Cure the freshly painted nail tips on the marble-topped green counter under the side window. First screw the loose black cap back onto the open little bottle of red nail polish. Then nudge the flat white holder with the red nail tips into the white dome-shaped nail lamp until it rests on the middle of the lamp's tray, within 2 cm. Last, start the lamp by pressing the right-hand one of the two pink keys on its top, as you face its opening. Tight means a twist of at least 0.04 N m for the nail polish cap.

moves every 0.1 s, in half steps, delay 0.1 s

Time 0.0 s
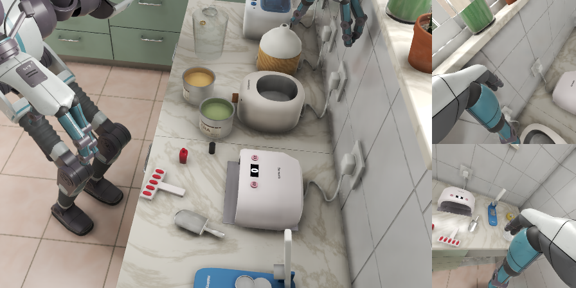C547 R435645387500600500583500445119t521486652i530630654m506630655e301620393 L571635477500600500416499554119t522514652i530370654m506370654e538642587

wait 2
R500500500 L500500500i501500500m501500500
Li503500500m502500500
Lm503500500
Li503499500
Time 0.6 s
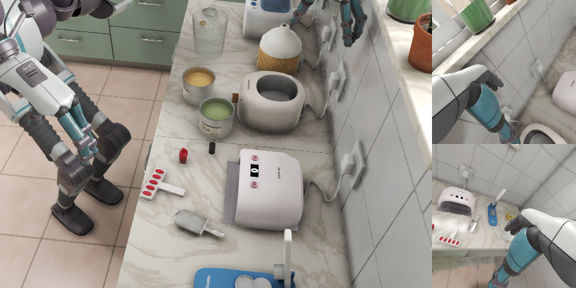C547 R435645387500600500583500445119t521486652i530630654m506630655e301620393 L571635476500600500416499554119t522514652i531371654m507370654e538642587

hold
hold
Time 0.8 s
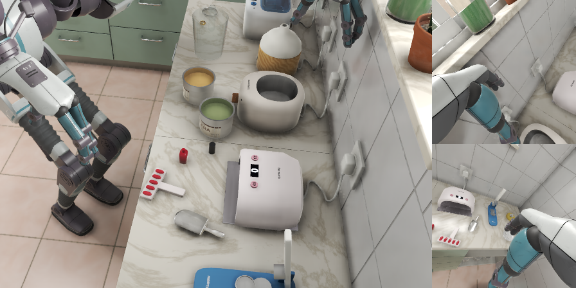C547 R435645387500600500583500445119t521486652i530630654m506630655e301620393 L571635476500600500416499554119t522514652i534370653m509370654e538642587

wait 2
Ri499500500m500498500
Ri497500500m500476498
Ri494500500m501446482
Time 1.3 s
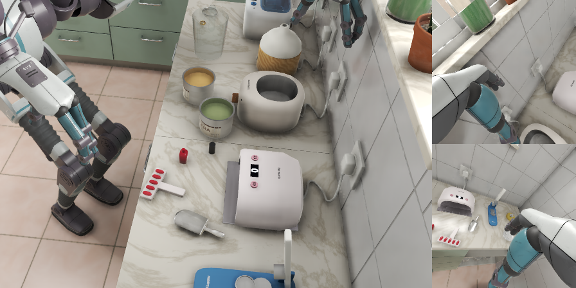C547 R435645387500600500583500445119t521486652i529630654m506629654e301620393 L571635476500600500416499554119t522514652i534370653m509370654e538642587

Ri493500499m502432454
Rm502450448
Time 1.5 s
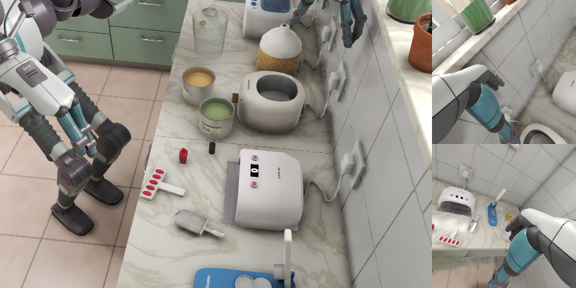C547 R435645387500600500583500445103t521486652i526629653m506591646e301620393 L571635476500600500416499554119t522514652i534370653m509370654e538642587

Rm502477461
hold
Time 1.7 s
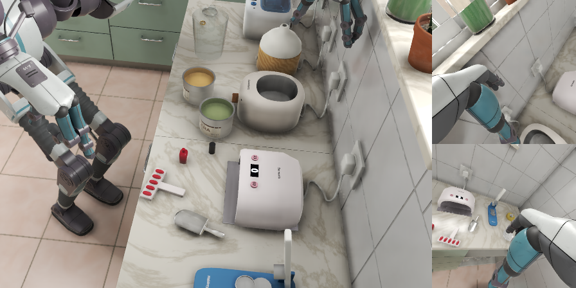C547 R435645387500600500583500445085t521486652i522626654m508557607e301620393 L571635476500600500416499554119t522514652i534370653m509370654e538642587

Rm501498492
Ri499499500m500500494 Li500501500
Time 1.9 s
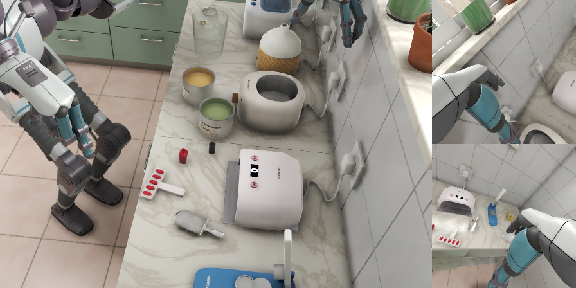C547 R435645387500600500583500445083t521486652i522625654m508555599e301620393 L571635476500600500416499554119t522514652i534370653m509370654e538642587

R507508504504498499500t500503501i499496500 L491506496500496500500t500497501i500504501m500504500
R517520508511496496500t500507501i499493500 L478518489500492500500t500493501i500507501m500507500
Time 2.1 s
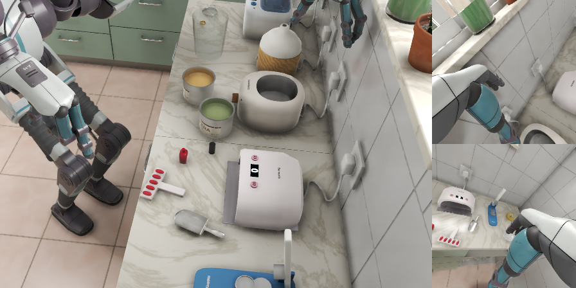C547 R435645387500600500583500445082t521486652i522623655m509554594e301620393 L571635476500600500416499554119t522514652i534371654m509370654e538642587

R530536511518494492500t500510501i500493499 L461532481500484500500t500490501i500509501m500510500
R542550515525492489500t500511501i500493499 L447544472500478500500t500489500i500510500m500511500
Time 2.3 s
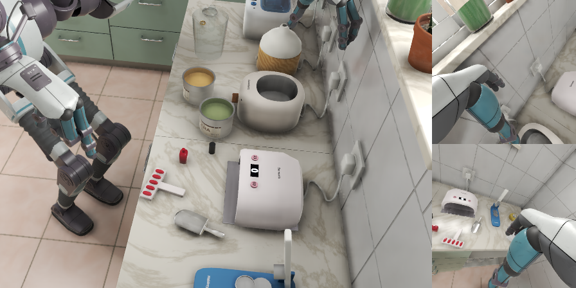C547 R437648389502600505584501446075t522491653i521618656m508555593e302620393 L568638475500600500414500551113t522509653i534376655m509375654e538642587

R547558519527490488500t500510500i500493499 L436550467500476500500t500490500i500510500m500511500
R551560519529488488500t500511500i500492500e510524484 L432554466500474500500t500489500i500511500m500511500e499488477
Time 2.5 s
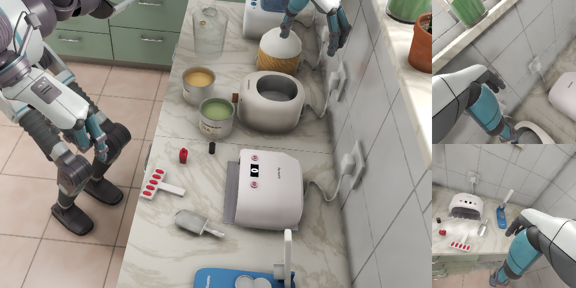C547 R442653391505599514586503449066t522498653i521613655m508555593e303623391 L562643472500600500410500543099t522502653i534382655m509382654e538643585

R553562522532488487500t500511500i500490500e521530478 L431554468500474500500t500489500i500511500m500511500e493456484
R553560522532490487500t500511500i500489500 L429552468502472500500t500488500i500511500m500511500e492446482
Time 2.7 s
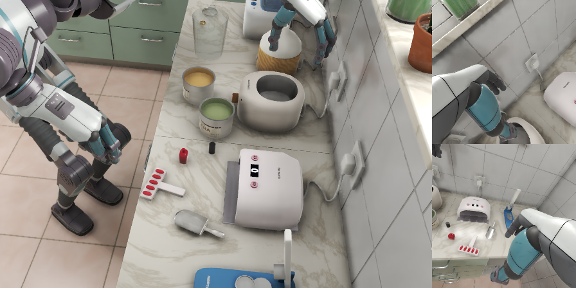C547 R448660393508597525589505454056t522504653i521608655m508555593e305625389 L555649469500600500406500534086t522496653i534389655m509389654e538643583

R553562522532490485500t500511500i500495500 L430552466500472502500t500489500i500511500m500511500e490444473
R553566520532490485500t500509500i500495500 L430556466500474502500t500489500i500511500m500511500e487442466
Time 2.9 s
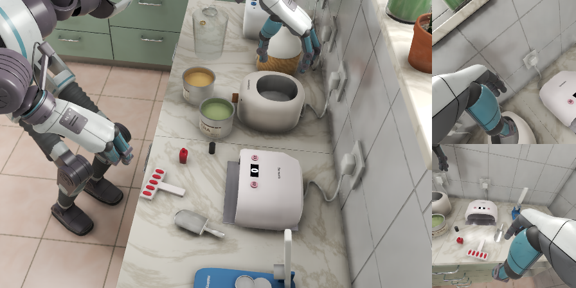C547 R452664396510594533590506457049t522509653i521603655m508555593e308627386 L549652466500600500404500527076t522490653i534394655m509394654e537637581

R555568520532490485500t500503500i501494500 L431556468500474500500t500496500i500502500m500502500e484440460
R555562520532490485500t501514499i502481498m500500497 L432552466500472500500t501484498i499507499m500507498e483444447
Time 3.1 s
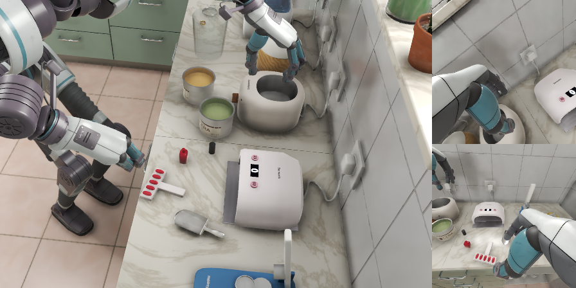C547 R459672399513587547592506462040t522516653i521599655m508555593e311629384 L540660462500600500401500515059t522482653i534403655m509402655e536632577

R549560521530490486500t499500500i499500500m500499500 L435552469502474502500t500501500i500502500m500502500e480448440
R546556516527492488500t499499500i499505500m500500501e543510481 L441546471502478502500t499499500e486464444
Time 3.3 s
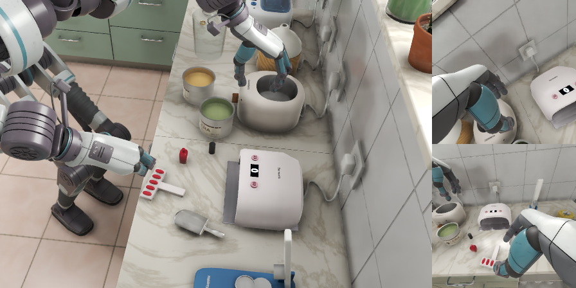C547 R465679402515581557594506467030t522522653i523589654m508555591e316630382 L533666459500600500400500504051t522476653i533404654m509404654e534626572

R544552516525492489500 L444542473500480500500e483468445
R541550517523494489500t500498500 L448542476500480500500e482470445
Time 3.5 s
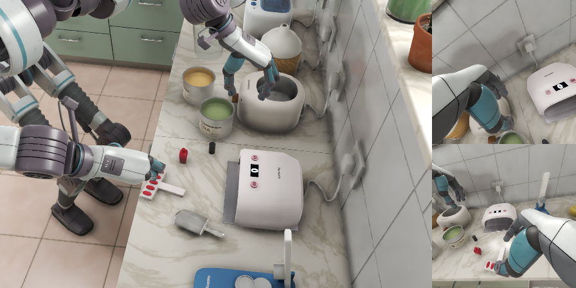C547 R468683404516576563595505470034t521520653i521594655m508554592e320631380 L528669456500600500400500498053t522478653i533405655m509405654e532621566

R541550519523494489500 L452538477500480502500e483480445
R539550519523494489500 L452538477500482502500e488496444
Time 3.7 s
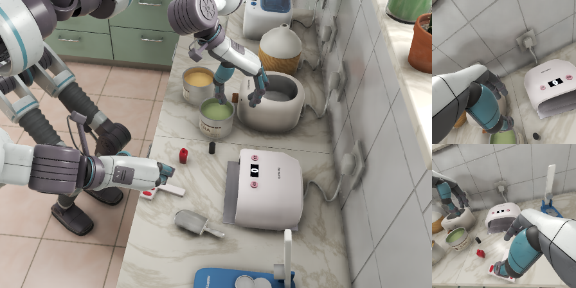C547 R474689407517569571596504473038t521518653i521598654m508554593e325633378 L522675453500600500401500489054t521479653i534405655m509404654e531618560

R540550521521492490500 L456540478500482500500e482486443
R540550525521492490500 L457544480502484500500e479480446
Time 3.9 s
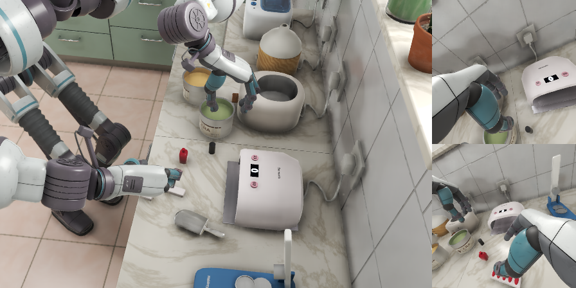C547 R478694409517562577597503476038t521518653i521598654m508555593e330636375 L517679451500600500402500482054t521479653i534405655m509404654e529617554

R536550533520494492500 L461544481500486500500e485496449
R530550541516496493500 L469552485500488502500e493514457
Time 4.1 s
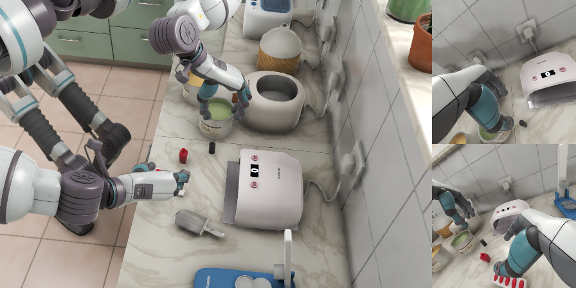C547 R482699412516556581598502480038t521518653i521598654m508555593e336640373 L512683449500600500403500477054t521479653i534405655m509404654e527615549

R527544547510498494500e527554488 L477556491500490502500e489502465
R519534545e514550491 L489548495e487488477
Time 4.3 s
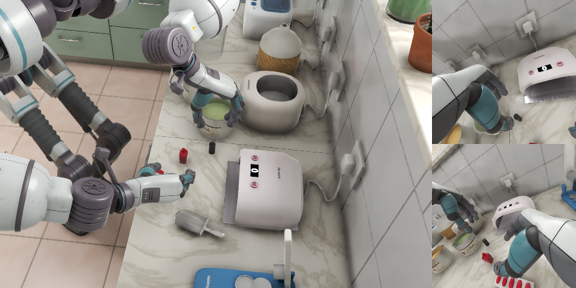C547 R485704417515552584598501482038t521518653i521598654m508555593e341644372 L509689447500600500404500472054t521479653i534405655m509404654e526616544

R507522534e505534495 L494532499e490488488
R500508518 L498516502
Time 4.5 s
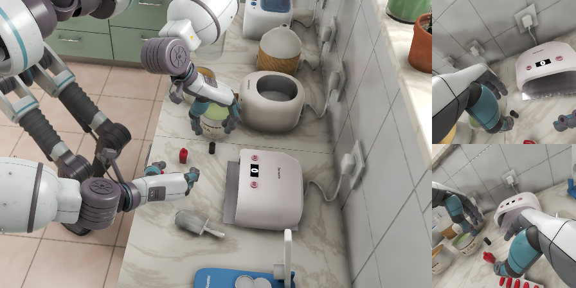C547 R487706420516551585598500482038t521518653i521598654m508555593e343649371 L509693447500600500404500471054t521479653i534405655m509404654e525615541

L500504502500500500500
hold
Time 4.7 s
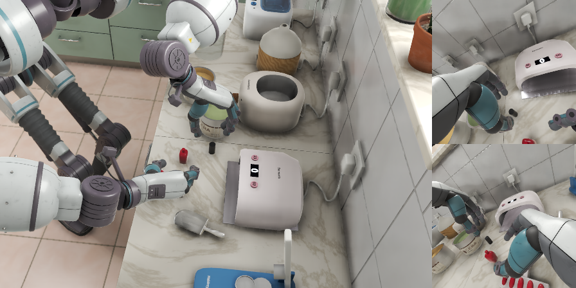C547 R487707422516551585598500481038t521518653i521598654m508555593e343651370 L508695447500600500404500471054t521479653i534405655m509404654e524615541

R500500500502500500500
R500500500
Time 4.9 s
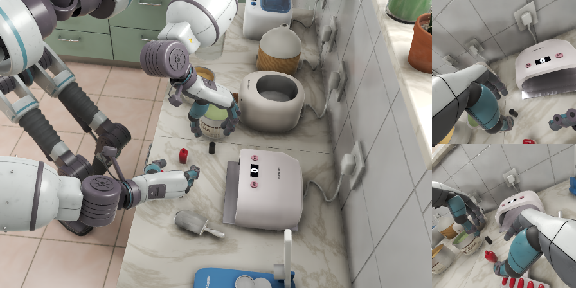C547 R487707423516551585598500481038t521518653i521598654m508555593e343651370 L508695447500600500404500471054t521479653i534405655m509404654e524615541

hold
R501502504t500503500i500498500 L502506500t500499500i500503500m500502500
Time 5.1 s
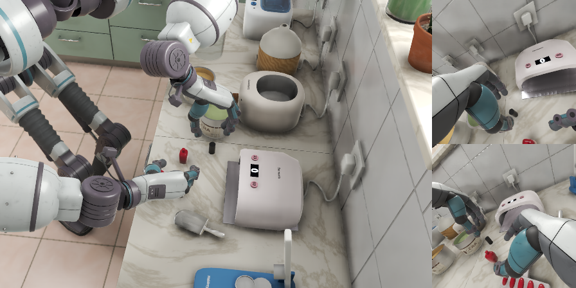C547 R487707422516550585598500481038t521518653i521598654m508555593e343651370 L508695447500600500404500471054t521479653i534405655m509404654e524615541

R504510519t500506500i500495500e506510499 L503522505t500496500i500505500m500505500
R507516534e509520498 L502540509i500506500
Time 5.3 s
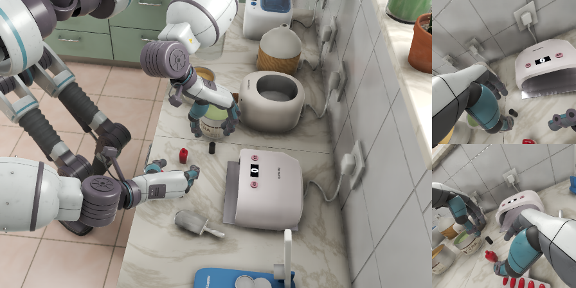C547 R487708423516550585598500481036t521519653i521597654m508555593e343651370 L509696447500600500404500471052t521479653i534406655m509405654e525615541

R509520543t500505500i500495500e515524497 L504550511t500496500i500506500m500505500
R509522543t500504500i500495500e513522497 L502550509t500497500i500506500m500505500
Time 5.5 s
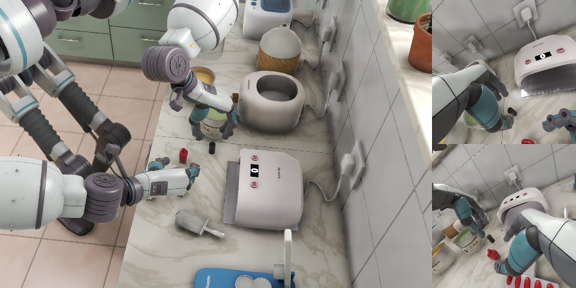C547 R488710427516550585598500481031t521523653i521594655m508554593e344653370 L509701448500600500404500471046t521476653i534410655m509409654e525617541

R508522539t500504500e515518497 L501546504t500497500i500506500m500505500
R505518534t500504500i500495500e511518498 L500540500t500497500i500506500m500505500
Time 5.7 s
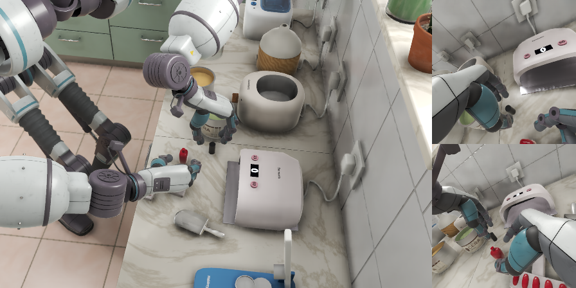C547 R489712432516550585598500481027t521525653i522591655m508554593e346656370 L509706449500600500404500471041t521474653i534414655m509412654e526620541

R504516528t500504500i500495500 L500534500t500496500i500506500m500505500
R503512521t500504500 L500526500t500496500i500506500m500505500
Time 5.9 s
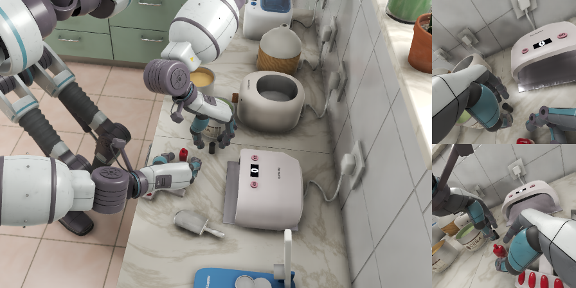C547 R489714434516550585598500481025t521527653i522590655m508554593e347657369 L509709449500600500404500471037t521473653i534417655m509414654e527622540

R501508513t500504500i500495500 Lt500496500i500506500m500505500
R501502504t500505500i500495500 L500504500t500496500i500506500m500505500
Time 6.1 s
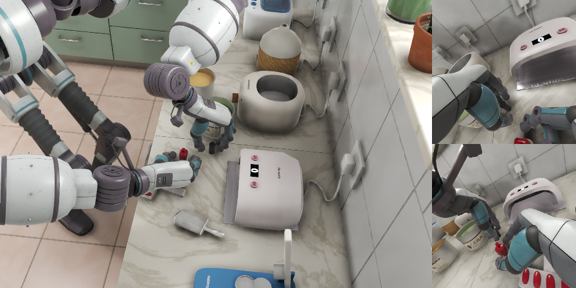C547 R490715437516550585598500481020t521530653i522587655m508554593e348658369 L509713449500600500404500471030t521470653i534421655m509418654e527623539

Rt500505500 Lt500496500i500506500m500505500
Rt500505500i501495500 Lt500496500i500506500m500505500
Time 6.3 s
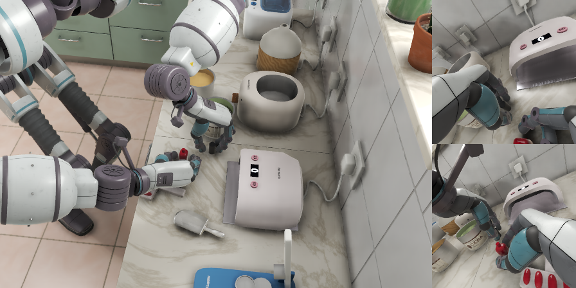C547 R490715437516550585598500481018t521531653i523584655m508554593e349658369 L509713449500600500404500471026t522469653i534424655m509420654e527624539

Rt500505500i501495500 Lt500495500i500506500m500505500
Rt500505500i501495500 Lt500495500i500506500m500505500
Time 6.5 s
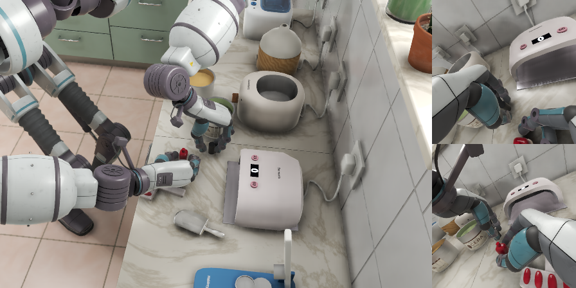C547 R490715437516550585598500481012t521535653i523581655m508554593e349658369 L509713449500600500404500471019t522466653i534428655m509424655e527624539

Rt500505500i500495500 Lt500495500i500506500m500505500
Rt500505500i500495500 Lt500495500i500505499m500505500
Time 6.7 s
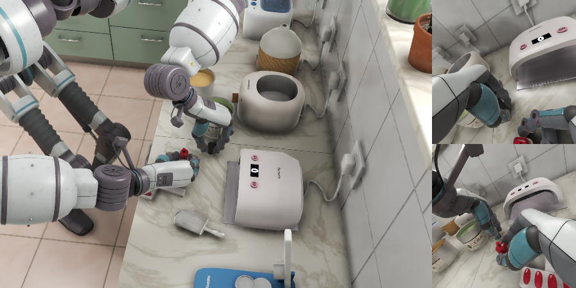C547 R490715437516550585598500481008t521538654i524578655m508554593e349658369 L509713449500600500404500471013t522463653i534432655m509427655e527624539

Rt500502499i500498499 Lt499500500i500502499m500505500
Rt501509497i502491497m500500497 Lm500505500
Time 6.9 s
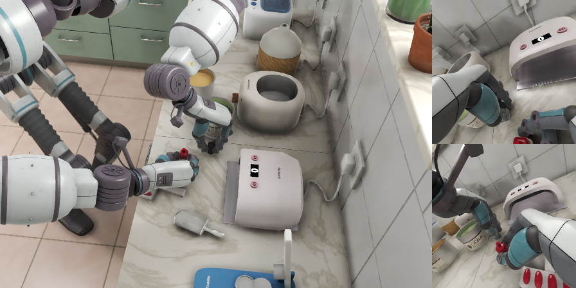C547 R490715437516550585598500481007t521539654i523577655m508554593e349658369 L509713449500600500404500471010t521462653i534433655m509429655e527624539

Rt502517494i503484494m500499496 L500494500t501492498i499505498m500502498
Rt502520494i503481494 L500474500t502484496i498508498m500503497
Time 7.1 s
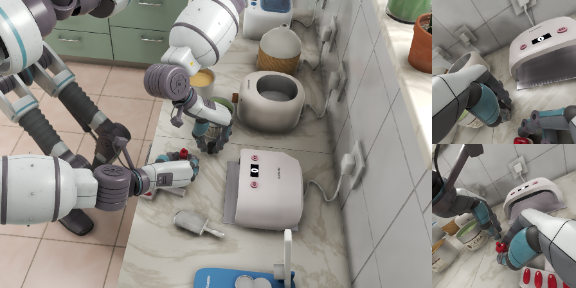C547 R490715437516550585598500481006t521540653i524576655m508555592e349658369 L509713449500600500404500471010t521463654i534434655m509432655e527624539

Rt502519494m500500496 L496452499500498500500t502485496i498507498
Rm500500496 L487432495500492500500t501485496i498507498m500505498
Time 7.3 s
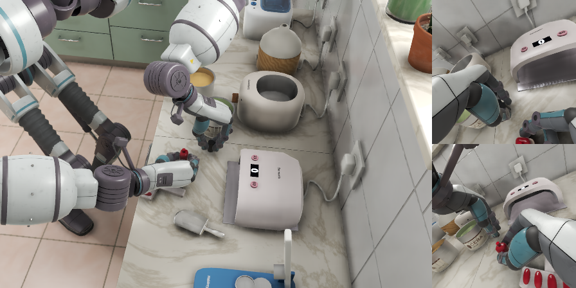C547 R490715437516550585598500481004t521540653i524576654m508554589e349658369 L509709449500600500404500471007t521460653i534435655m509430654e527623539

Rm500500496 L472432488500486500500i498508497m500507497e478464481
Rm500500496 L452452477500476500500t501485496i498509497e468470452
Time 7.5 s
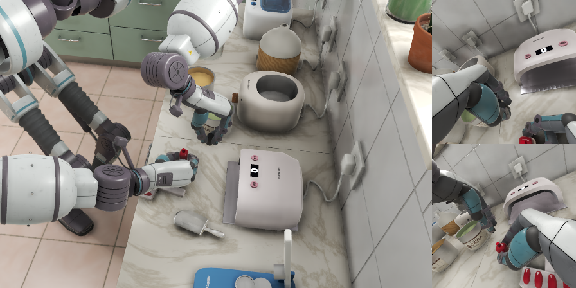C547 R490715437516550585598500481004t521540653i524576655m508554587e349658369 L507702448500600500405500467007t521460653i534434655m509430654e526620540

L437480470502468500500t502483495i497510496m499509496
Rm500500496 L434494467502466500500t502481494i497510496e458484423
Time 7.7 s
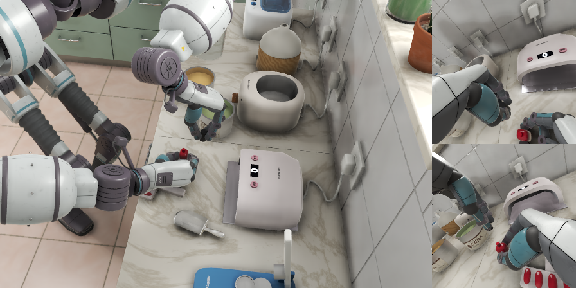C547 R490715437516550585598500481004t521540653i524576655m509554584e349659369 L502698446500600499409500458006t521460653i534435655m509430654e523616536

L441502473502470500500m499510496e450466432
Rm500500496 L457502482500478500500e462476451
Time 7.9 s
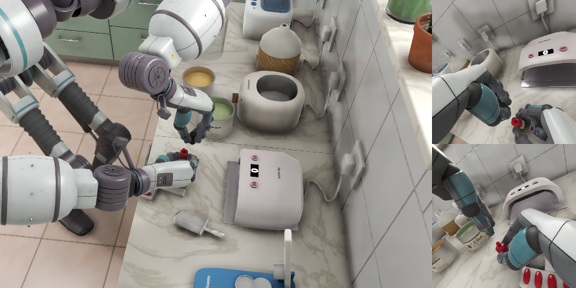C547 R490715437516550585598500481004t521540653i524576655m509554582e349659369 L495698442500600500415500448006t521459653i534435655m509430654e519615528

L472504490500486500500e480496469
L489504495t502484495i498508497m499508496e493502486
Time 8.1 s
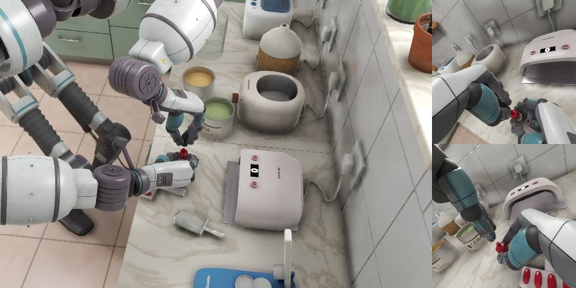C547 R489715437516550585598500481004t521540653i524576655m509554580e349658369 L491698441501600500419501442006t521459653i534435655m509430655e514612522

Rm500502499 L498502498500498502500t502487496i498507497m499506496
hold
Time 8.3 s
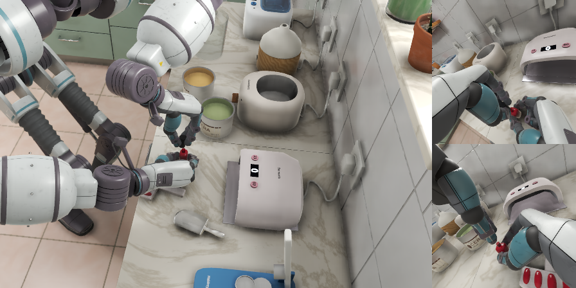C547 R490715437516550585598500481004t521540653i524576655m509554579e349658369 L490698440500600500420500440006t521459653i534435655m509430654e514612520

Lm500506497
L502502500
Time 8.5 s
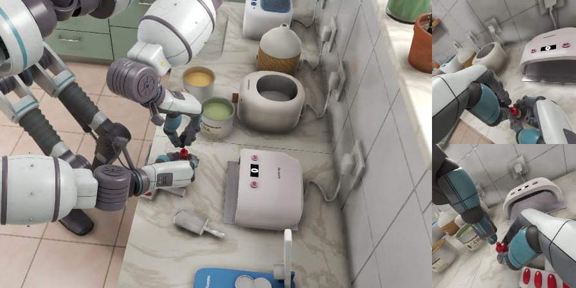C547 R490715437516550585598500481005t521540653i524576655m509556579e348658369 L490698440500600500420500440006t521460653i534435655m508430654e514612520

L506512499
L507518497
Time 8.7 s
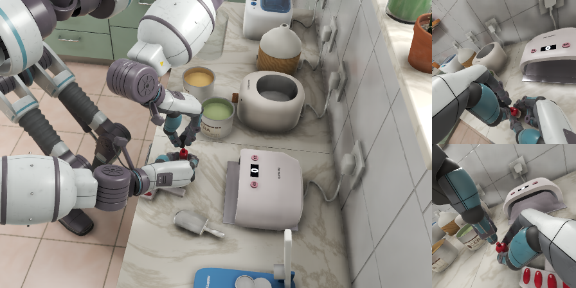C547 R490715437516550585598500481005t521540653i524576655m509556579e349658369 L490698440500600500420500440006t521460653i534435655m509430654e514612520

L504518499
L500514500
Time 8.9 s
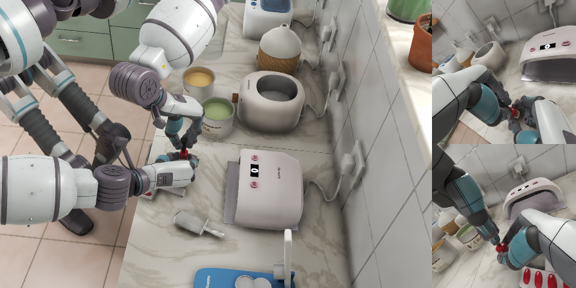C547 R490715437516550585598500481005t521540653i524576655m509556579e349658369 L491700440500600500420500440006t521460653i534435655m509430654e514613520

L500514500
L500514500
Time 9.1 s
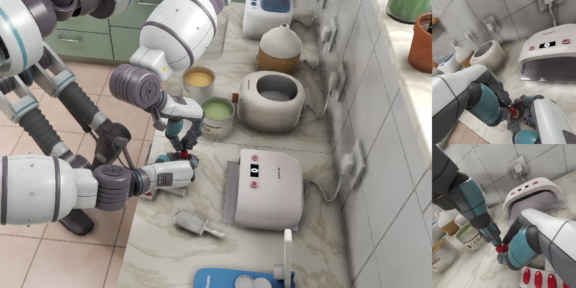C547 R490715437516550585598500481005t521540653i524576655m509556579e349658369 L491702440500600500420500440006t521460653i534435655m509430654e514614520

hold
Lt501486496
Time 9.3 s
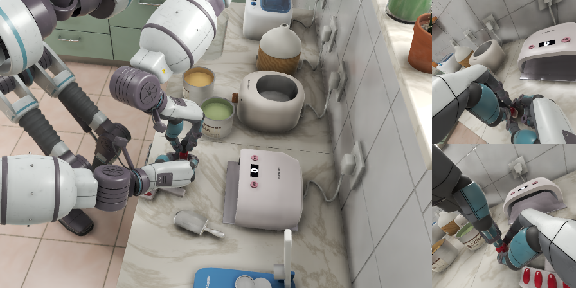C547 R490715437516550585598500481005t521541653i524576655m509556579e349658369 L491703440500600500420500440006t521460653i534435655m509430654e515615520

Lt502484495i498508497m499508497
Lt502482494m499509496
L500504500500508500500t502480494i498509496
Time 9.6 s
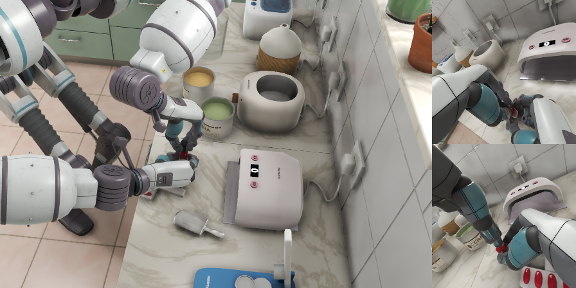C547 R490715437516550585598500481005t521541653i524576655m509556579e349658369 L491703440500600500420500440006t521460653i534435655m509430654e515615520

L500504500500532500500t502481494
L500504500500560500500e511484533
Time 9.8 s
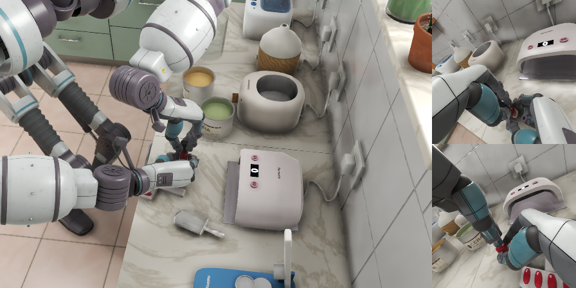C547 R490715437516550585598500481005t521541653i524576655m509556579e349658369 L491703440500600500417500444005t522459653i534436654m508431654e515615520

L500504500500586500500
L498502500500604500500e534490577
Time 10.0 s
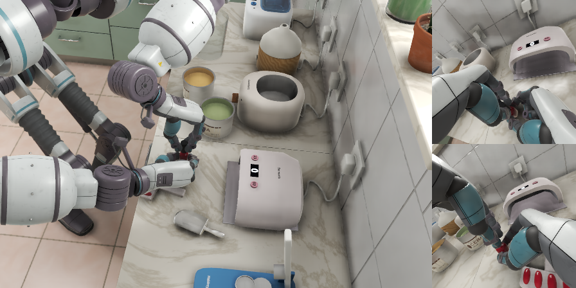C547 R490715437516550585598500481005t521541653i524576655m509556579e349658369 L491703440500600500406500466005t522459653i534436654m508431654e516614523

L500502502500610500500e540494595
L500502502498610500500
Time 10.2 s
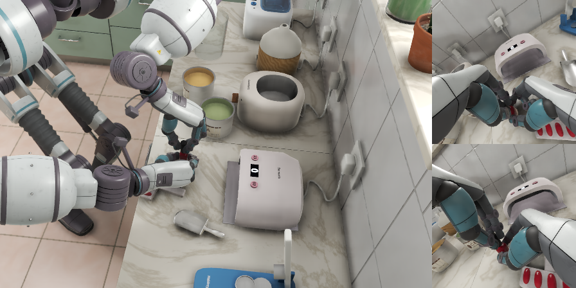C547 R489715437516550585598500481005t521541653i524576655m509556579e349658369 L491703440500600501400500494005t522459653i534436654m508431654e519612530

L499502504498610500500e549524613
L499502504498610502500e545528619
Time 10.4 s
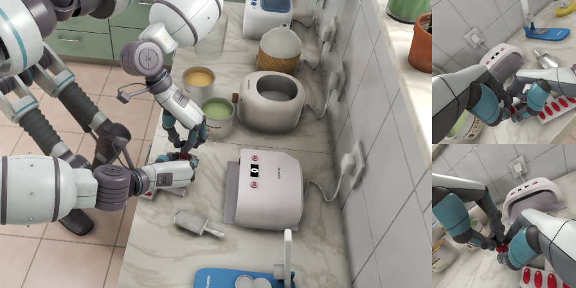C547 R490715437516550585598500481005t521541653i524576655m509556579e349659369 L490703440500600501409500542005t522459653i534436654m508431654e523613540

L501502504498604502500
L501502504498596502500e530534595
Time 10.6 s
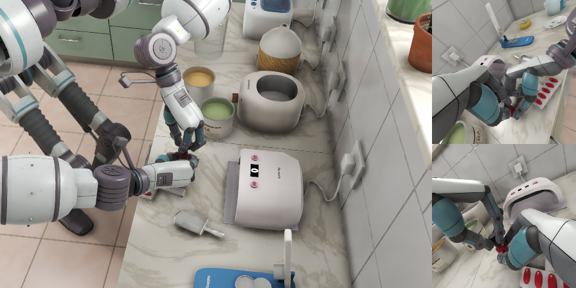C547 R490715437516550585598500481005t521541653i524576655m509556579e349658369 L490703440501600501432499573005t522459653i534436654m508431654e528615551

L502502502498584502500e517516573
L502500500498576502500
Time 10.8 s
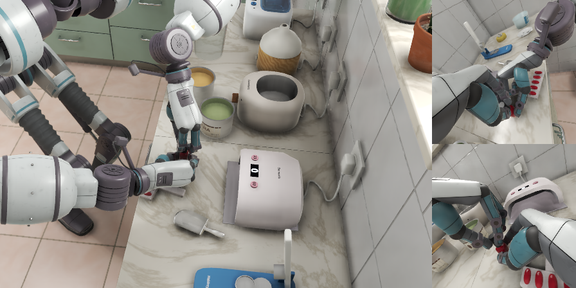C547 R490715438516550585598500481005t521541653i524576655m509556579e349658369 L490703440501600501459499591005t522459653i534436654m508431654e531618561

L502500500498570502500e511520541
L503502503500566502500
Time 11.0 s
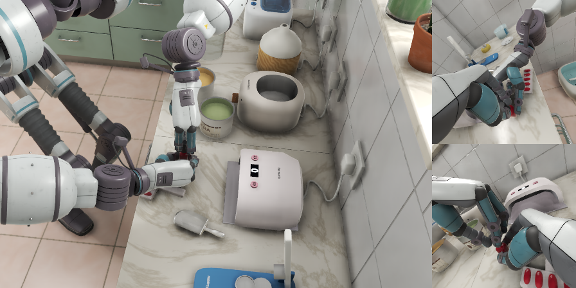C547 R490715437516550585598500481005t521541653i524576655m509556579e349659369 L490703440501600500484500599005t522459653i534436654m508431654e532619566

L504502501500564502500e518552518
L502502500500562502500e528592512
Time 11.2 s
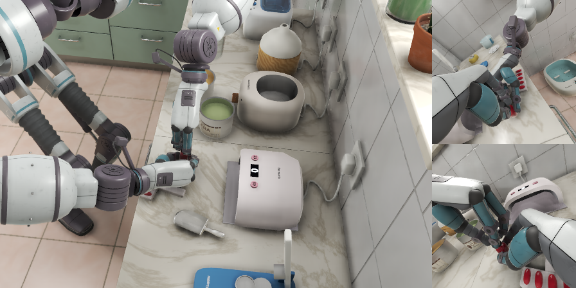C547 R490715437516550585598500481005t521541653i524576655m509556579e349658369 L490703440501600500502500600005t522459653i534436654m508430654e533621569

L504502501500562502500e528606504
L504502501500566502500
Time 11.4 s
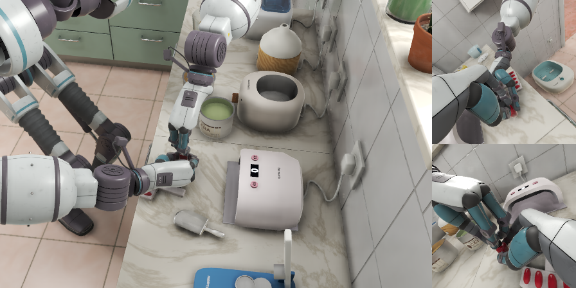C547 R490715437516550585598500481005t521541653i524576655m509556579e349658369 L490703440501600500524500597005t522459653i534436654m508430654e535629570

L504502501500568500500
L502502500502572500500
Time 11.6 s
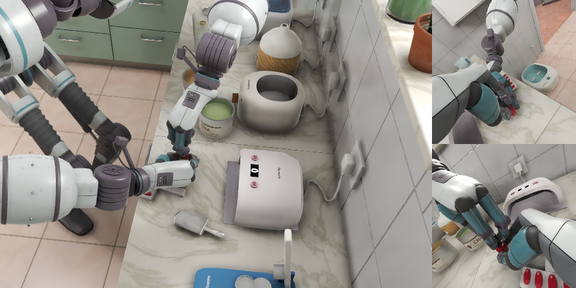C547 R490715437516550585598500481005t521541653i524576655m509556579e349658369 L490704440500600499552500586005t522459653i534436654m508430654e538639569

L502502500502580500500e500556443
L502504500502590500500
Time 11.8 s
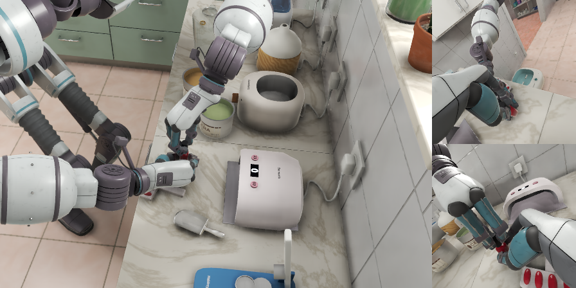C547 R490715437516550585598500481005t522541653i524577655m509556579e349658369 L490703441500600500572500569005t522459653i534436654m508430654e538647566

L502504500502598498500e487540409
L502504500502606498500e480526397
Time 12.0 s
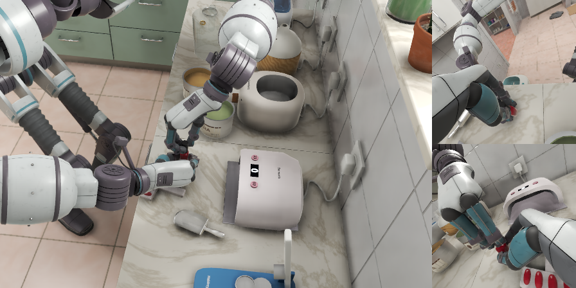C547 R490715437516550585598500481005t521541653i524577655m509556579e349658369 L490703441500600499587500550005t522459653i534436654m508430654e538652559

L502504498502610498500
L500504498502610498500e465492388
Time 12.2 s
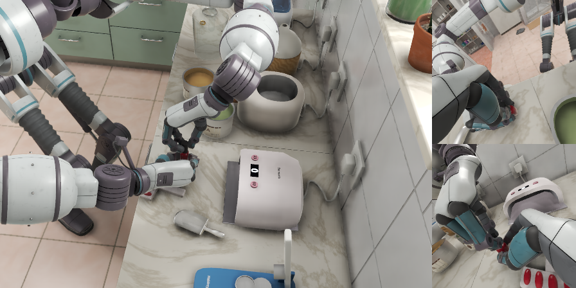C547 R490715437516550585598500481005t522541653i524577655m509556579e349658369 L490703441500600499599500515005t522459653i534436654m508430654e536655549

L500504498502610498500t500482494i498509497e462480395
L500502498503612497500e458466403
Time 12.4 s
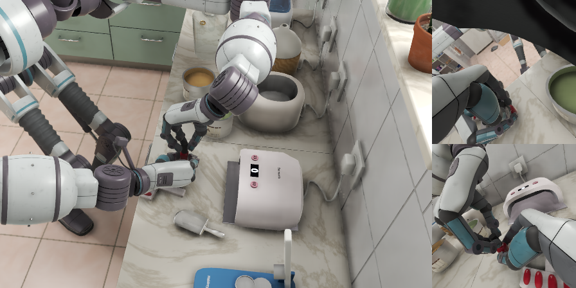C547 R490715437516550585598500481005t521541653i524577655m509556579e349658369 L491703441499600498594500466005t522459653i534436654m508430654e533656538

L500504498503612497500e452422412
L500502498503612495500e445380424
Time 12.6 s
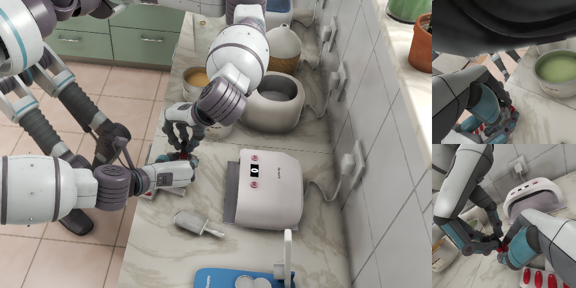C547 R490715437516550585598500481005t521541653i524576655m509556579e349659369 L491704441499600498580500440004t522458653i535436654m508430654e529653529

L500502500503604497500e447388443
L500502500503594497500e454416457
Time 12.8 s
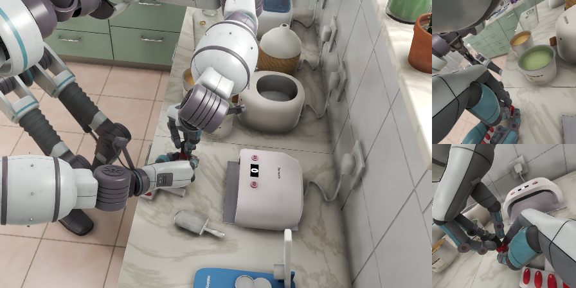C547 R490715437516550585598500481005t521541653i524576655m509556579e349659369 L491704440499600499542499409004t523458653i535436654m508431654e524641521

L504502499501578496500e471450475
L504502499500566498500
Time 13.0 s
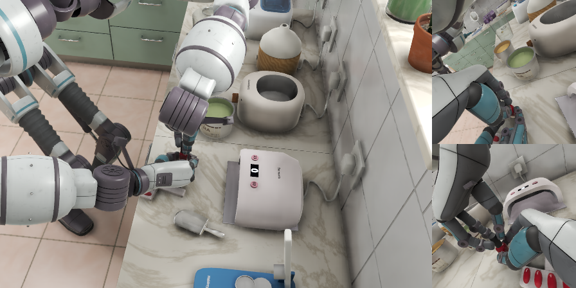C547 R490715437516550585598500481005t522541653i524576655m509556579e349659369 L491704440499600500511500401004t525458652i535435655m508432653e519632517

L502502500500544498500t498483495i496511496e492488492
L500502500500520498500
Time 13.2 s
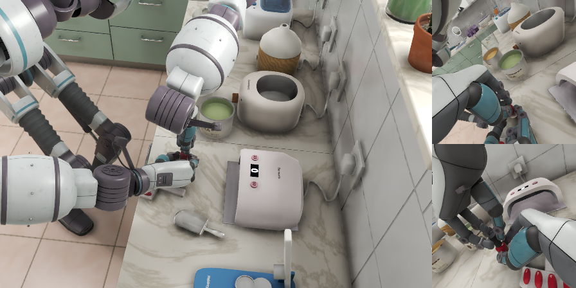C547 R490715437517550585598500481005t523541653i524576655m509556579e349659369 L491704440499600500490500400003t527457652i536434655m508433653e518630515

hold
hold
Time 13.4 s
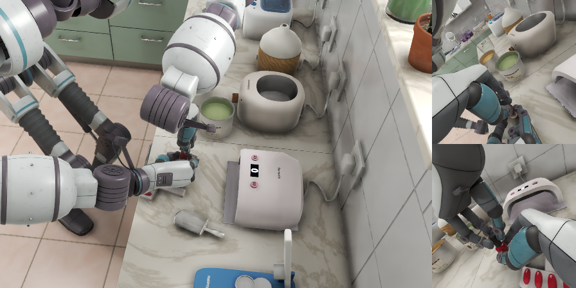C547 R490715437517550585598500481005t523541653i524576655m509556579e349658369 L491704440499600500486500401002t528456652i535433656m508433653e517629515

Lt495485495m500505497
Lt497493498i498506498m500503499
L502500500t500501500i500499500m500499500
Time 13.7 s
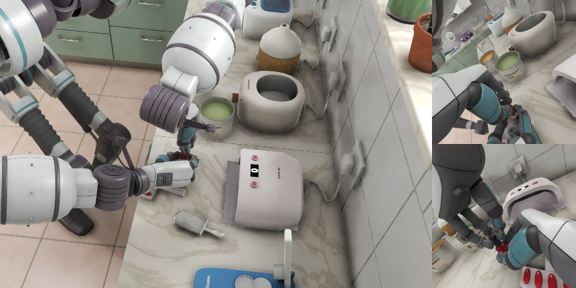C547 R490715437516550585598500481005t523541653i524576655m509556579e349658369 L491704440500600500486500401003t528456653i535433656m508433653e517629515

hold
L502498500i500499500
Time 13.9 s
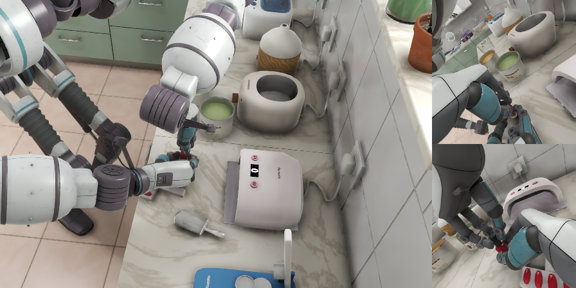C547 R490715437516550585598500481005t523541653i524576655m509556579e349658369 L491703440500600500486500401004t529457653i536432656m508433653e517629515

Rt500517495i503480493 Lt499500500m500498500
L500500500t499501500i500499500m500497501
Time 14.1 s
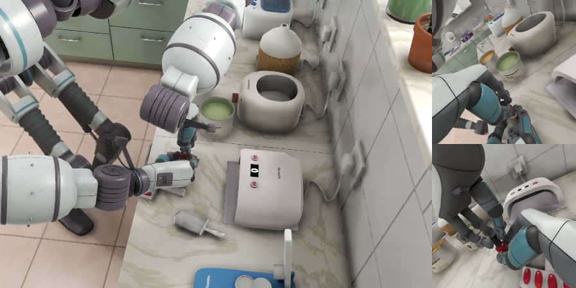C547 R490715437516550585598500481005t523541653i524576655m509556579e349658369 L491703440500600500486500401006t529458653i536431656m508433653e517629515

Lt498506500i500495499m500493500
Lt495511500i499485500m501487501
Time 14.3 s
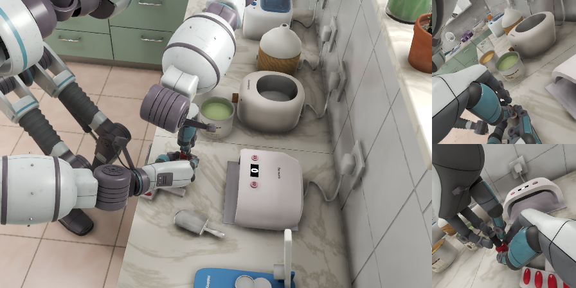C547 R490715437516550585598500481005t523541653i524576655m509556579e349658369 L491703440500600500486500401007t529459653i536431656m507431653e517629515

Lt493514500i499486499m501482501
Rt501515496i502485495 L500498500t495512500i498486499
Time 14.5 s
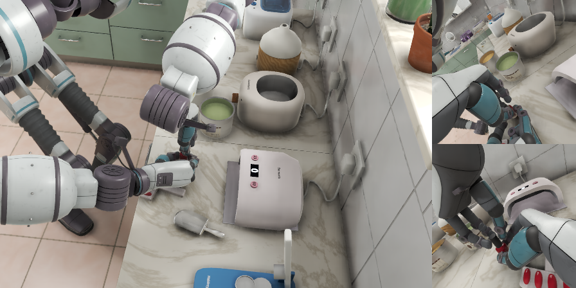C547 R490715437516550585598500481005t521540653i524576655m509556579e349658369 L491703440500600500486500401017t527463653i536426655m508426653e517629515

Rt501506499i501494499 L500486500500492500500t497508500i499491499m501491500
Rt501500500i500501500 L500474500500480500500
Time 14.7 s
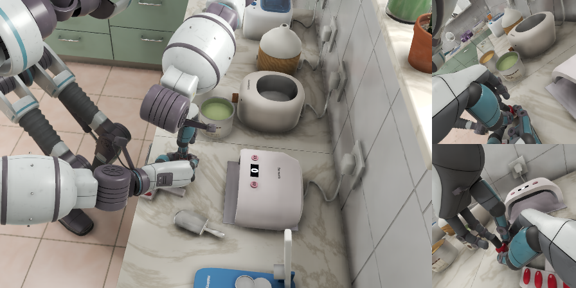C547 R490715437516550585598500481005t521540653i524576655m509556579e349658369 L491703440500600500486500401036t523472653i535417655m508414654e517629515

Rt501500500 L500464500500470500500t499500500
Rt500499500i500501500 L500460500500464500500e499484506
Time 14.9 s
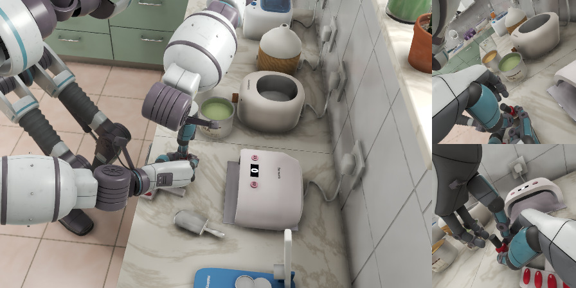C547 R490715437516550585598500481006t521540653i524577655m509556579e349658369 L491702440500600500490500400042t522475653i534412655m509411654e517628515

L500462498500454500500t499498500e500482510
Rt500497500i500502500 L500470498500446500500e504490511
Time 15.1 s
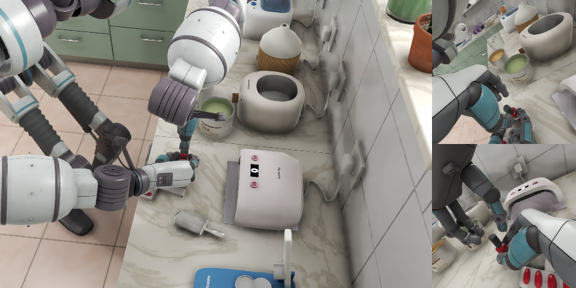C547 R490715437516550585598500481008t521539653i523578655m509556579e349658369 L491697440500600500505500400044t522475653i534411655m509410654e517626516

Rt500493499i499506499m500500502 L500480498500440502500e508492518
Rt500489499i498510499m500498508 L501484496500438502500e510492521
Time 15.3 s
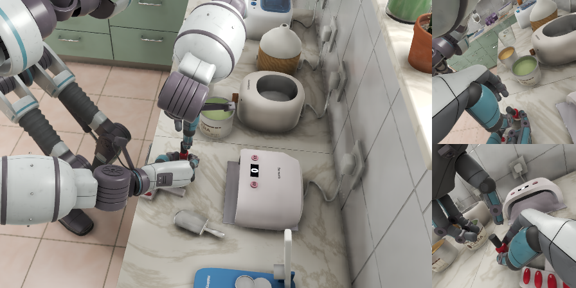C547 R490715437516550585598500481009t521538654i523579655m509556579e349659369 L491694440501600500520500402043t521474653i534411655m509410654e517625517

Rt500489500i498512500m500499506 L501486496500436502500e513494525
Rt500489500i499511500m500499508 L498488498500436502500e517498533
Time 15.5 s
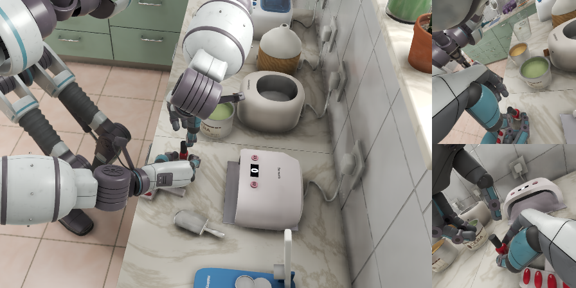C547 R490715437516550585598500481014t521535653i523582654m509556580e349658369 L491692440500600500541500409043t521474653i534411655m509410654e518624519

Rt500491500i499508500m500500507 L498488498500436502500e519498535
R500498498t500494500 L500490498500436502500e522500542
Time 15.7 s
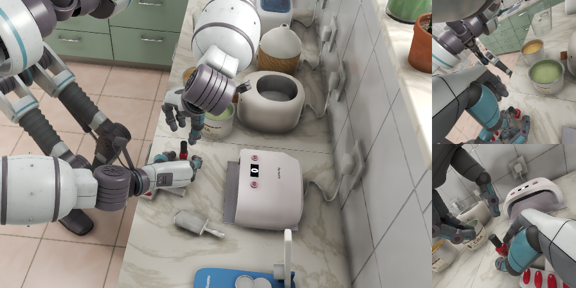C547 R490715437516550585598500481027t521526653i522591655m509555586e349658369 L491690439500600500565500424043t521474653i534411655m509410654e520623522

R496490483m500500504 L501492496500436502500e530522548
R492478463 L501492496498438502500e533524554
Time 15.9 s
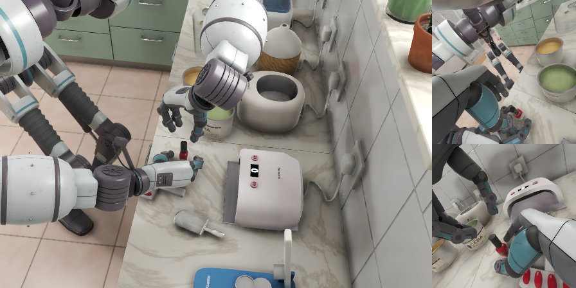C547 R490715437516550585598500481033t521521653i521595654m509554591e348659369 L490689439500600500581500441043t521474653i534411655m509410654e522623526

R489468448 L499492494498438502500e535536555
R482464443500504500500 L497492493498436502500
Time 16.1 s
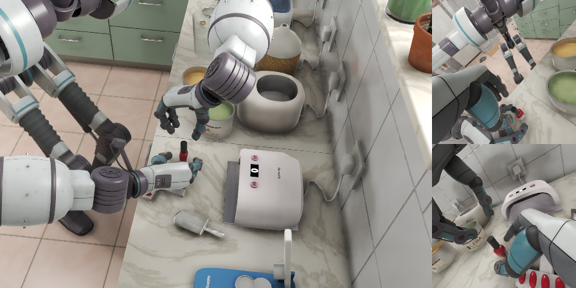C547 R489713434516550585598500481035t521520653i521596654m509554592e346658370 L491688439500600500592500461043t521474653i534411655m509410654e525626532

R458468448500514500500 L495496493500436502500
R435468461500526500500 L496494489498436500500
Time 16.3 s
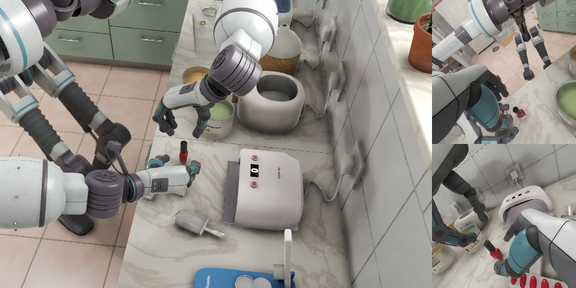C547 R487710428517550585598500480035t521520653i521596654m509554592e342657370 L490687438500600500599500483043t521474653i534411655m509410654e528629537

R419472476500532500500 L491498484498440500500e518510549
R419476486500534500500 L490498479498442502500e513504542
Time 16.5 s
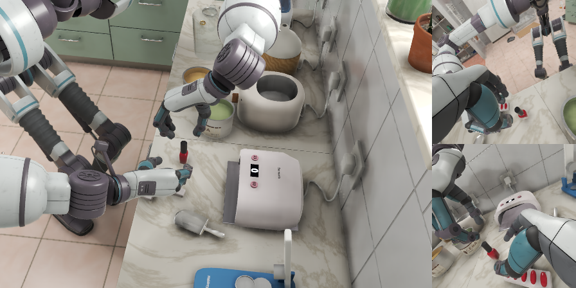C547 R481706423525550583596500471035t521520653i521596654m509554592e332656372 L490687437500600501600500506043t521474653i534411655m509410654e530628542

R428482492500530500500 L492506472498448502500
R438484494500528500500 L492510463498452502500
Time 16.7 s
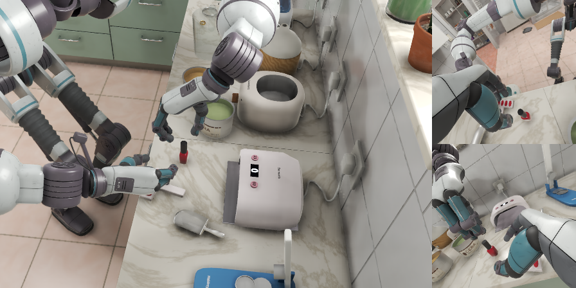C547 R473704421535550579591500459035t521520653i521596654m509554592e318656377 L489686435500600501596500527043t521474653i534411655m509410654e531628546

R440486495500526500500 L485512458498456500500e494480501
R436486494500528500500 L482514453498452500500e488464499
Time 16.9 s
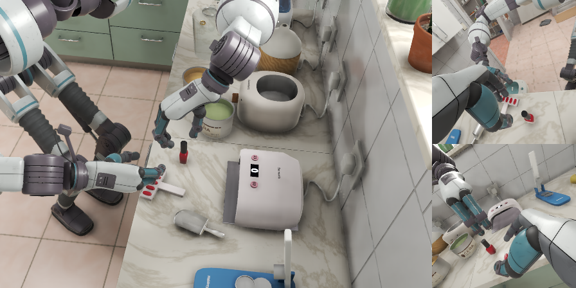C547 R467702420543550575587500450035t521520653i521596654m509554592e307660382 L488687431500600501590500544043t521474653i534411655m509410654e531627547

R428484494500530500500 L481516449498446500500e479448491
R436484494500528500500 L481520449496440499500
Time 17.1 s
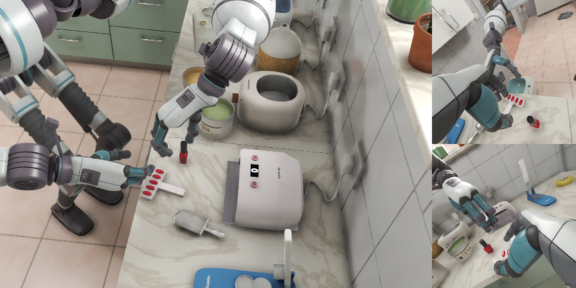C547 R462701419549550571583500444035t521520653i521596654m509554592e297667388 L487688427500600501584500555043t521474653i534411655m509410654e530623546

R452488495500522500500 L480530451497438497500
R474492496500514500500 L486540462497446497500e470448479
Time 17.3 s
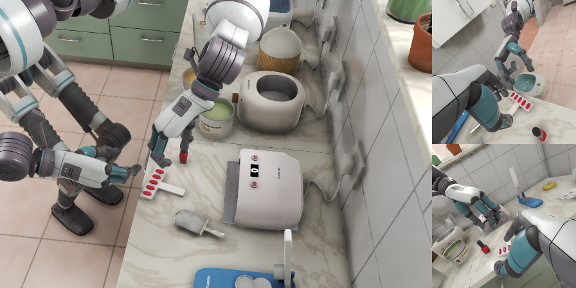C547 R453699418558550564574500433035t521520653i521596654m509554592e287674396 L485691421499600501566500575043t521474653i534411655m509410654e527617545

R490498498 L493548476498456500500e479468483
L498548491498468500500e488482491
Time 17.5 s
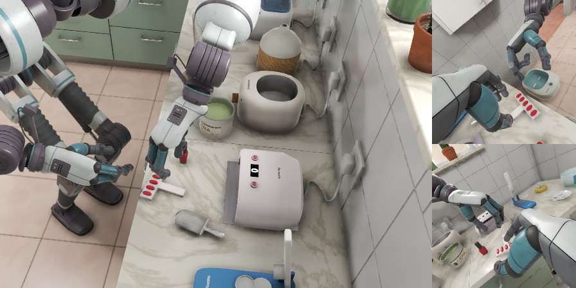C547 R450698418562550560570499428035t521520653i521596654m509554592e283678400 L483694416500600501549499587043t521474653i534411655m509410654e523611542

L500536498498478500500e491486494
L498522502e495492497
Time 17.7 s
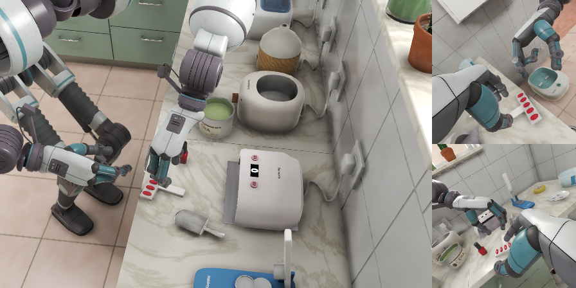C547 R450698417563550560569500428035t521520653i521596654m509554592e282678400 L483698415499600501540499592043t521474653i534411655m509410654e522609541

R500500500 L498506502498496498500e498496500
Le500498502
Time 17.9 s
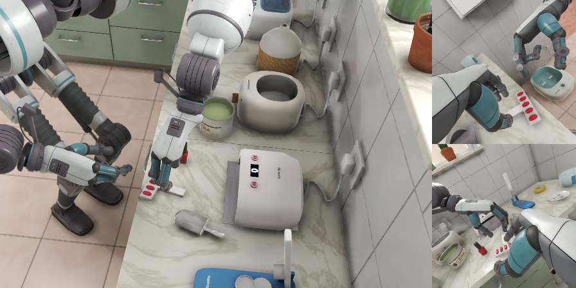C547 R450698418562550560570500428035t521520653i521596654m509554592e282678400 L482702415499600501533500594043t521474653i534411655m509410654e521609540

hold
R500500500 L500502500
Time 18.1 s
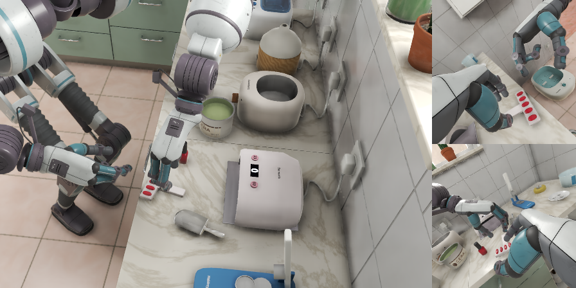C547 R450698417562550560570500428035t521520653i521596654m509554592e282678400 L482702415500600500533500595043t521474653i534411655m509410654e521608541

L500512498t500497500i500504500m500503500
L500530498t500496500i500505500m500504500e515532497
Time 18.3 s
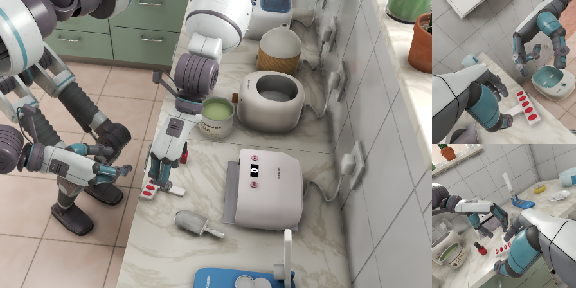C547 R450698417562550560570500428035t521520653i521596654m509554592e282678400 L483702415500600500533500594043t521474653i534411655m509410654e521608541

L500542498t500496500i500505500e516540491
L502546498t500496500i500504500m500504500
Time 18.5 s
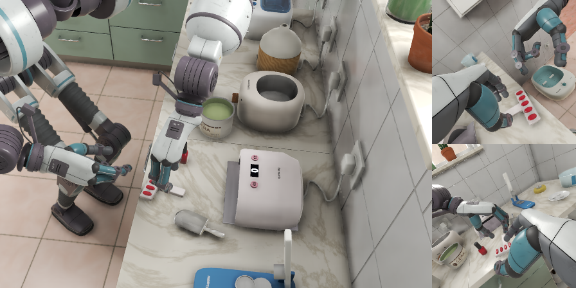C547 R449698417562550560570500428035t521520653i521596654m509554592e282678400 L482705415500600500533500594038t521472653i534413655m509413654e522611540

L500540498t500497500
L498534500i499502500m500501500
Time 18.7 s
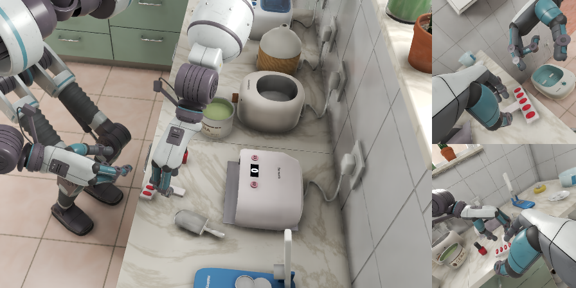C547 R450698417562550560570500428035t521520653i521596654m509554592e282678400 L483710415500600500533500594034t521469653i534416655m509415654e524614539

L498524500t501491498i499505499m500504499
L500516500t500499500i499500500m500501500
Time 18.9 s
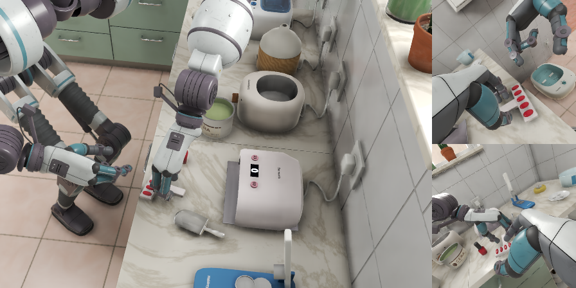C547 R450698417562550560570500428035t521520653i521596654m509554592e282678400 L483713414500600501533499594030t521468653i534417655m509416654e524616538

L500510500t500495499i500502499m500502499
Lt499503501i501497500m500499501
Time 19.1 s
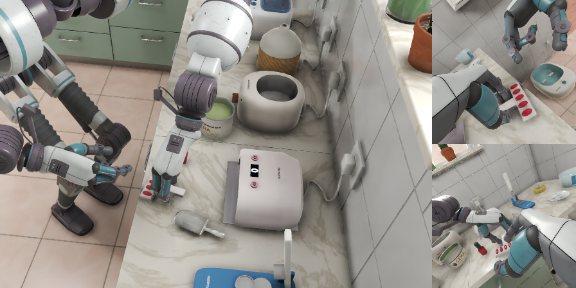C547 R450698417562550560570500428035t521520653i521596654m509554592e282678400 L483715414500600500533500594024t522463652i533420654m509418653e524617537

Lt499503501
Li500498501
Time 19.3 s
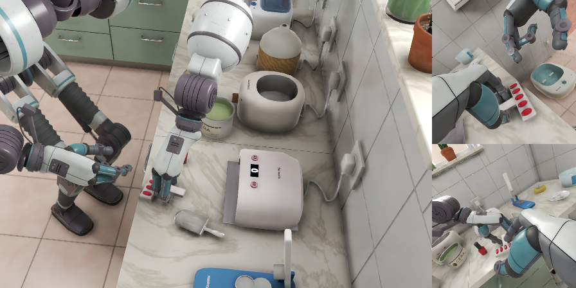C547 R450698417562550560570500428035t521520653i521596654m509554592e282678400 L483715414500600500533500594024t522464652i533420654m509418653e524617537

Li500498500
Lt500499500i500503500m500504500
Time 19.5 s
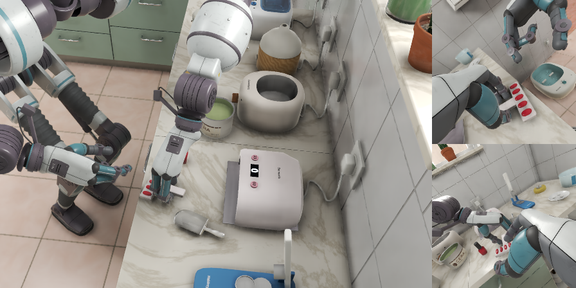C547 R450698417562550560570500428035t521520653i521596654m509554592e282678400 L482715414500600500533500594027t521465653i534417654m509417654e524617537

L502502502t500497500i500504500m500505500
Lm500505500
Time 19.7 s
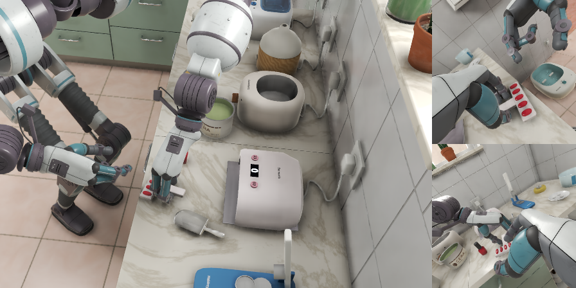C547 R450698417562550560570500428035t521520653i521596654m509554592e282678400 L483715414500600500533500594025t521464653i534418654m509419655e524617537

Lt500497500i500504500m500505500
Lt500497500i500504500m500505500
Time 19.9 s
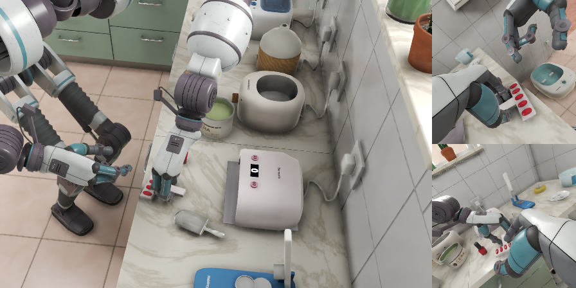C547 R450698417562550560570500428035t521520653i521596654m509554592e282678400 L483715415500600500533499594021t521463653i534421654m509422655e524617537

Lt500501500i500504500m500501500
Lt499500500i499500500m500501500
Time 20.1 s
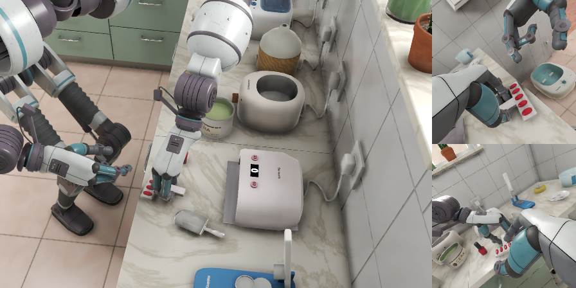C547 R450698417562550560570500428035t521520653i521596654m509554592e282678400 L483715415500600500533499594019t521463653i534423655m509424655e524617537

Lt500496499i499501500m500502499
L510500502498496500500t501491498i499502499m500505498
L526500504499492496500t501489498i500504499
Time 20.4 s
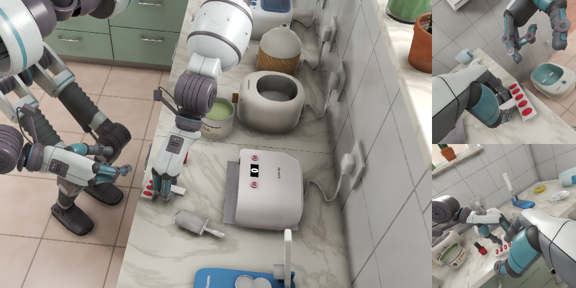C547 R450698417562550560570500428035t521520653i521596654m509554592e282678400 L483715415500600500533500595019t521463653i533423655m509424655e524617537

L540498505497488493500m499505498e501490515
L546496504498486491500t500490498i500505499m499506498e507498522
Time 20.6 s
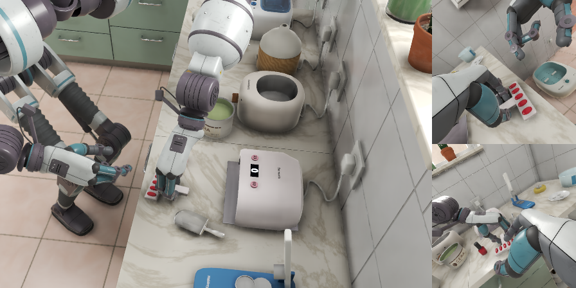C547 R450698417562550560570500428035t521520653i521596654m509554592e282678400 L485715415501600500530500595018t522462653i533423655m509424655e524615538

L548496505498486491500e512510521
L546496504498486491500e513512523
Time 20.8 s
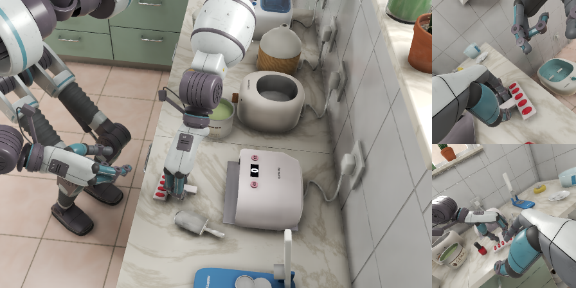C547 R450698417562550560570500428035t521520653i521596654m509554592e282678400 L491715415505600499524500597017t522462653i534423655m509424655e525615540

L546498504498484491500e514516521
L546496506498484491500e510508521
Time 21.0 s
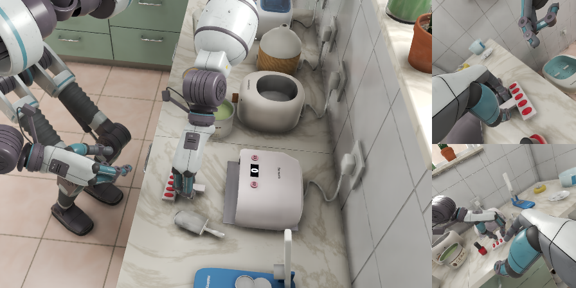C547 R450698417562550560570500428035t521520653i521596654m509554592e282678400 L496715416508600499519500598017t522462653i534423655m509424655e526617543

L542496505498486491500
L538496504500488492500
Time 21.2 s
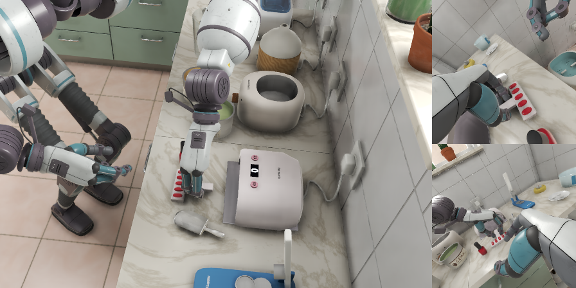C547 R450698417562550560570500428035t521520653i521596654m509554592e282678400 L501714417511599499513500599017t522462653i534423655m509424655e527618545

L524498501499492496500
hold
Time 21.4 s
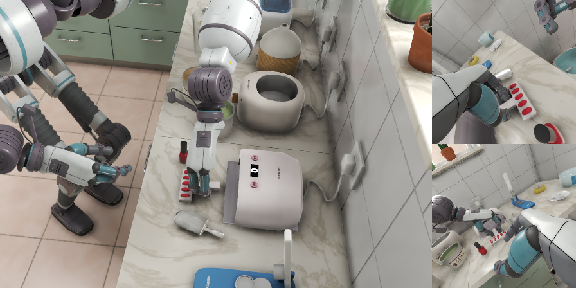C547 R450698417562550560570500428035t521520653i521596654m509554592e282678400 L504714417513599499510500600017t522462653i534423655m509424655e527617546

L502502500
L500500500500500498500
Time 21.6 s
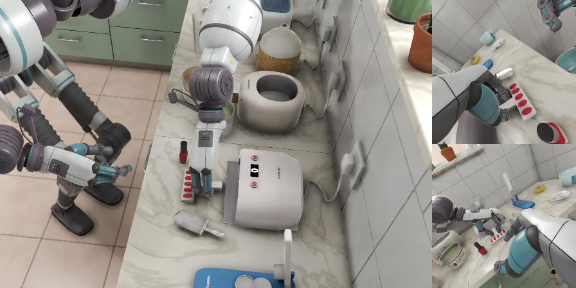C547 R450698417562550560570500428035t521520653i521596654m509554592e282678400 L505714417513599499508500600017t521462653i534423655m509424655e527617546

L500500500
hold
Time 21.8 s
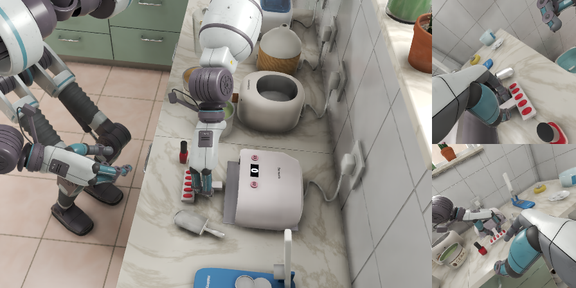C547 R450698417562550560570500428035t521520653i521596654m509554592e282678400 L505714417514599499508500600017t521462653i534423655m509424655e527617546

L508502500500502500500
L523502499500504500500
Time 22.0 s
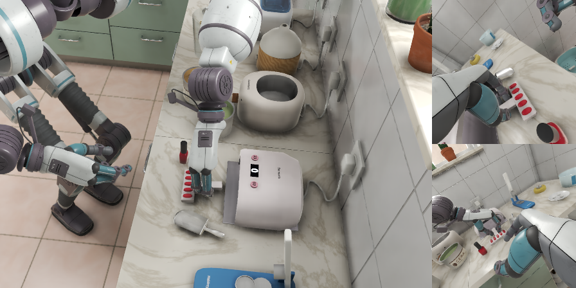C547 R450698417562550560570500428035t521520653i521596654m509554592e282678400 L505714417514599499508500600017t521462653i534423655m509424655e527617546

L531502497502504502500
L531502497501502504500
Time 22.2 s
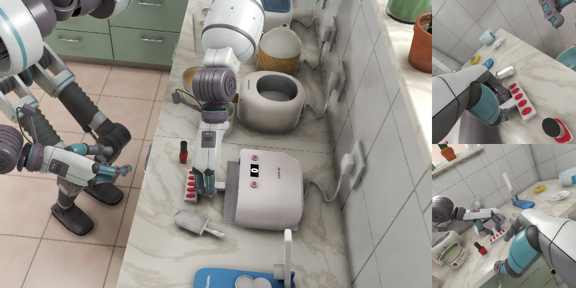C547 R450698417562550560570500428035t521520653i521596654m509554592e282678400 L507714417514599499510500600017t521462653i534423655m509424655e528618546

L523502497501500506500e508514510
L516502500500500508500e508518508
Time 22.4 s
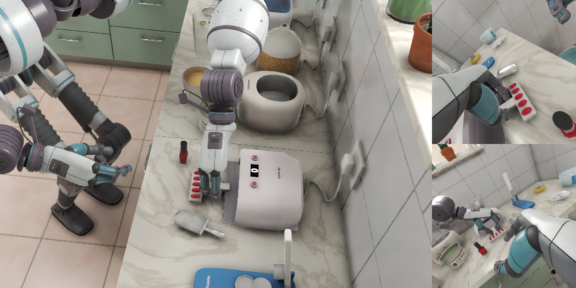C547 R450698417562550560570500428035t521520653i521596654m509554592e282678400 L511714416512599499511500599017t521462653i534423655m509424655e529620547

L508504500501500506500e507516506
Le503508503
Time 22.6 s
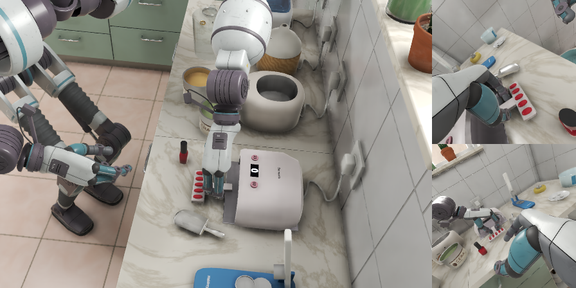C547 R450698417562550560570500428035t521520653i521596654m509554592e282678400 L512714416508600499511500599017t521462653i534423655m509424655e529622548

hold
hold
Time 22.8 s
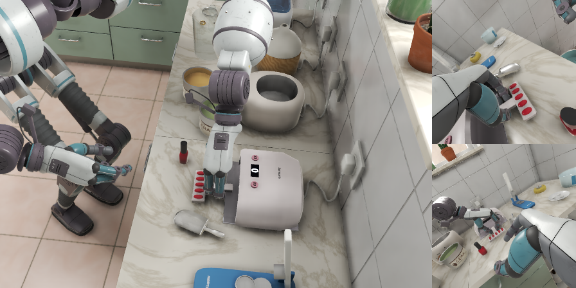C547 R450698417562550560570500428035t521520653i521596654m509554592e282678400 L513714416508600499510500599017t521462653i534423655m509424655e530623548

hold
Lt500492498i499504499m500505498
L502502498t500497499i500501499m500502499
Lt500501500i500499500m500499500
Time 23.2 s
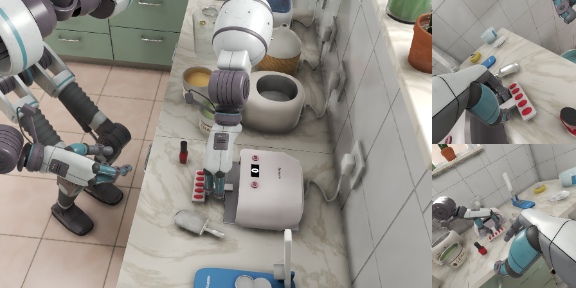C547 R450698417562550560570500428035t521520653i521596654m509554592e282678400 L513714416508600499510500599017t521462653i534423655m509424655e530623548

L504500499
Lt500501500i500499500m500499500
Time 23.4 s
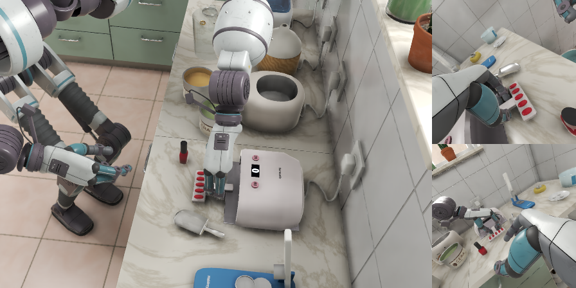C547 R450698417562550560570500428035t521520653i521596654m509554592e282678400 L513715416508600500510500599019t521463653i534422655m509423655e530623548

L502496500i500499500m500499500
L496478501t500503500i500497500m500497500
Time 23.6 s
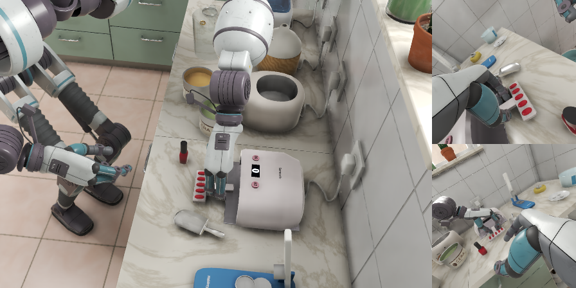C547 R450698417562550560570500428035t521520653i521596654m509554592e282678400 L513714416508600500510500599021t521464653i534422655m509423655e530623548

L494458501t500507500i500494500m500492500e494476509
L487442501500496500500t500509500i500491500m500490500e490464510
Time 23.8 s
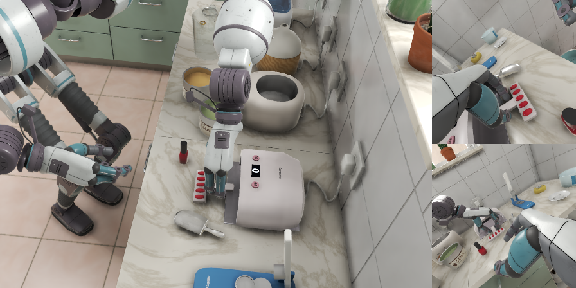C547 R450698417562550560570500428035t521520653i521596654m509554592e282678400 L513713416508600500510499599022t521464653i534421655m509422655e530623549

L481440502500490502500e484452509
L472450506498474502500t500503500e476442505
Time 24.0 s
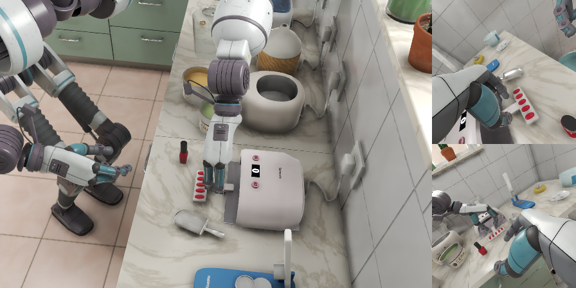C547 R450698417562550560570500428035t521520653i521596654m509554592e282678400 L512707416508600499509500600033t521469653i534416655m509416655e529619549

Re500494498 L461466510498460502500e480454500
L454480512498450500500m500499499e491482496
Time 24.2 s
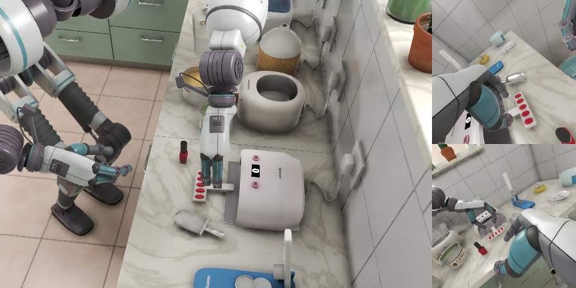C547 R450698417562550560570500428035t521520653i521596654m509554592e282678400 L508701417507600499497501600040t521473653i534412655m509412655e527613550

L454488512496446499500e501508488
L454496512496444501500e503520478
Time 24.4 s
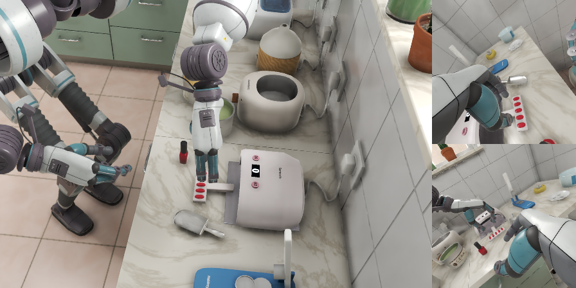C547 R450698417562550560570500428035t521520653i521596654m509554592e282677400 L504699418507600500484501599040t521473653i534412655m509412655e525611550

L455496510496444501500
L453494510496444501500
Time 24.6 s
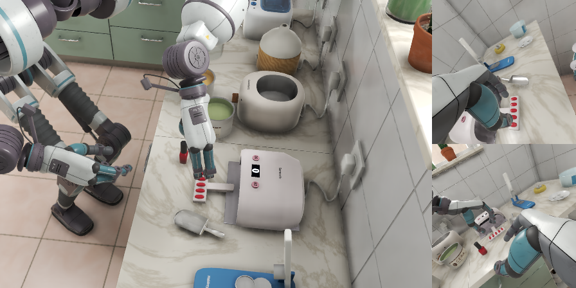C547 R450698417562550560570500428035t521520653i521596654m509554592e282677400 L499698420507600499459503591040t521473653i534412655m509411654e526613548

L450492512496444499500e485502449
L452494514498444500500e484508443
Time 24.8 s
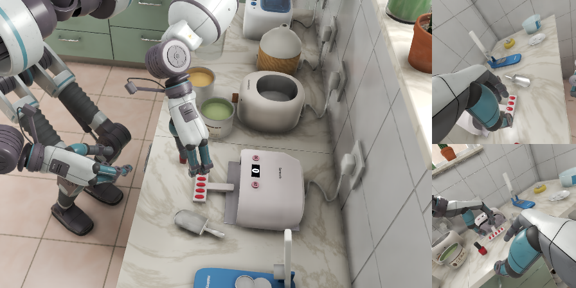C547 R450698417562550560570500428035t521520653i521596654m509554592e282677400 L494697421507600499442505581040t521473653i534412655m509411654e524611544

L454498512498444502500
L452496512498444502500e474504433
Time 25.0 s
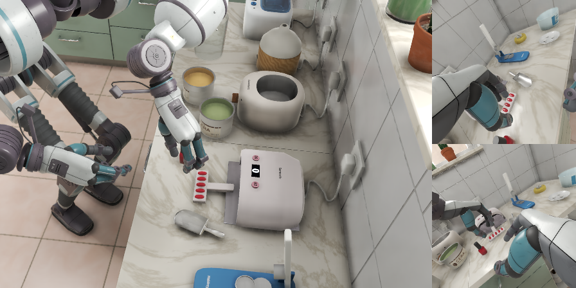C547 R450698417562550560570500428035t521520653i521596654m509554592e282677400 L489697423507600499427506568040t521473653i534412655m509411654e523613539

L450496514498444500500e475516429
L454496512500446500500
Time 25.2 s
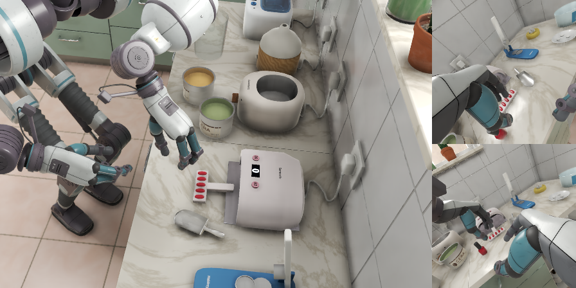C547 R450698417562550560570500428035t521520653i521596654m509554592e282677400 L484696424507600498414507551040t521473653i534412655m509411654e520613533

L459496511500450500500
L467498509500460500500
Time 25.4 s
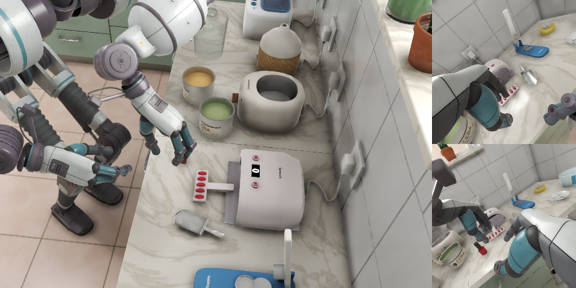C547 R450698417562550560570500428035t521520653i521596654m509554592e282677400 L480695425507600498406507534040t521473653i534412655m509411654e518614526

L476500507500472500500
L487502503502486502500
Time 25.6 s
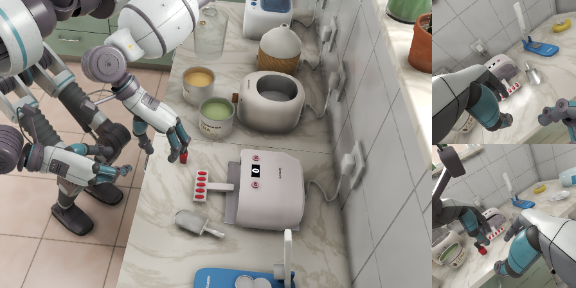C547 R450698417562550560570500428035t521520653i521596654m509554592e282677400 L477695426508600498403508523040t521473653i534412655m509411654e515614521

hold
hold
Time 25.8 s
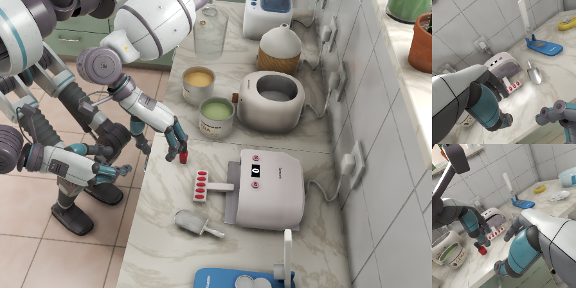C547 R450698417562550560570500428035t521520653i521596654m509554592e282677400 L476695426507600499402507517040t521473653i534412655m509411654e513614518

L500500500
Li500499500
Lt515493501i501488501m500496502
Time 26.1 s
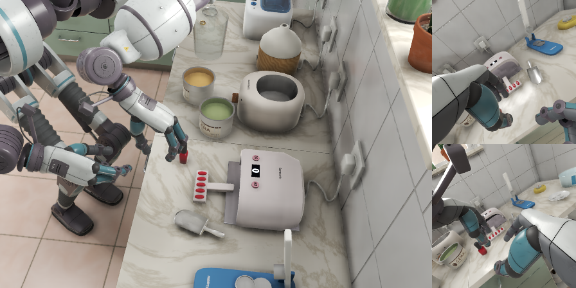C547 R450698417562550560570500428035t521520653i521596654m509554592e282677400 L476695426507600499402507517040t521473653i534412655m509411654e513614518

Lt548471492i502462497m500478506
Lt564446474i503432482m499440499
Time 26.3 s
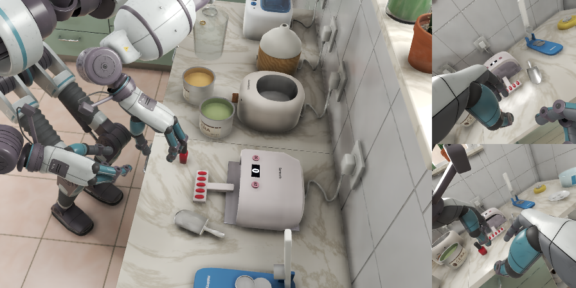C547 R450698417562550560570500428035t521520653i521596654m509554592e282677400 L476695426507600499402507518041t524472654i534410655m509411654e513614518

Lt550428453i503427467m498420483
Lt507424444i501450469m497432474
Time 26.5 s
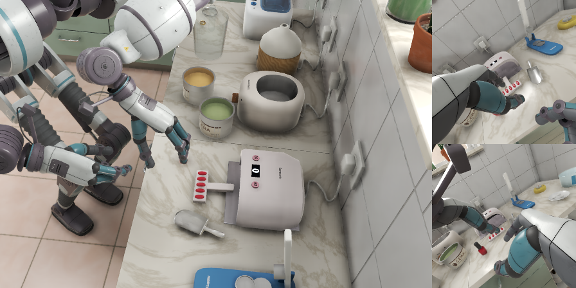C547 R450698417562550560570500428035t521520653i521596654m509554592e282677400 L476695426507600499402507518051t578437641i537360648m509372659e513614518

Lt487447458i500478481m498457472
Lt485473478i500493493
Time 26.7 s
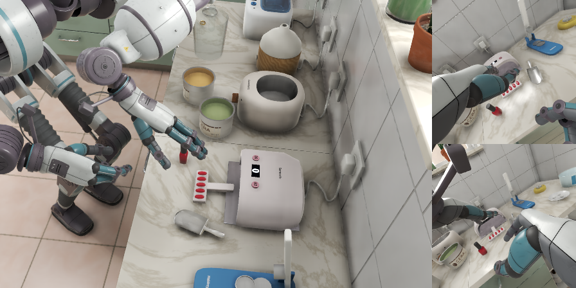C547 R450698417562550560570500428035t521520653i521596654m509554592e282677400 L476695426507600499402507518041t587388604i537328625m507325640e513614518

Lt493492494i501502502m499500500
Lt496508511i502515514m500549525
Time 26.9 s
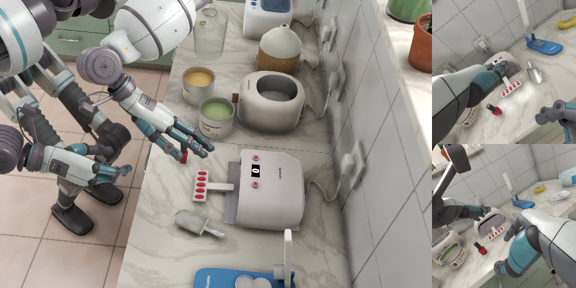C547 R450698417562550560570500428035t521520653i521596654m509554592e282677400 L476695426507600499402507518033t577374592i537325622m507315630e513614518

Lt490518520i503524520m500614510
Lt478526523i503528520m501626455
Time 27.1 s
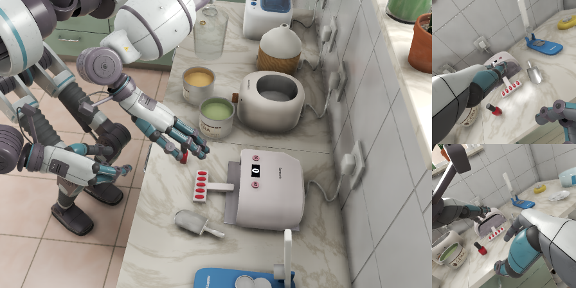C547 R450698417562550560570500428035t521520653i521596654m509554592e282677400 L476695426507600499402507518018t573376598i539333630m506342649e513614518

Lt474523515m501584430
Lt480514509m501528444
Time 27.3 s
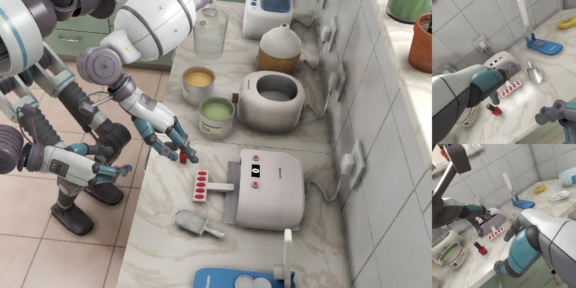C547 R450698417562550560570500428035t521520653i521596654m509554592e282677400 L476695426507600499402507518000t559393613i541351643m507442621e513614518

Lt490506502i499509505
Lt497503501i499507504m500500492
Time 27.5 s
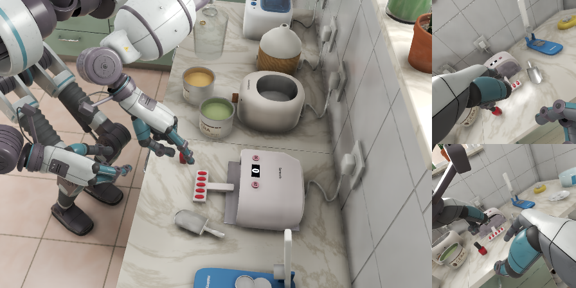C547 R450698417562550560570500428035t521520653i521596654m509554592e282677400 L476695426507600499402507518000t546402618i541357646m507451587e513614518

L500502500t500502500i499506503m500499494
L500518500e495502493
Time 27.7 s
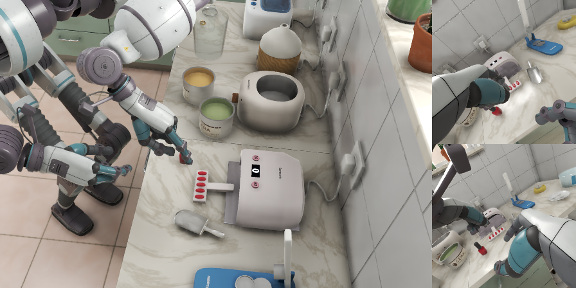C547 R450698417562550560570500428035t521520653i521596654m509554592e282677400 L476695426507600499402507518000t544402617i540362649m507451583e513614518

L498538500t500501500
L498554500
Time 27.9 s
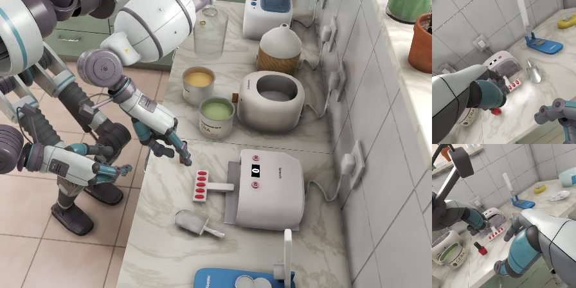C547 R450698417562550560570500428035t521520653i521596654m509554592e282677400 L476697426507600499402507518000t545404618i540364650m507450580e513614518

L498560500500498500500
L498560500e502530482
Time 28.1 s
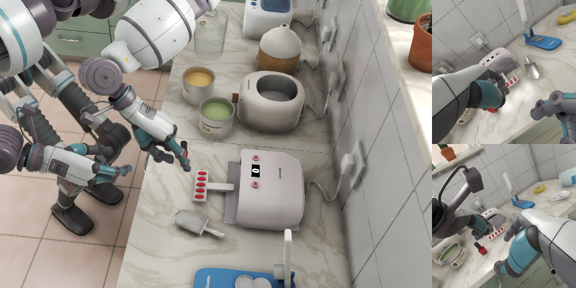C547 R450698417562550560570500428035t521520653i521596654m509554592e282677400 L475702426507600499402507518000t545404617i540364650m507450580e513617516

L498558502e500524484
L500550500
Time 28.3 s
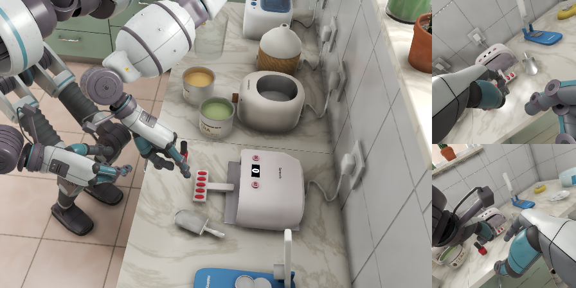C547 R450698417562550560570500428035t521520653i521596654m509554592e282677400 L475710426507600500402507517000t545404617i540364650m507450580e514620514

L504542499
L516528500
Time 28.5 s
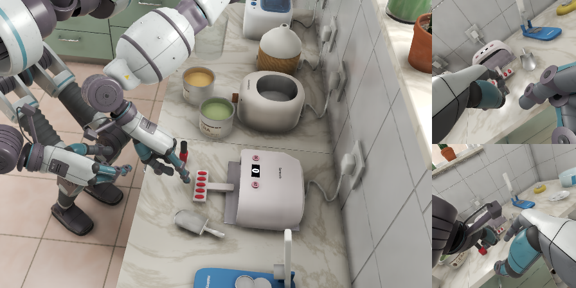C547 R450698417562550560570500428035t521520653i521596654m509554592e282677400 L475715426507600500402507517000t545404617i540364650m507450580e514623513

L527514498
L531504499
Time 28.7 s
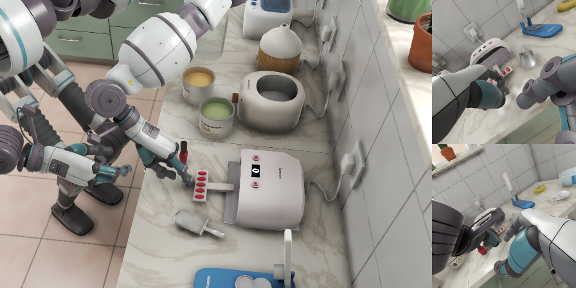C547 R450698417562550560570500428035t521520653i521596654m509554592e282677400 L477717426507600500402507517000t545404617i540364650m507450580e514625513

L531500499
L533500497
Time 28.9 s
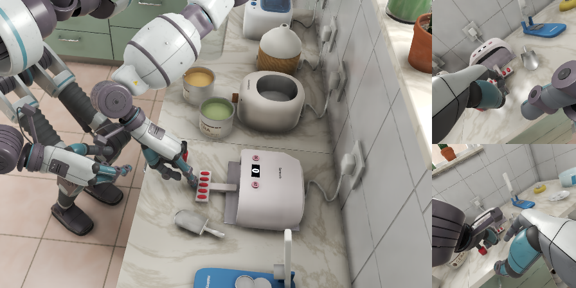C547 R450698417562550560570500428035t521520653i521596654m509554592e282677400 L480718426507600500402507517000t545404617i540364650m507450580e516626514

L535500498e509496516
L533500497
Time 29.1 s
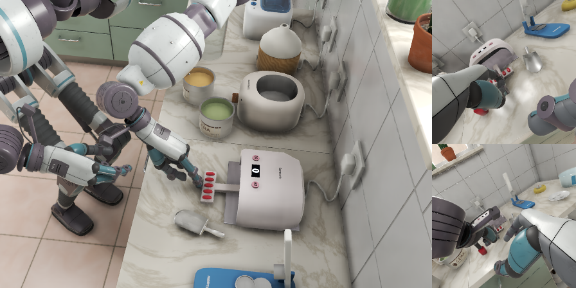C547 R450698417562550560570500428035t521520653i521596654m509554592e282677400 L484718425507600500402507517000t545404617i540364650m507450580e517626516

L531498497
L531496499
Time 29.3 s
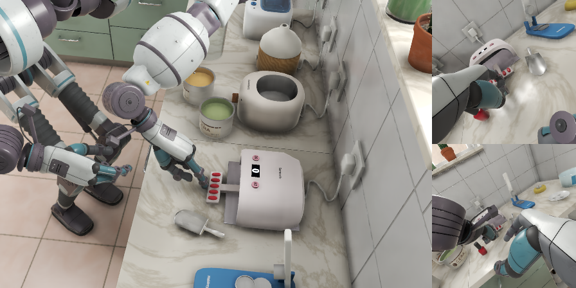C547 R450698417562550560570500428035t521520653i521596654m509554592e282677400 L488718425507600500402507517000t545404617i540364650m507450580e518625518

L533494499
L533496497
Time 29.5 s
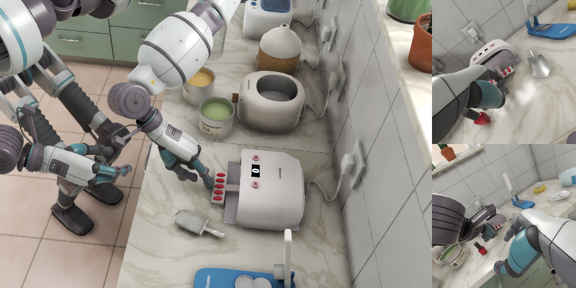C547 R450698417562550560570500428035t521520653i521596654m509554592e282677400 L491717425507600500402507517000t545404617i540364650m507450580e519626519

L533498497
L533498497e505494513
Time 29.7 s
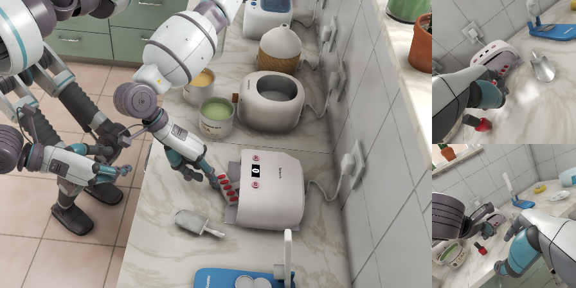C547 R450698417562550560570500428035t521520653i521596654m509554592e282677400 L493717425507600500402507517000t545404617i540364650m507450580e520626521

L533498497
L531498499
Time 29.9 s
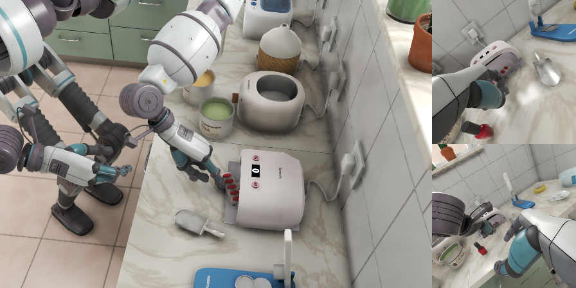C547 R450698417562550560570500428035t521520653i521596654m509554592e282677400 L498717424507600500402507517000t545404617i540364650m507450580e521626523

L529500498
L519500498
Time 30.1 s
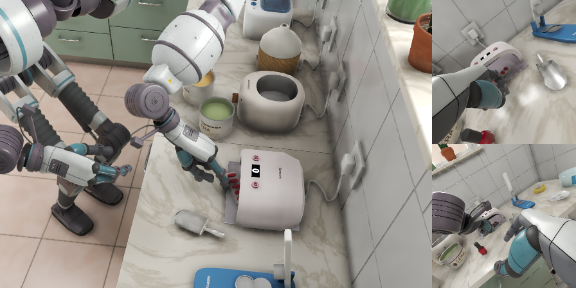C547 R450698417562550560570500428035t521520653i521596654m509554592e282677400 L501716424507600500402507517000t545404617i540364650m507450580e521626524

hold
hold
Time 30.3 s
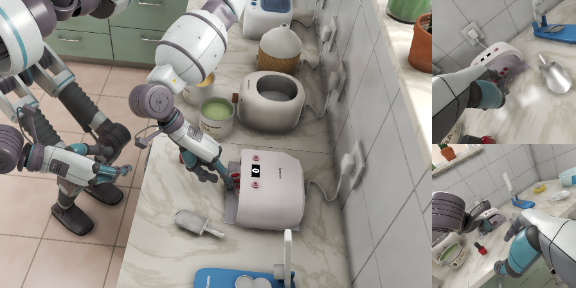C547 R450698417562550560570500428035t521520653i521596654m509554592e282677400 L503716424506600499402506517000t545404617i540364650m507450580e522626525

hold
L485490503
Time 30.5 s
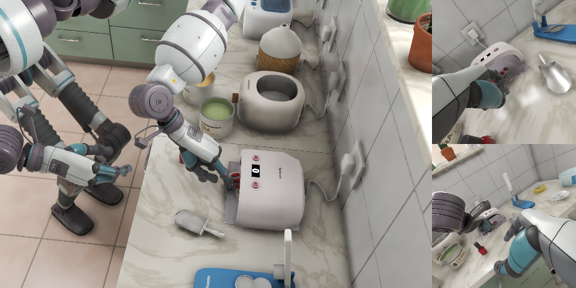C547 R450698417562550560570500428035t521520653i521596654m509554592e282677400 L503716424507600499402507517000t545404617i540364650m507450580e522626525

L471474502
L473448494e486466497
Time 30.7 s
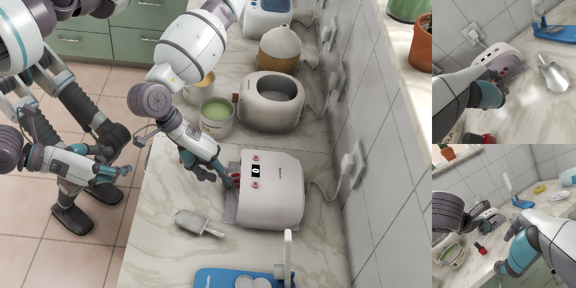C547 R450698417562550560570500428035t521520653i521596654m509554592e282677400 L502716424507600499402507517000t545404617i540364650m507450580e522626525

L485424486500500502500e485458503
L496410481501500504500e486456507
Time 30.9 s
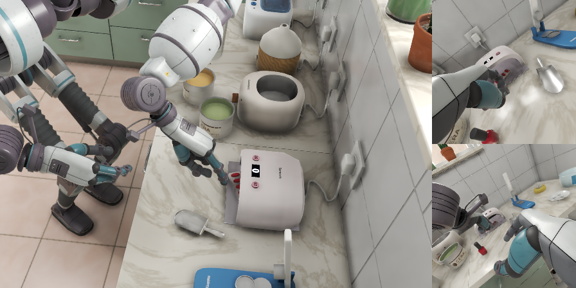C547 R450698417562550560570500428035t521520653i521596654m509554592e282677400 L499711424507600499402507517000t545404617i540364650m507450580e521623524

L504410480e488462508
L522422476502500502500e490468508
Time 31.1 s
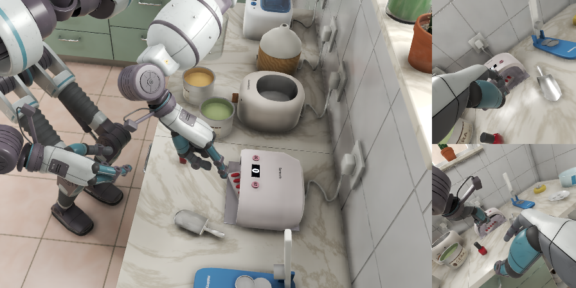C547 R450698417562550560570500428035t521520653i521596654m509554592e282677400 L498702422505600499402505517000t545404617i540364650m507450580e519618525

L539440472
L558468470500500502500
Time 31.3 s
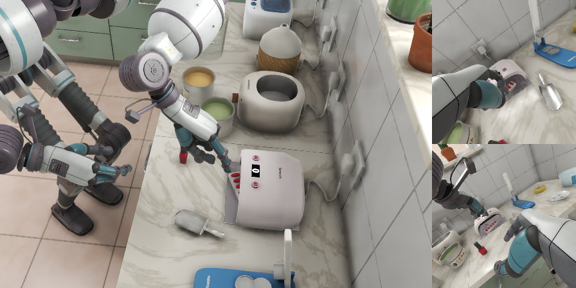C547 R450698417562550560570500428035t521520653i521596654m509554592e282677400 L501691419504600500402504517000t545404617i540364650m507450580e518615526

L566490470
L561502475e506512501
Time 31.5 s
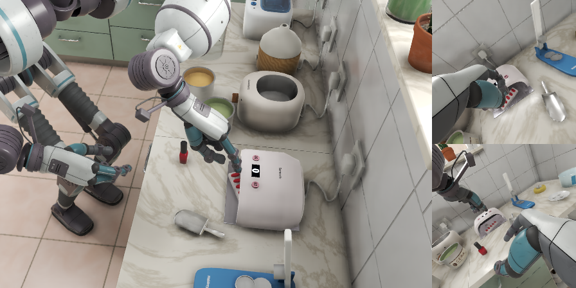C547 R450698417562550560570500428035t521520653i521596654m509554592e282677400 L505689416504600500401504517000t545404617i540364650m507450580e518614526

L547500482e502504500
L525498489
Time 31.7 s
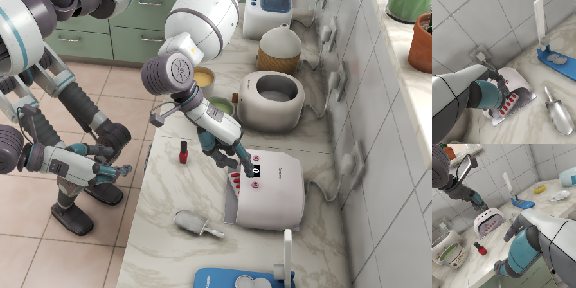C547 R450698417562550560570500428035t521520653i521596654m509554592e282677400 L513689413503600500401503517000t545404617i540364650m507450580e519616526

hold
hold
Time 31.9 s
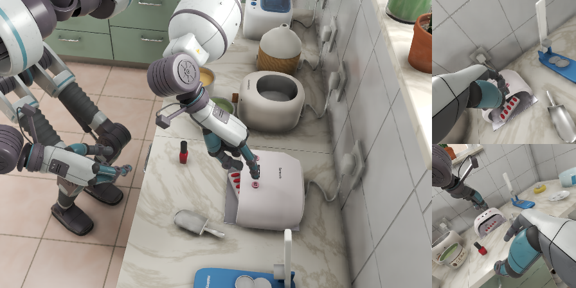C547 R450698417562550560570500428035t521520653i521596654m509554592e282677400 L515689412503600500401503517000t545404617i540364650m507450580e519616526

hold
L477502509500494498500
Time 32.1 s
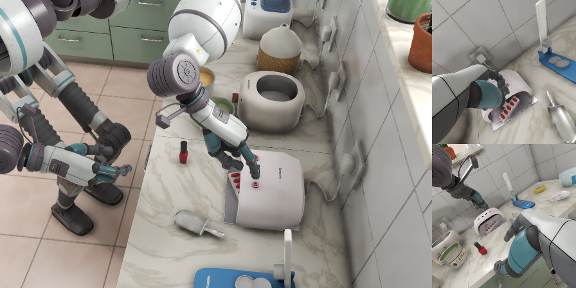C547 R450698417562550560570500428035t521520653i521596654m509554592e282677400 L515689412503600500401503517000t545404617i540364650m507450580e519616526

L453504520498488498500
L430506528499482496500e482482482
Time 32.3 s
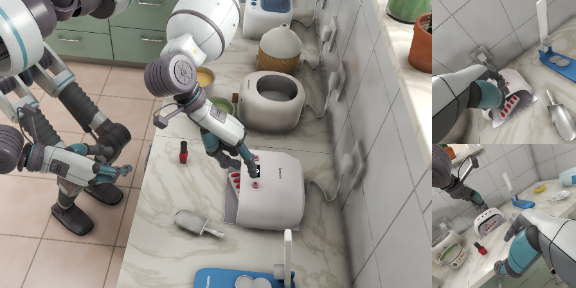C547 R450698417562550560570500428035t521520653i521596654m509554592e282677400 L512689414504600500401504514000t545404617i540364650m507450580e518616526

L424510530499478496500e477484472
L435524533499474496500e480496469
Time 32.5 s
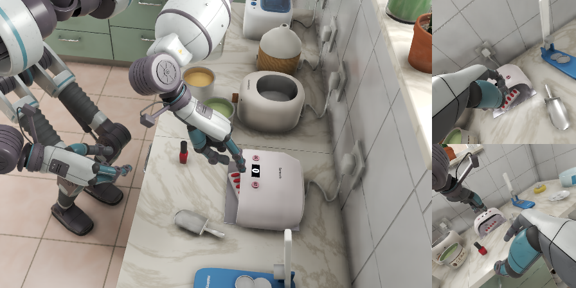C547 R450698418562550560570500428035t521520653i521596654m509554592e282677400 L505690417506600499400506507000t545404617i540364650m507450580e517615524

L460540534499470494500e486508470
L486554534497468493500e492516474
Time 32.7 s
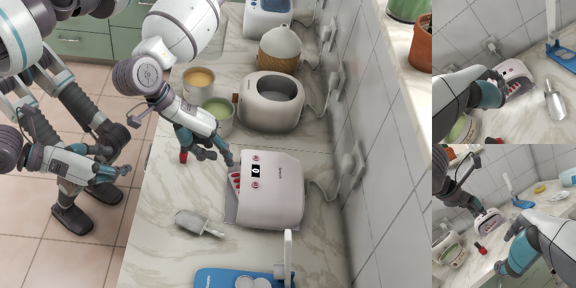C547 R450698417562550560570500428035t521520653i521596654m509554592e282677400 L499692420508600498400508497000t545404617i540364650m507450580e515614521

L501560531497466493500
L510562531497466493500
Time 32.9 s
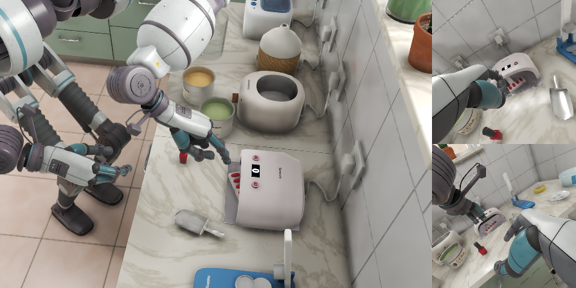C547 R450698417562550560570500428035t521520653i521596654m509554592e282677400 L498697423510599498401510489000t545404617i540364650m507450580e514615519

L512562529498468491500
L516562522496474491500
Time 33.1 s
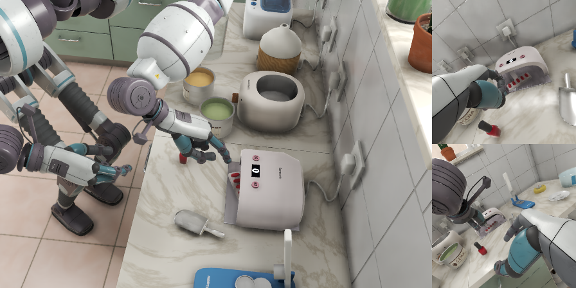C547 R450698417562550560570500428035t521520653i521596654m509554592e282677400 L499705427514599498404513473000t545404617i540364650m507450580e514619517

L515560514498480491500e498530479
L515554507498488491500
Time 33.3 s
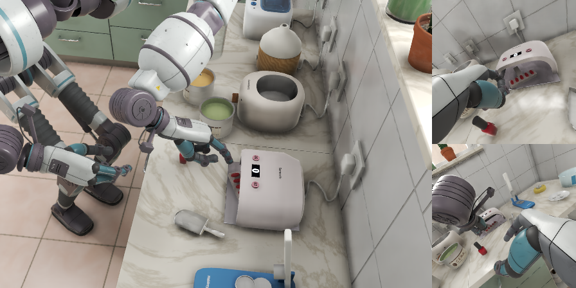C547 R450698417562550560570500428035t521520653i521596654m509554592e282677400 L501709429517599498407515467000t545404617i540364650m507450580e515623515

L512546501500494492500
L510532492500496492500
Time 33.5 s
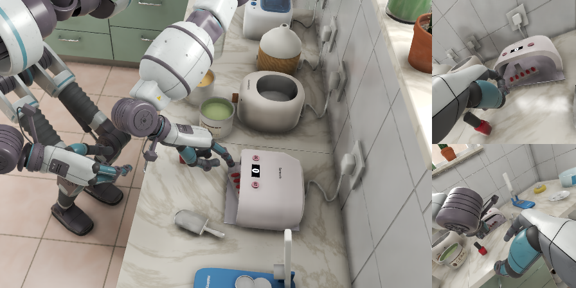C547 R450698417562550560570500428035t521520653i521596654m509554592e282677400 L503716429521598498410518461000t545404617i540364650m507450580e515626513

L507518485499498494500
L504508482499500494500
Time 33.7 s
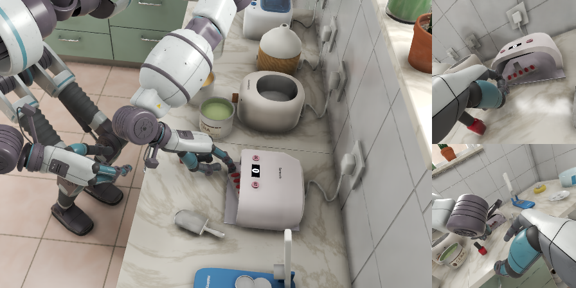C547 R450698417562550560570500428035t521520653i521596654m509554592e282677400 L504719428523597498411521460000t545404617i540364650m507450580e514628511

L502506482499500494500
L502504482499500494500
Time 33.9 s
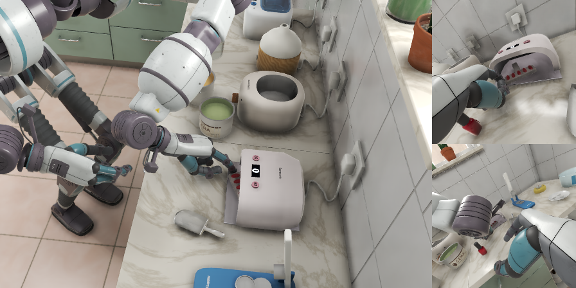C547 R450698417562550560570500428035t521520653i521596654m509554592e282677400 L504720426525597498411522460000t545404617i540364650m507450580e513629509

L502504482499500494500
L503502488
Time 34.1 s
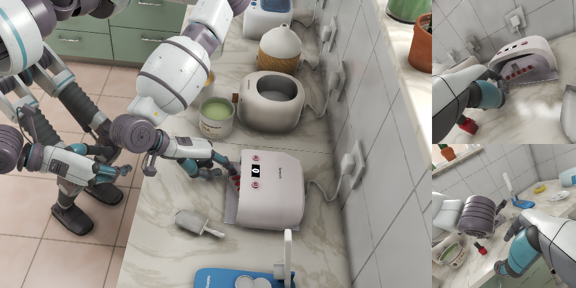C547 R450698417562550560570500428035t521520653i521596654m509554592e282677400 L505720425527596498411524460000t545404617i540364650m507450580e512630507

L501502496
hold
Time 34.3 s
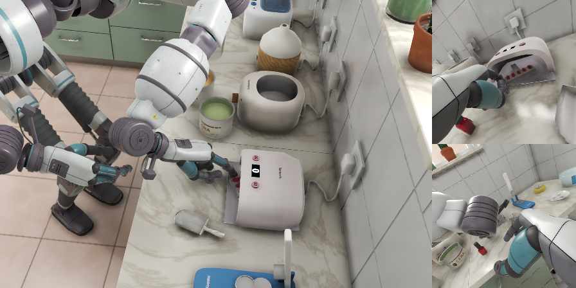C547 R450698417562550560570500428035t521520653i521596654m509554592e282677400 L505721424528596498412525460000t545404617i540364650m507450580e511630505

hold
L490486506500502502500e497484503
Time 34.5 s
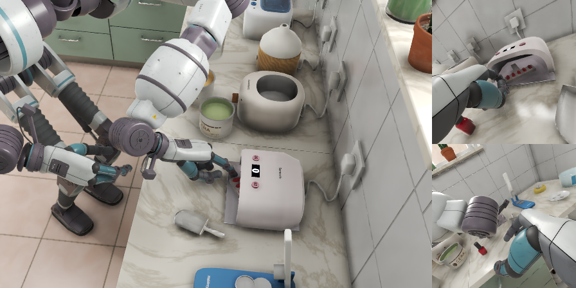C547 R450698417562550560570500428035t521520653i521596654m509554592e282677400 L505721424528596498412525460000t545404617i540364650m507450580e511630505

L480470508501504504500
L475444503502508509500
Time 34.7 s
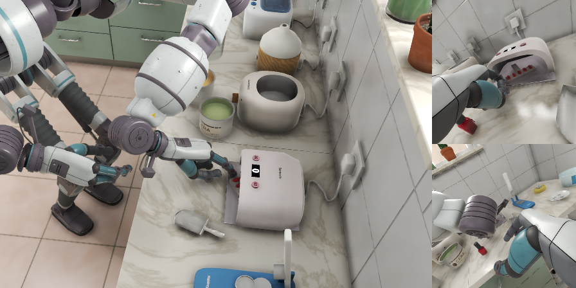C547 R450698417562550560570500428035t521520653i521596654m509554592e282677400 L504719424528596498411525461000t545404617i540364650m507450580e511629506

L477428491505512515500
L481418484506518520500e504456529
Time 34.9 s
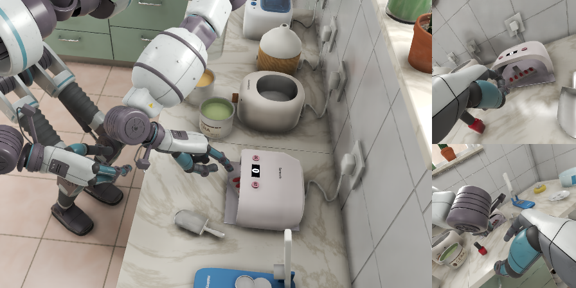C547 R450698417562550560570500428035t521520653i521596654m509554592e282677400 L501713424524597498409522464000t545404617i540364650m507450580e511626507

L486418480505524522500e507458534
L495420478504526519500e508462537
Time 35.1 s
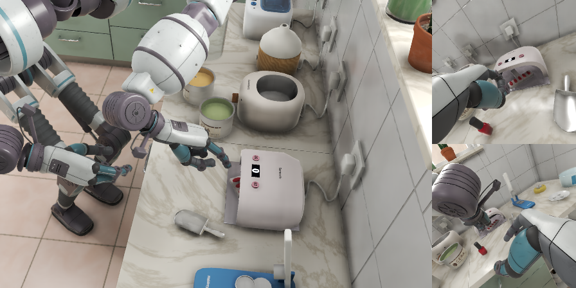C547 R450698417562550560570500428035t521520653i521596654m509554592e282677400 L499707423518598498406517469000t545404617i540364650m507450580e511622510

L505426477504526517500e509472533
L525442471503522513500e509484525
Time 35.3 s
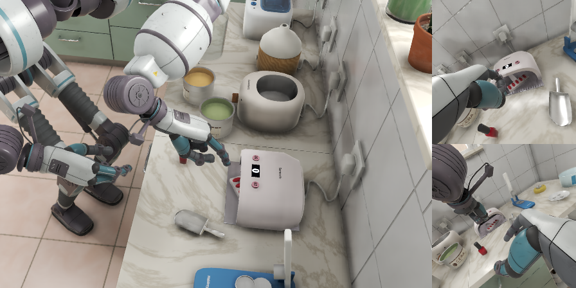C547 R450698417562550560570500428035t521520653i521596654m509554592e282677400 L498696420510600499402509481000t545404617i540364650m507450580e512617514

L541458462502516509500e505492513
L555482457501510506500e502504500
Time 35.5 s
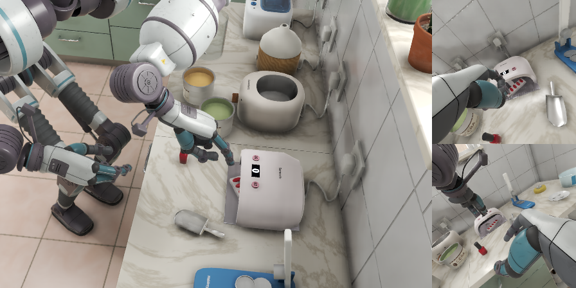C547 R450698418562550560570500428035t521520653i521596654m509554592e282677400 L499691418506600500401506487000t545404617i540364650m507450580e513615517

L561494456e500514490
L555500463498500500500e499514487
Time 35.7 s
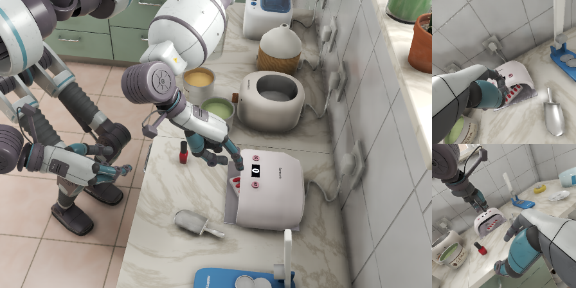C547 R450698417562550560570500428035t521520653i521596654m509554592e282677400 L505689413503600500400503491000t545404617i540364650m507450580e513615517

L541500472e498510489
L521502486e499506494
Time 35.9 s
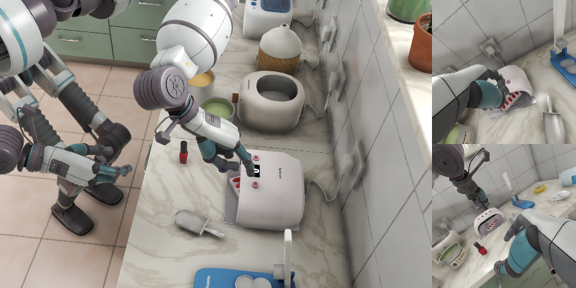C547 R450698417562550560570500428035t521520653i521596654m509554592e282677400 L511689409503600501400503491000t545404617i540364650m507450580e513617515

hold
hold
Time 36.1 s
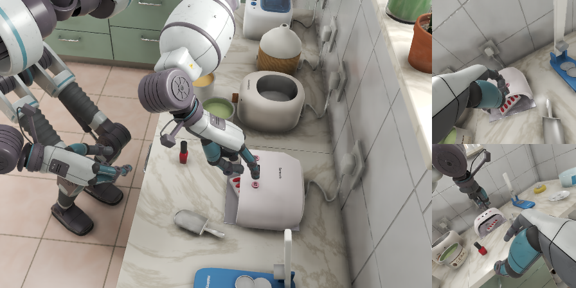C547 R450698417562550560570500428035t521520653i521596654m509554592e282677400 L514689407503600500400503491000t545404617i540364650m507450580e513618515

hold
L500512498
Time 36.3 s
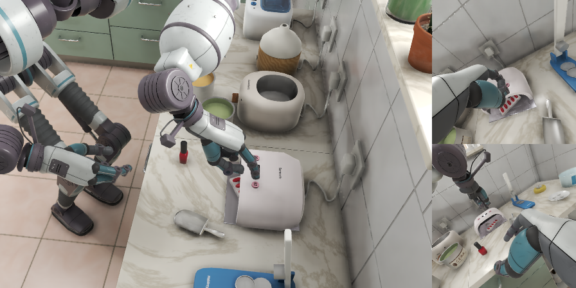C547 R450698417562550560570500428035t521520653i521596654m509554592e282677400 L514689407503600500400503491000t545404617i540364650m507450580e513618515

L500522498
L500526498
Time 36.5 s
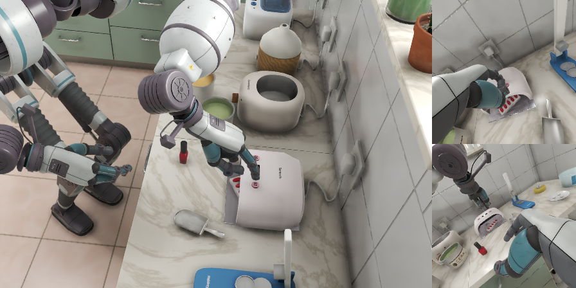C547 R450698417562550560570500428035t521520653i521596654m509554592e282677400 L514690407503600500400503491000t545404617i540364650m507450580e513618515

L500520498
L500514498
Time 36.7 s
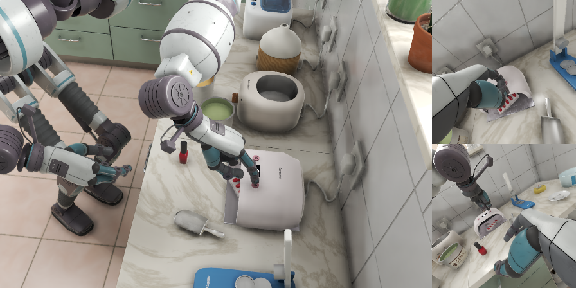C547 R450698417562550560570500428035t521520653i521596654m509554592e282677400 L514693407503600500400503491000t545404617i540364650m507450580e513620514

L500512500
L500510500
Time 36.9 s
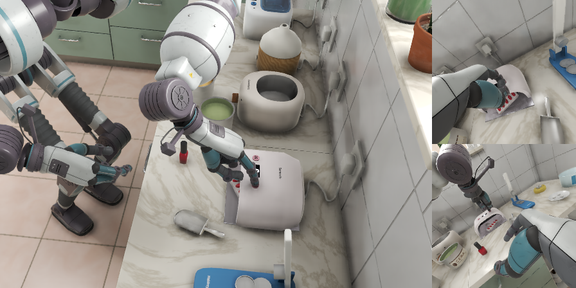C547 R450698417562550560570500428035t521520653i521596654m509554592e282677400 L514694407503600500400503491000t545404617i540364650m507450580e513621514

L500510500
L500508500
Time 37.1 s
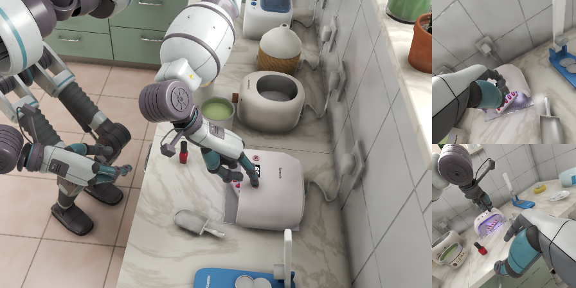C547 R450698417562550560570500428035t521520653i521596654m509554592e282677400 L514695407504600500400504491000t545404617i540364650m507450580e514621514

hold
hold
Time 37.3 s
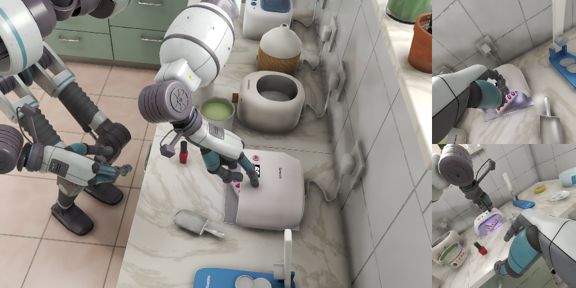C547 R450698417562550560570500428035t521520653i521596654m509554592e282677400 L514695407504600499401504491000t545404617i540363650m507450580e514622513

L500488500e496488501
L500470500
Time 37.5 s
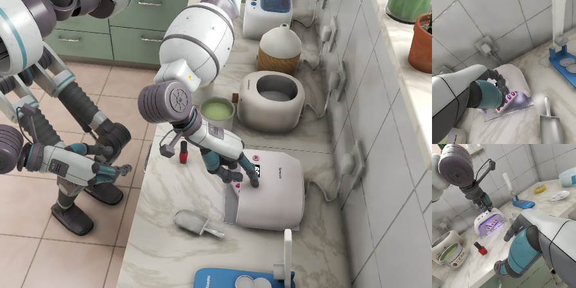C547 R450698417562550560570500428035t521520653i521596654m509554592e282677400 L514695407504600499401504491000t545404617i540363650m507450580e514622513

L494454501i500501500
L483448502
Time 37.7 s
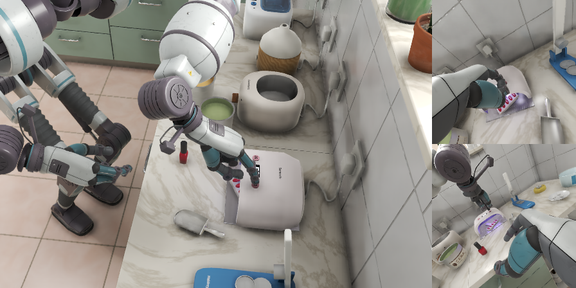C547 R450698417562550560570500428035t521520653i521596654m509554592e282677400 L514692407504600500400504491000t545404617i540364650m507450580e513620514

L464450504
L448456503i500499500e481470494
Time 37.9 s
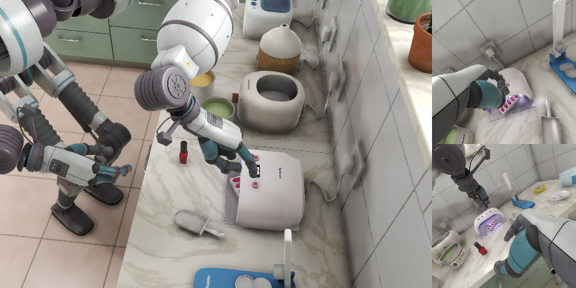C547 R450698417562550560570500428035t521520653i521596654m509554592e282677400 L512687407504600499400504491000t545404617i540365650m507450580e512617514

L440458503e476468489
L442462504e477470491
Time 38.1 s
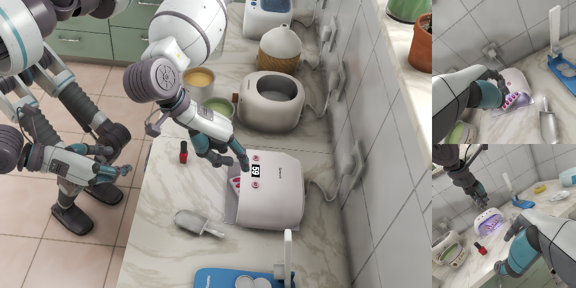C547 R450698417562550560570500428035t521520653i521596654m509554592e282677400 L505681408504600499400504491000t545404617i540364650m507450580e511614514

L452470504
L467478503
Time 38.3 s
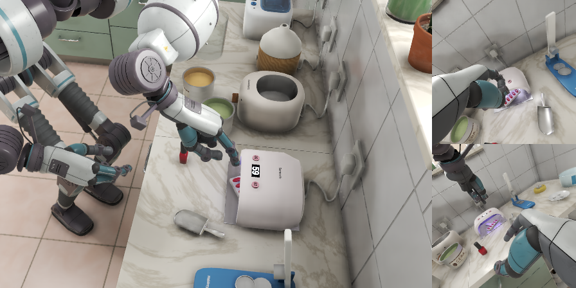C547 R450698417562550560570500428035t521520653i521596654m509554592e282677400 L500678408504600499400504491000t545404617i540363650m507450580e508611513

L483490502
hold
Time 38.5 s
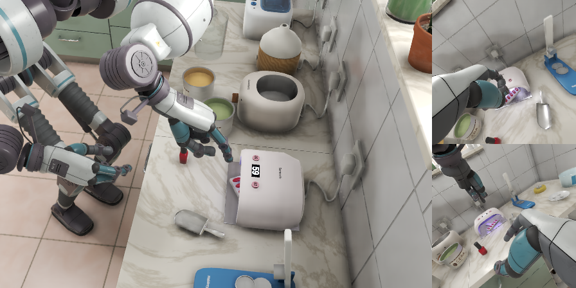C547 R450698417562550560570500428035t521520653i521596654m509554592e282677400 L496676408504600499400504491000t545404617i540364650m507450580e507609512

hold
hold
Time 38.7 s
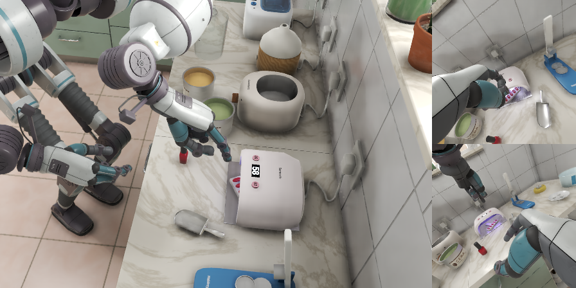C547 R450698417562550560570500428035t521520653i521596654m509554592e282677400 L496676408504600499400504491000t545404617i540364650m507450580e507609512

hold
hold
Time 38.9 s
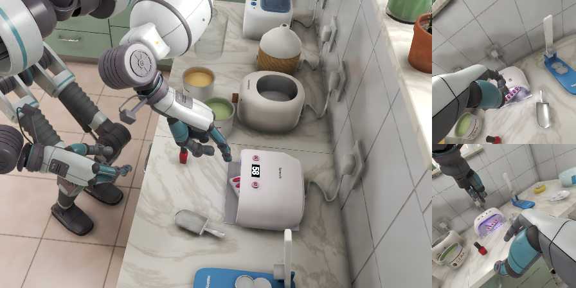C547 R450698417562550560570500428035t521520653i521596654m509554592e282677400 L496675408504600500400503491000t545404617i540364650m507450580e507609512

hold
hold
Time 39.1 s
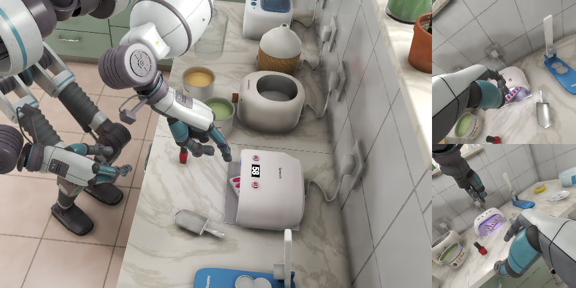C547 R450698417562550560570500428035t521520653i521596654m509554592e282677400 L496675408504600500400503491000t545404617i540364650m507450580e507609512

hold
hold
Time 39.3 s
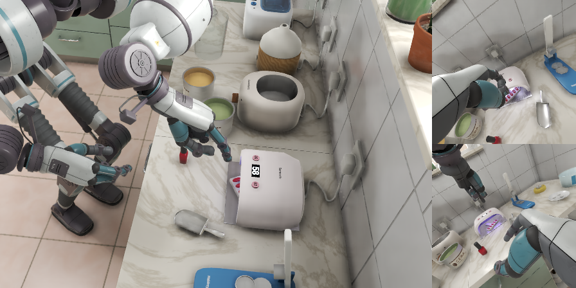C547 R450698417562550560570500428035t521520653i521596654m509554592e282677400 L496676408503600500400503491000t545404617i540364650m507450580e507609512

hold
hold
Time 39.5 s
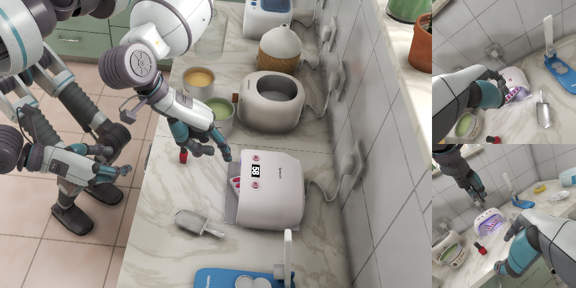C547 R450698417562550560570500428035t521520653i521596654m509554592e282677400 L496676408503600500400503491000t545404617i540364650m507450580e507609512

hold
hold
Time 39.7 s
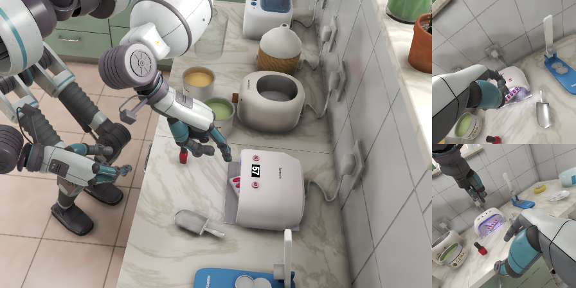C547 R450698417562550560570500428035t521520653i521596654m509554592e282677400 L496676408503600500400503491000t545404617i540364650m507450580e507609512

hold
hold
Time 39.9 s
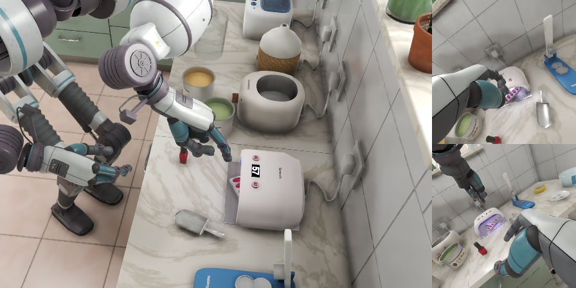C547 R450698417562550560570500428035t521520653i521596654m509554592e282677400 L496676408503600500400503491000t545404617i540364650m507450580e507609512

done
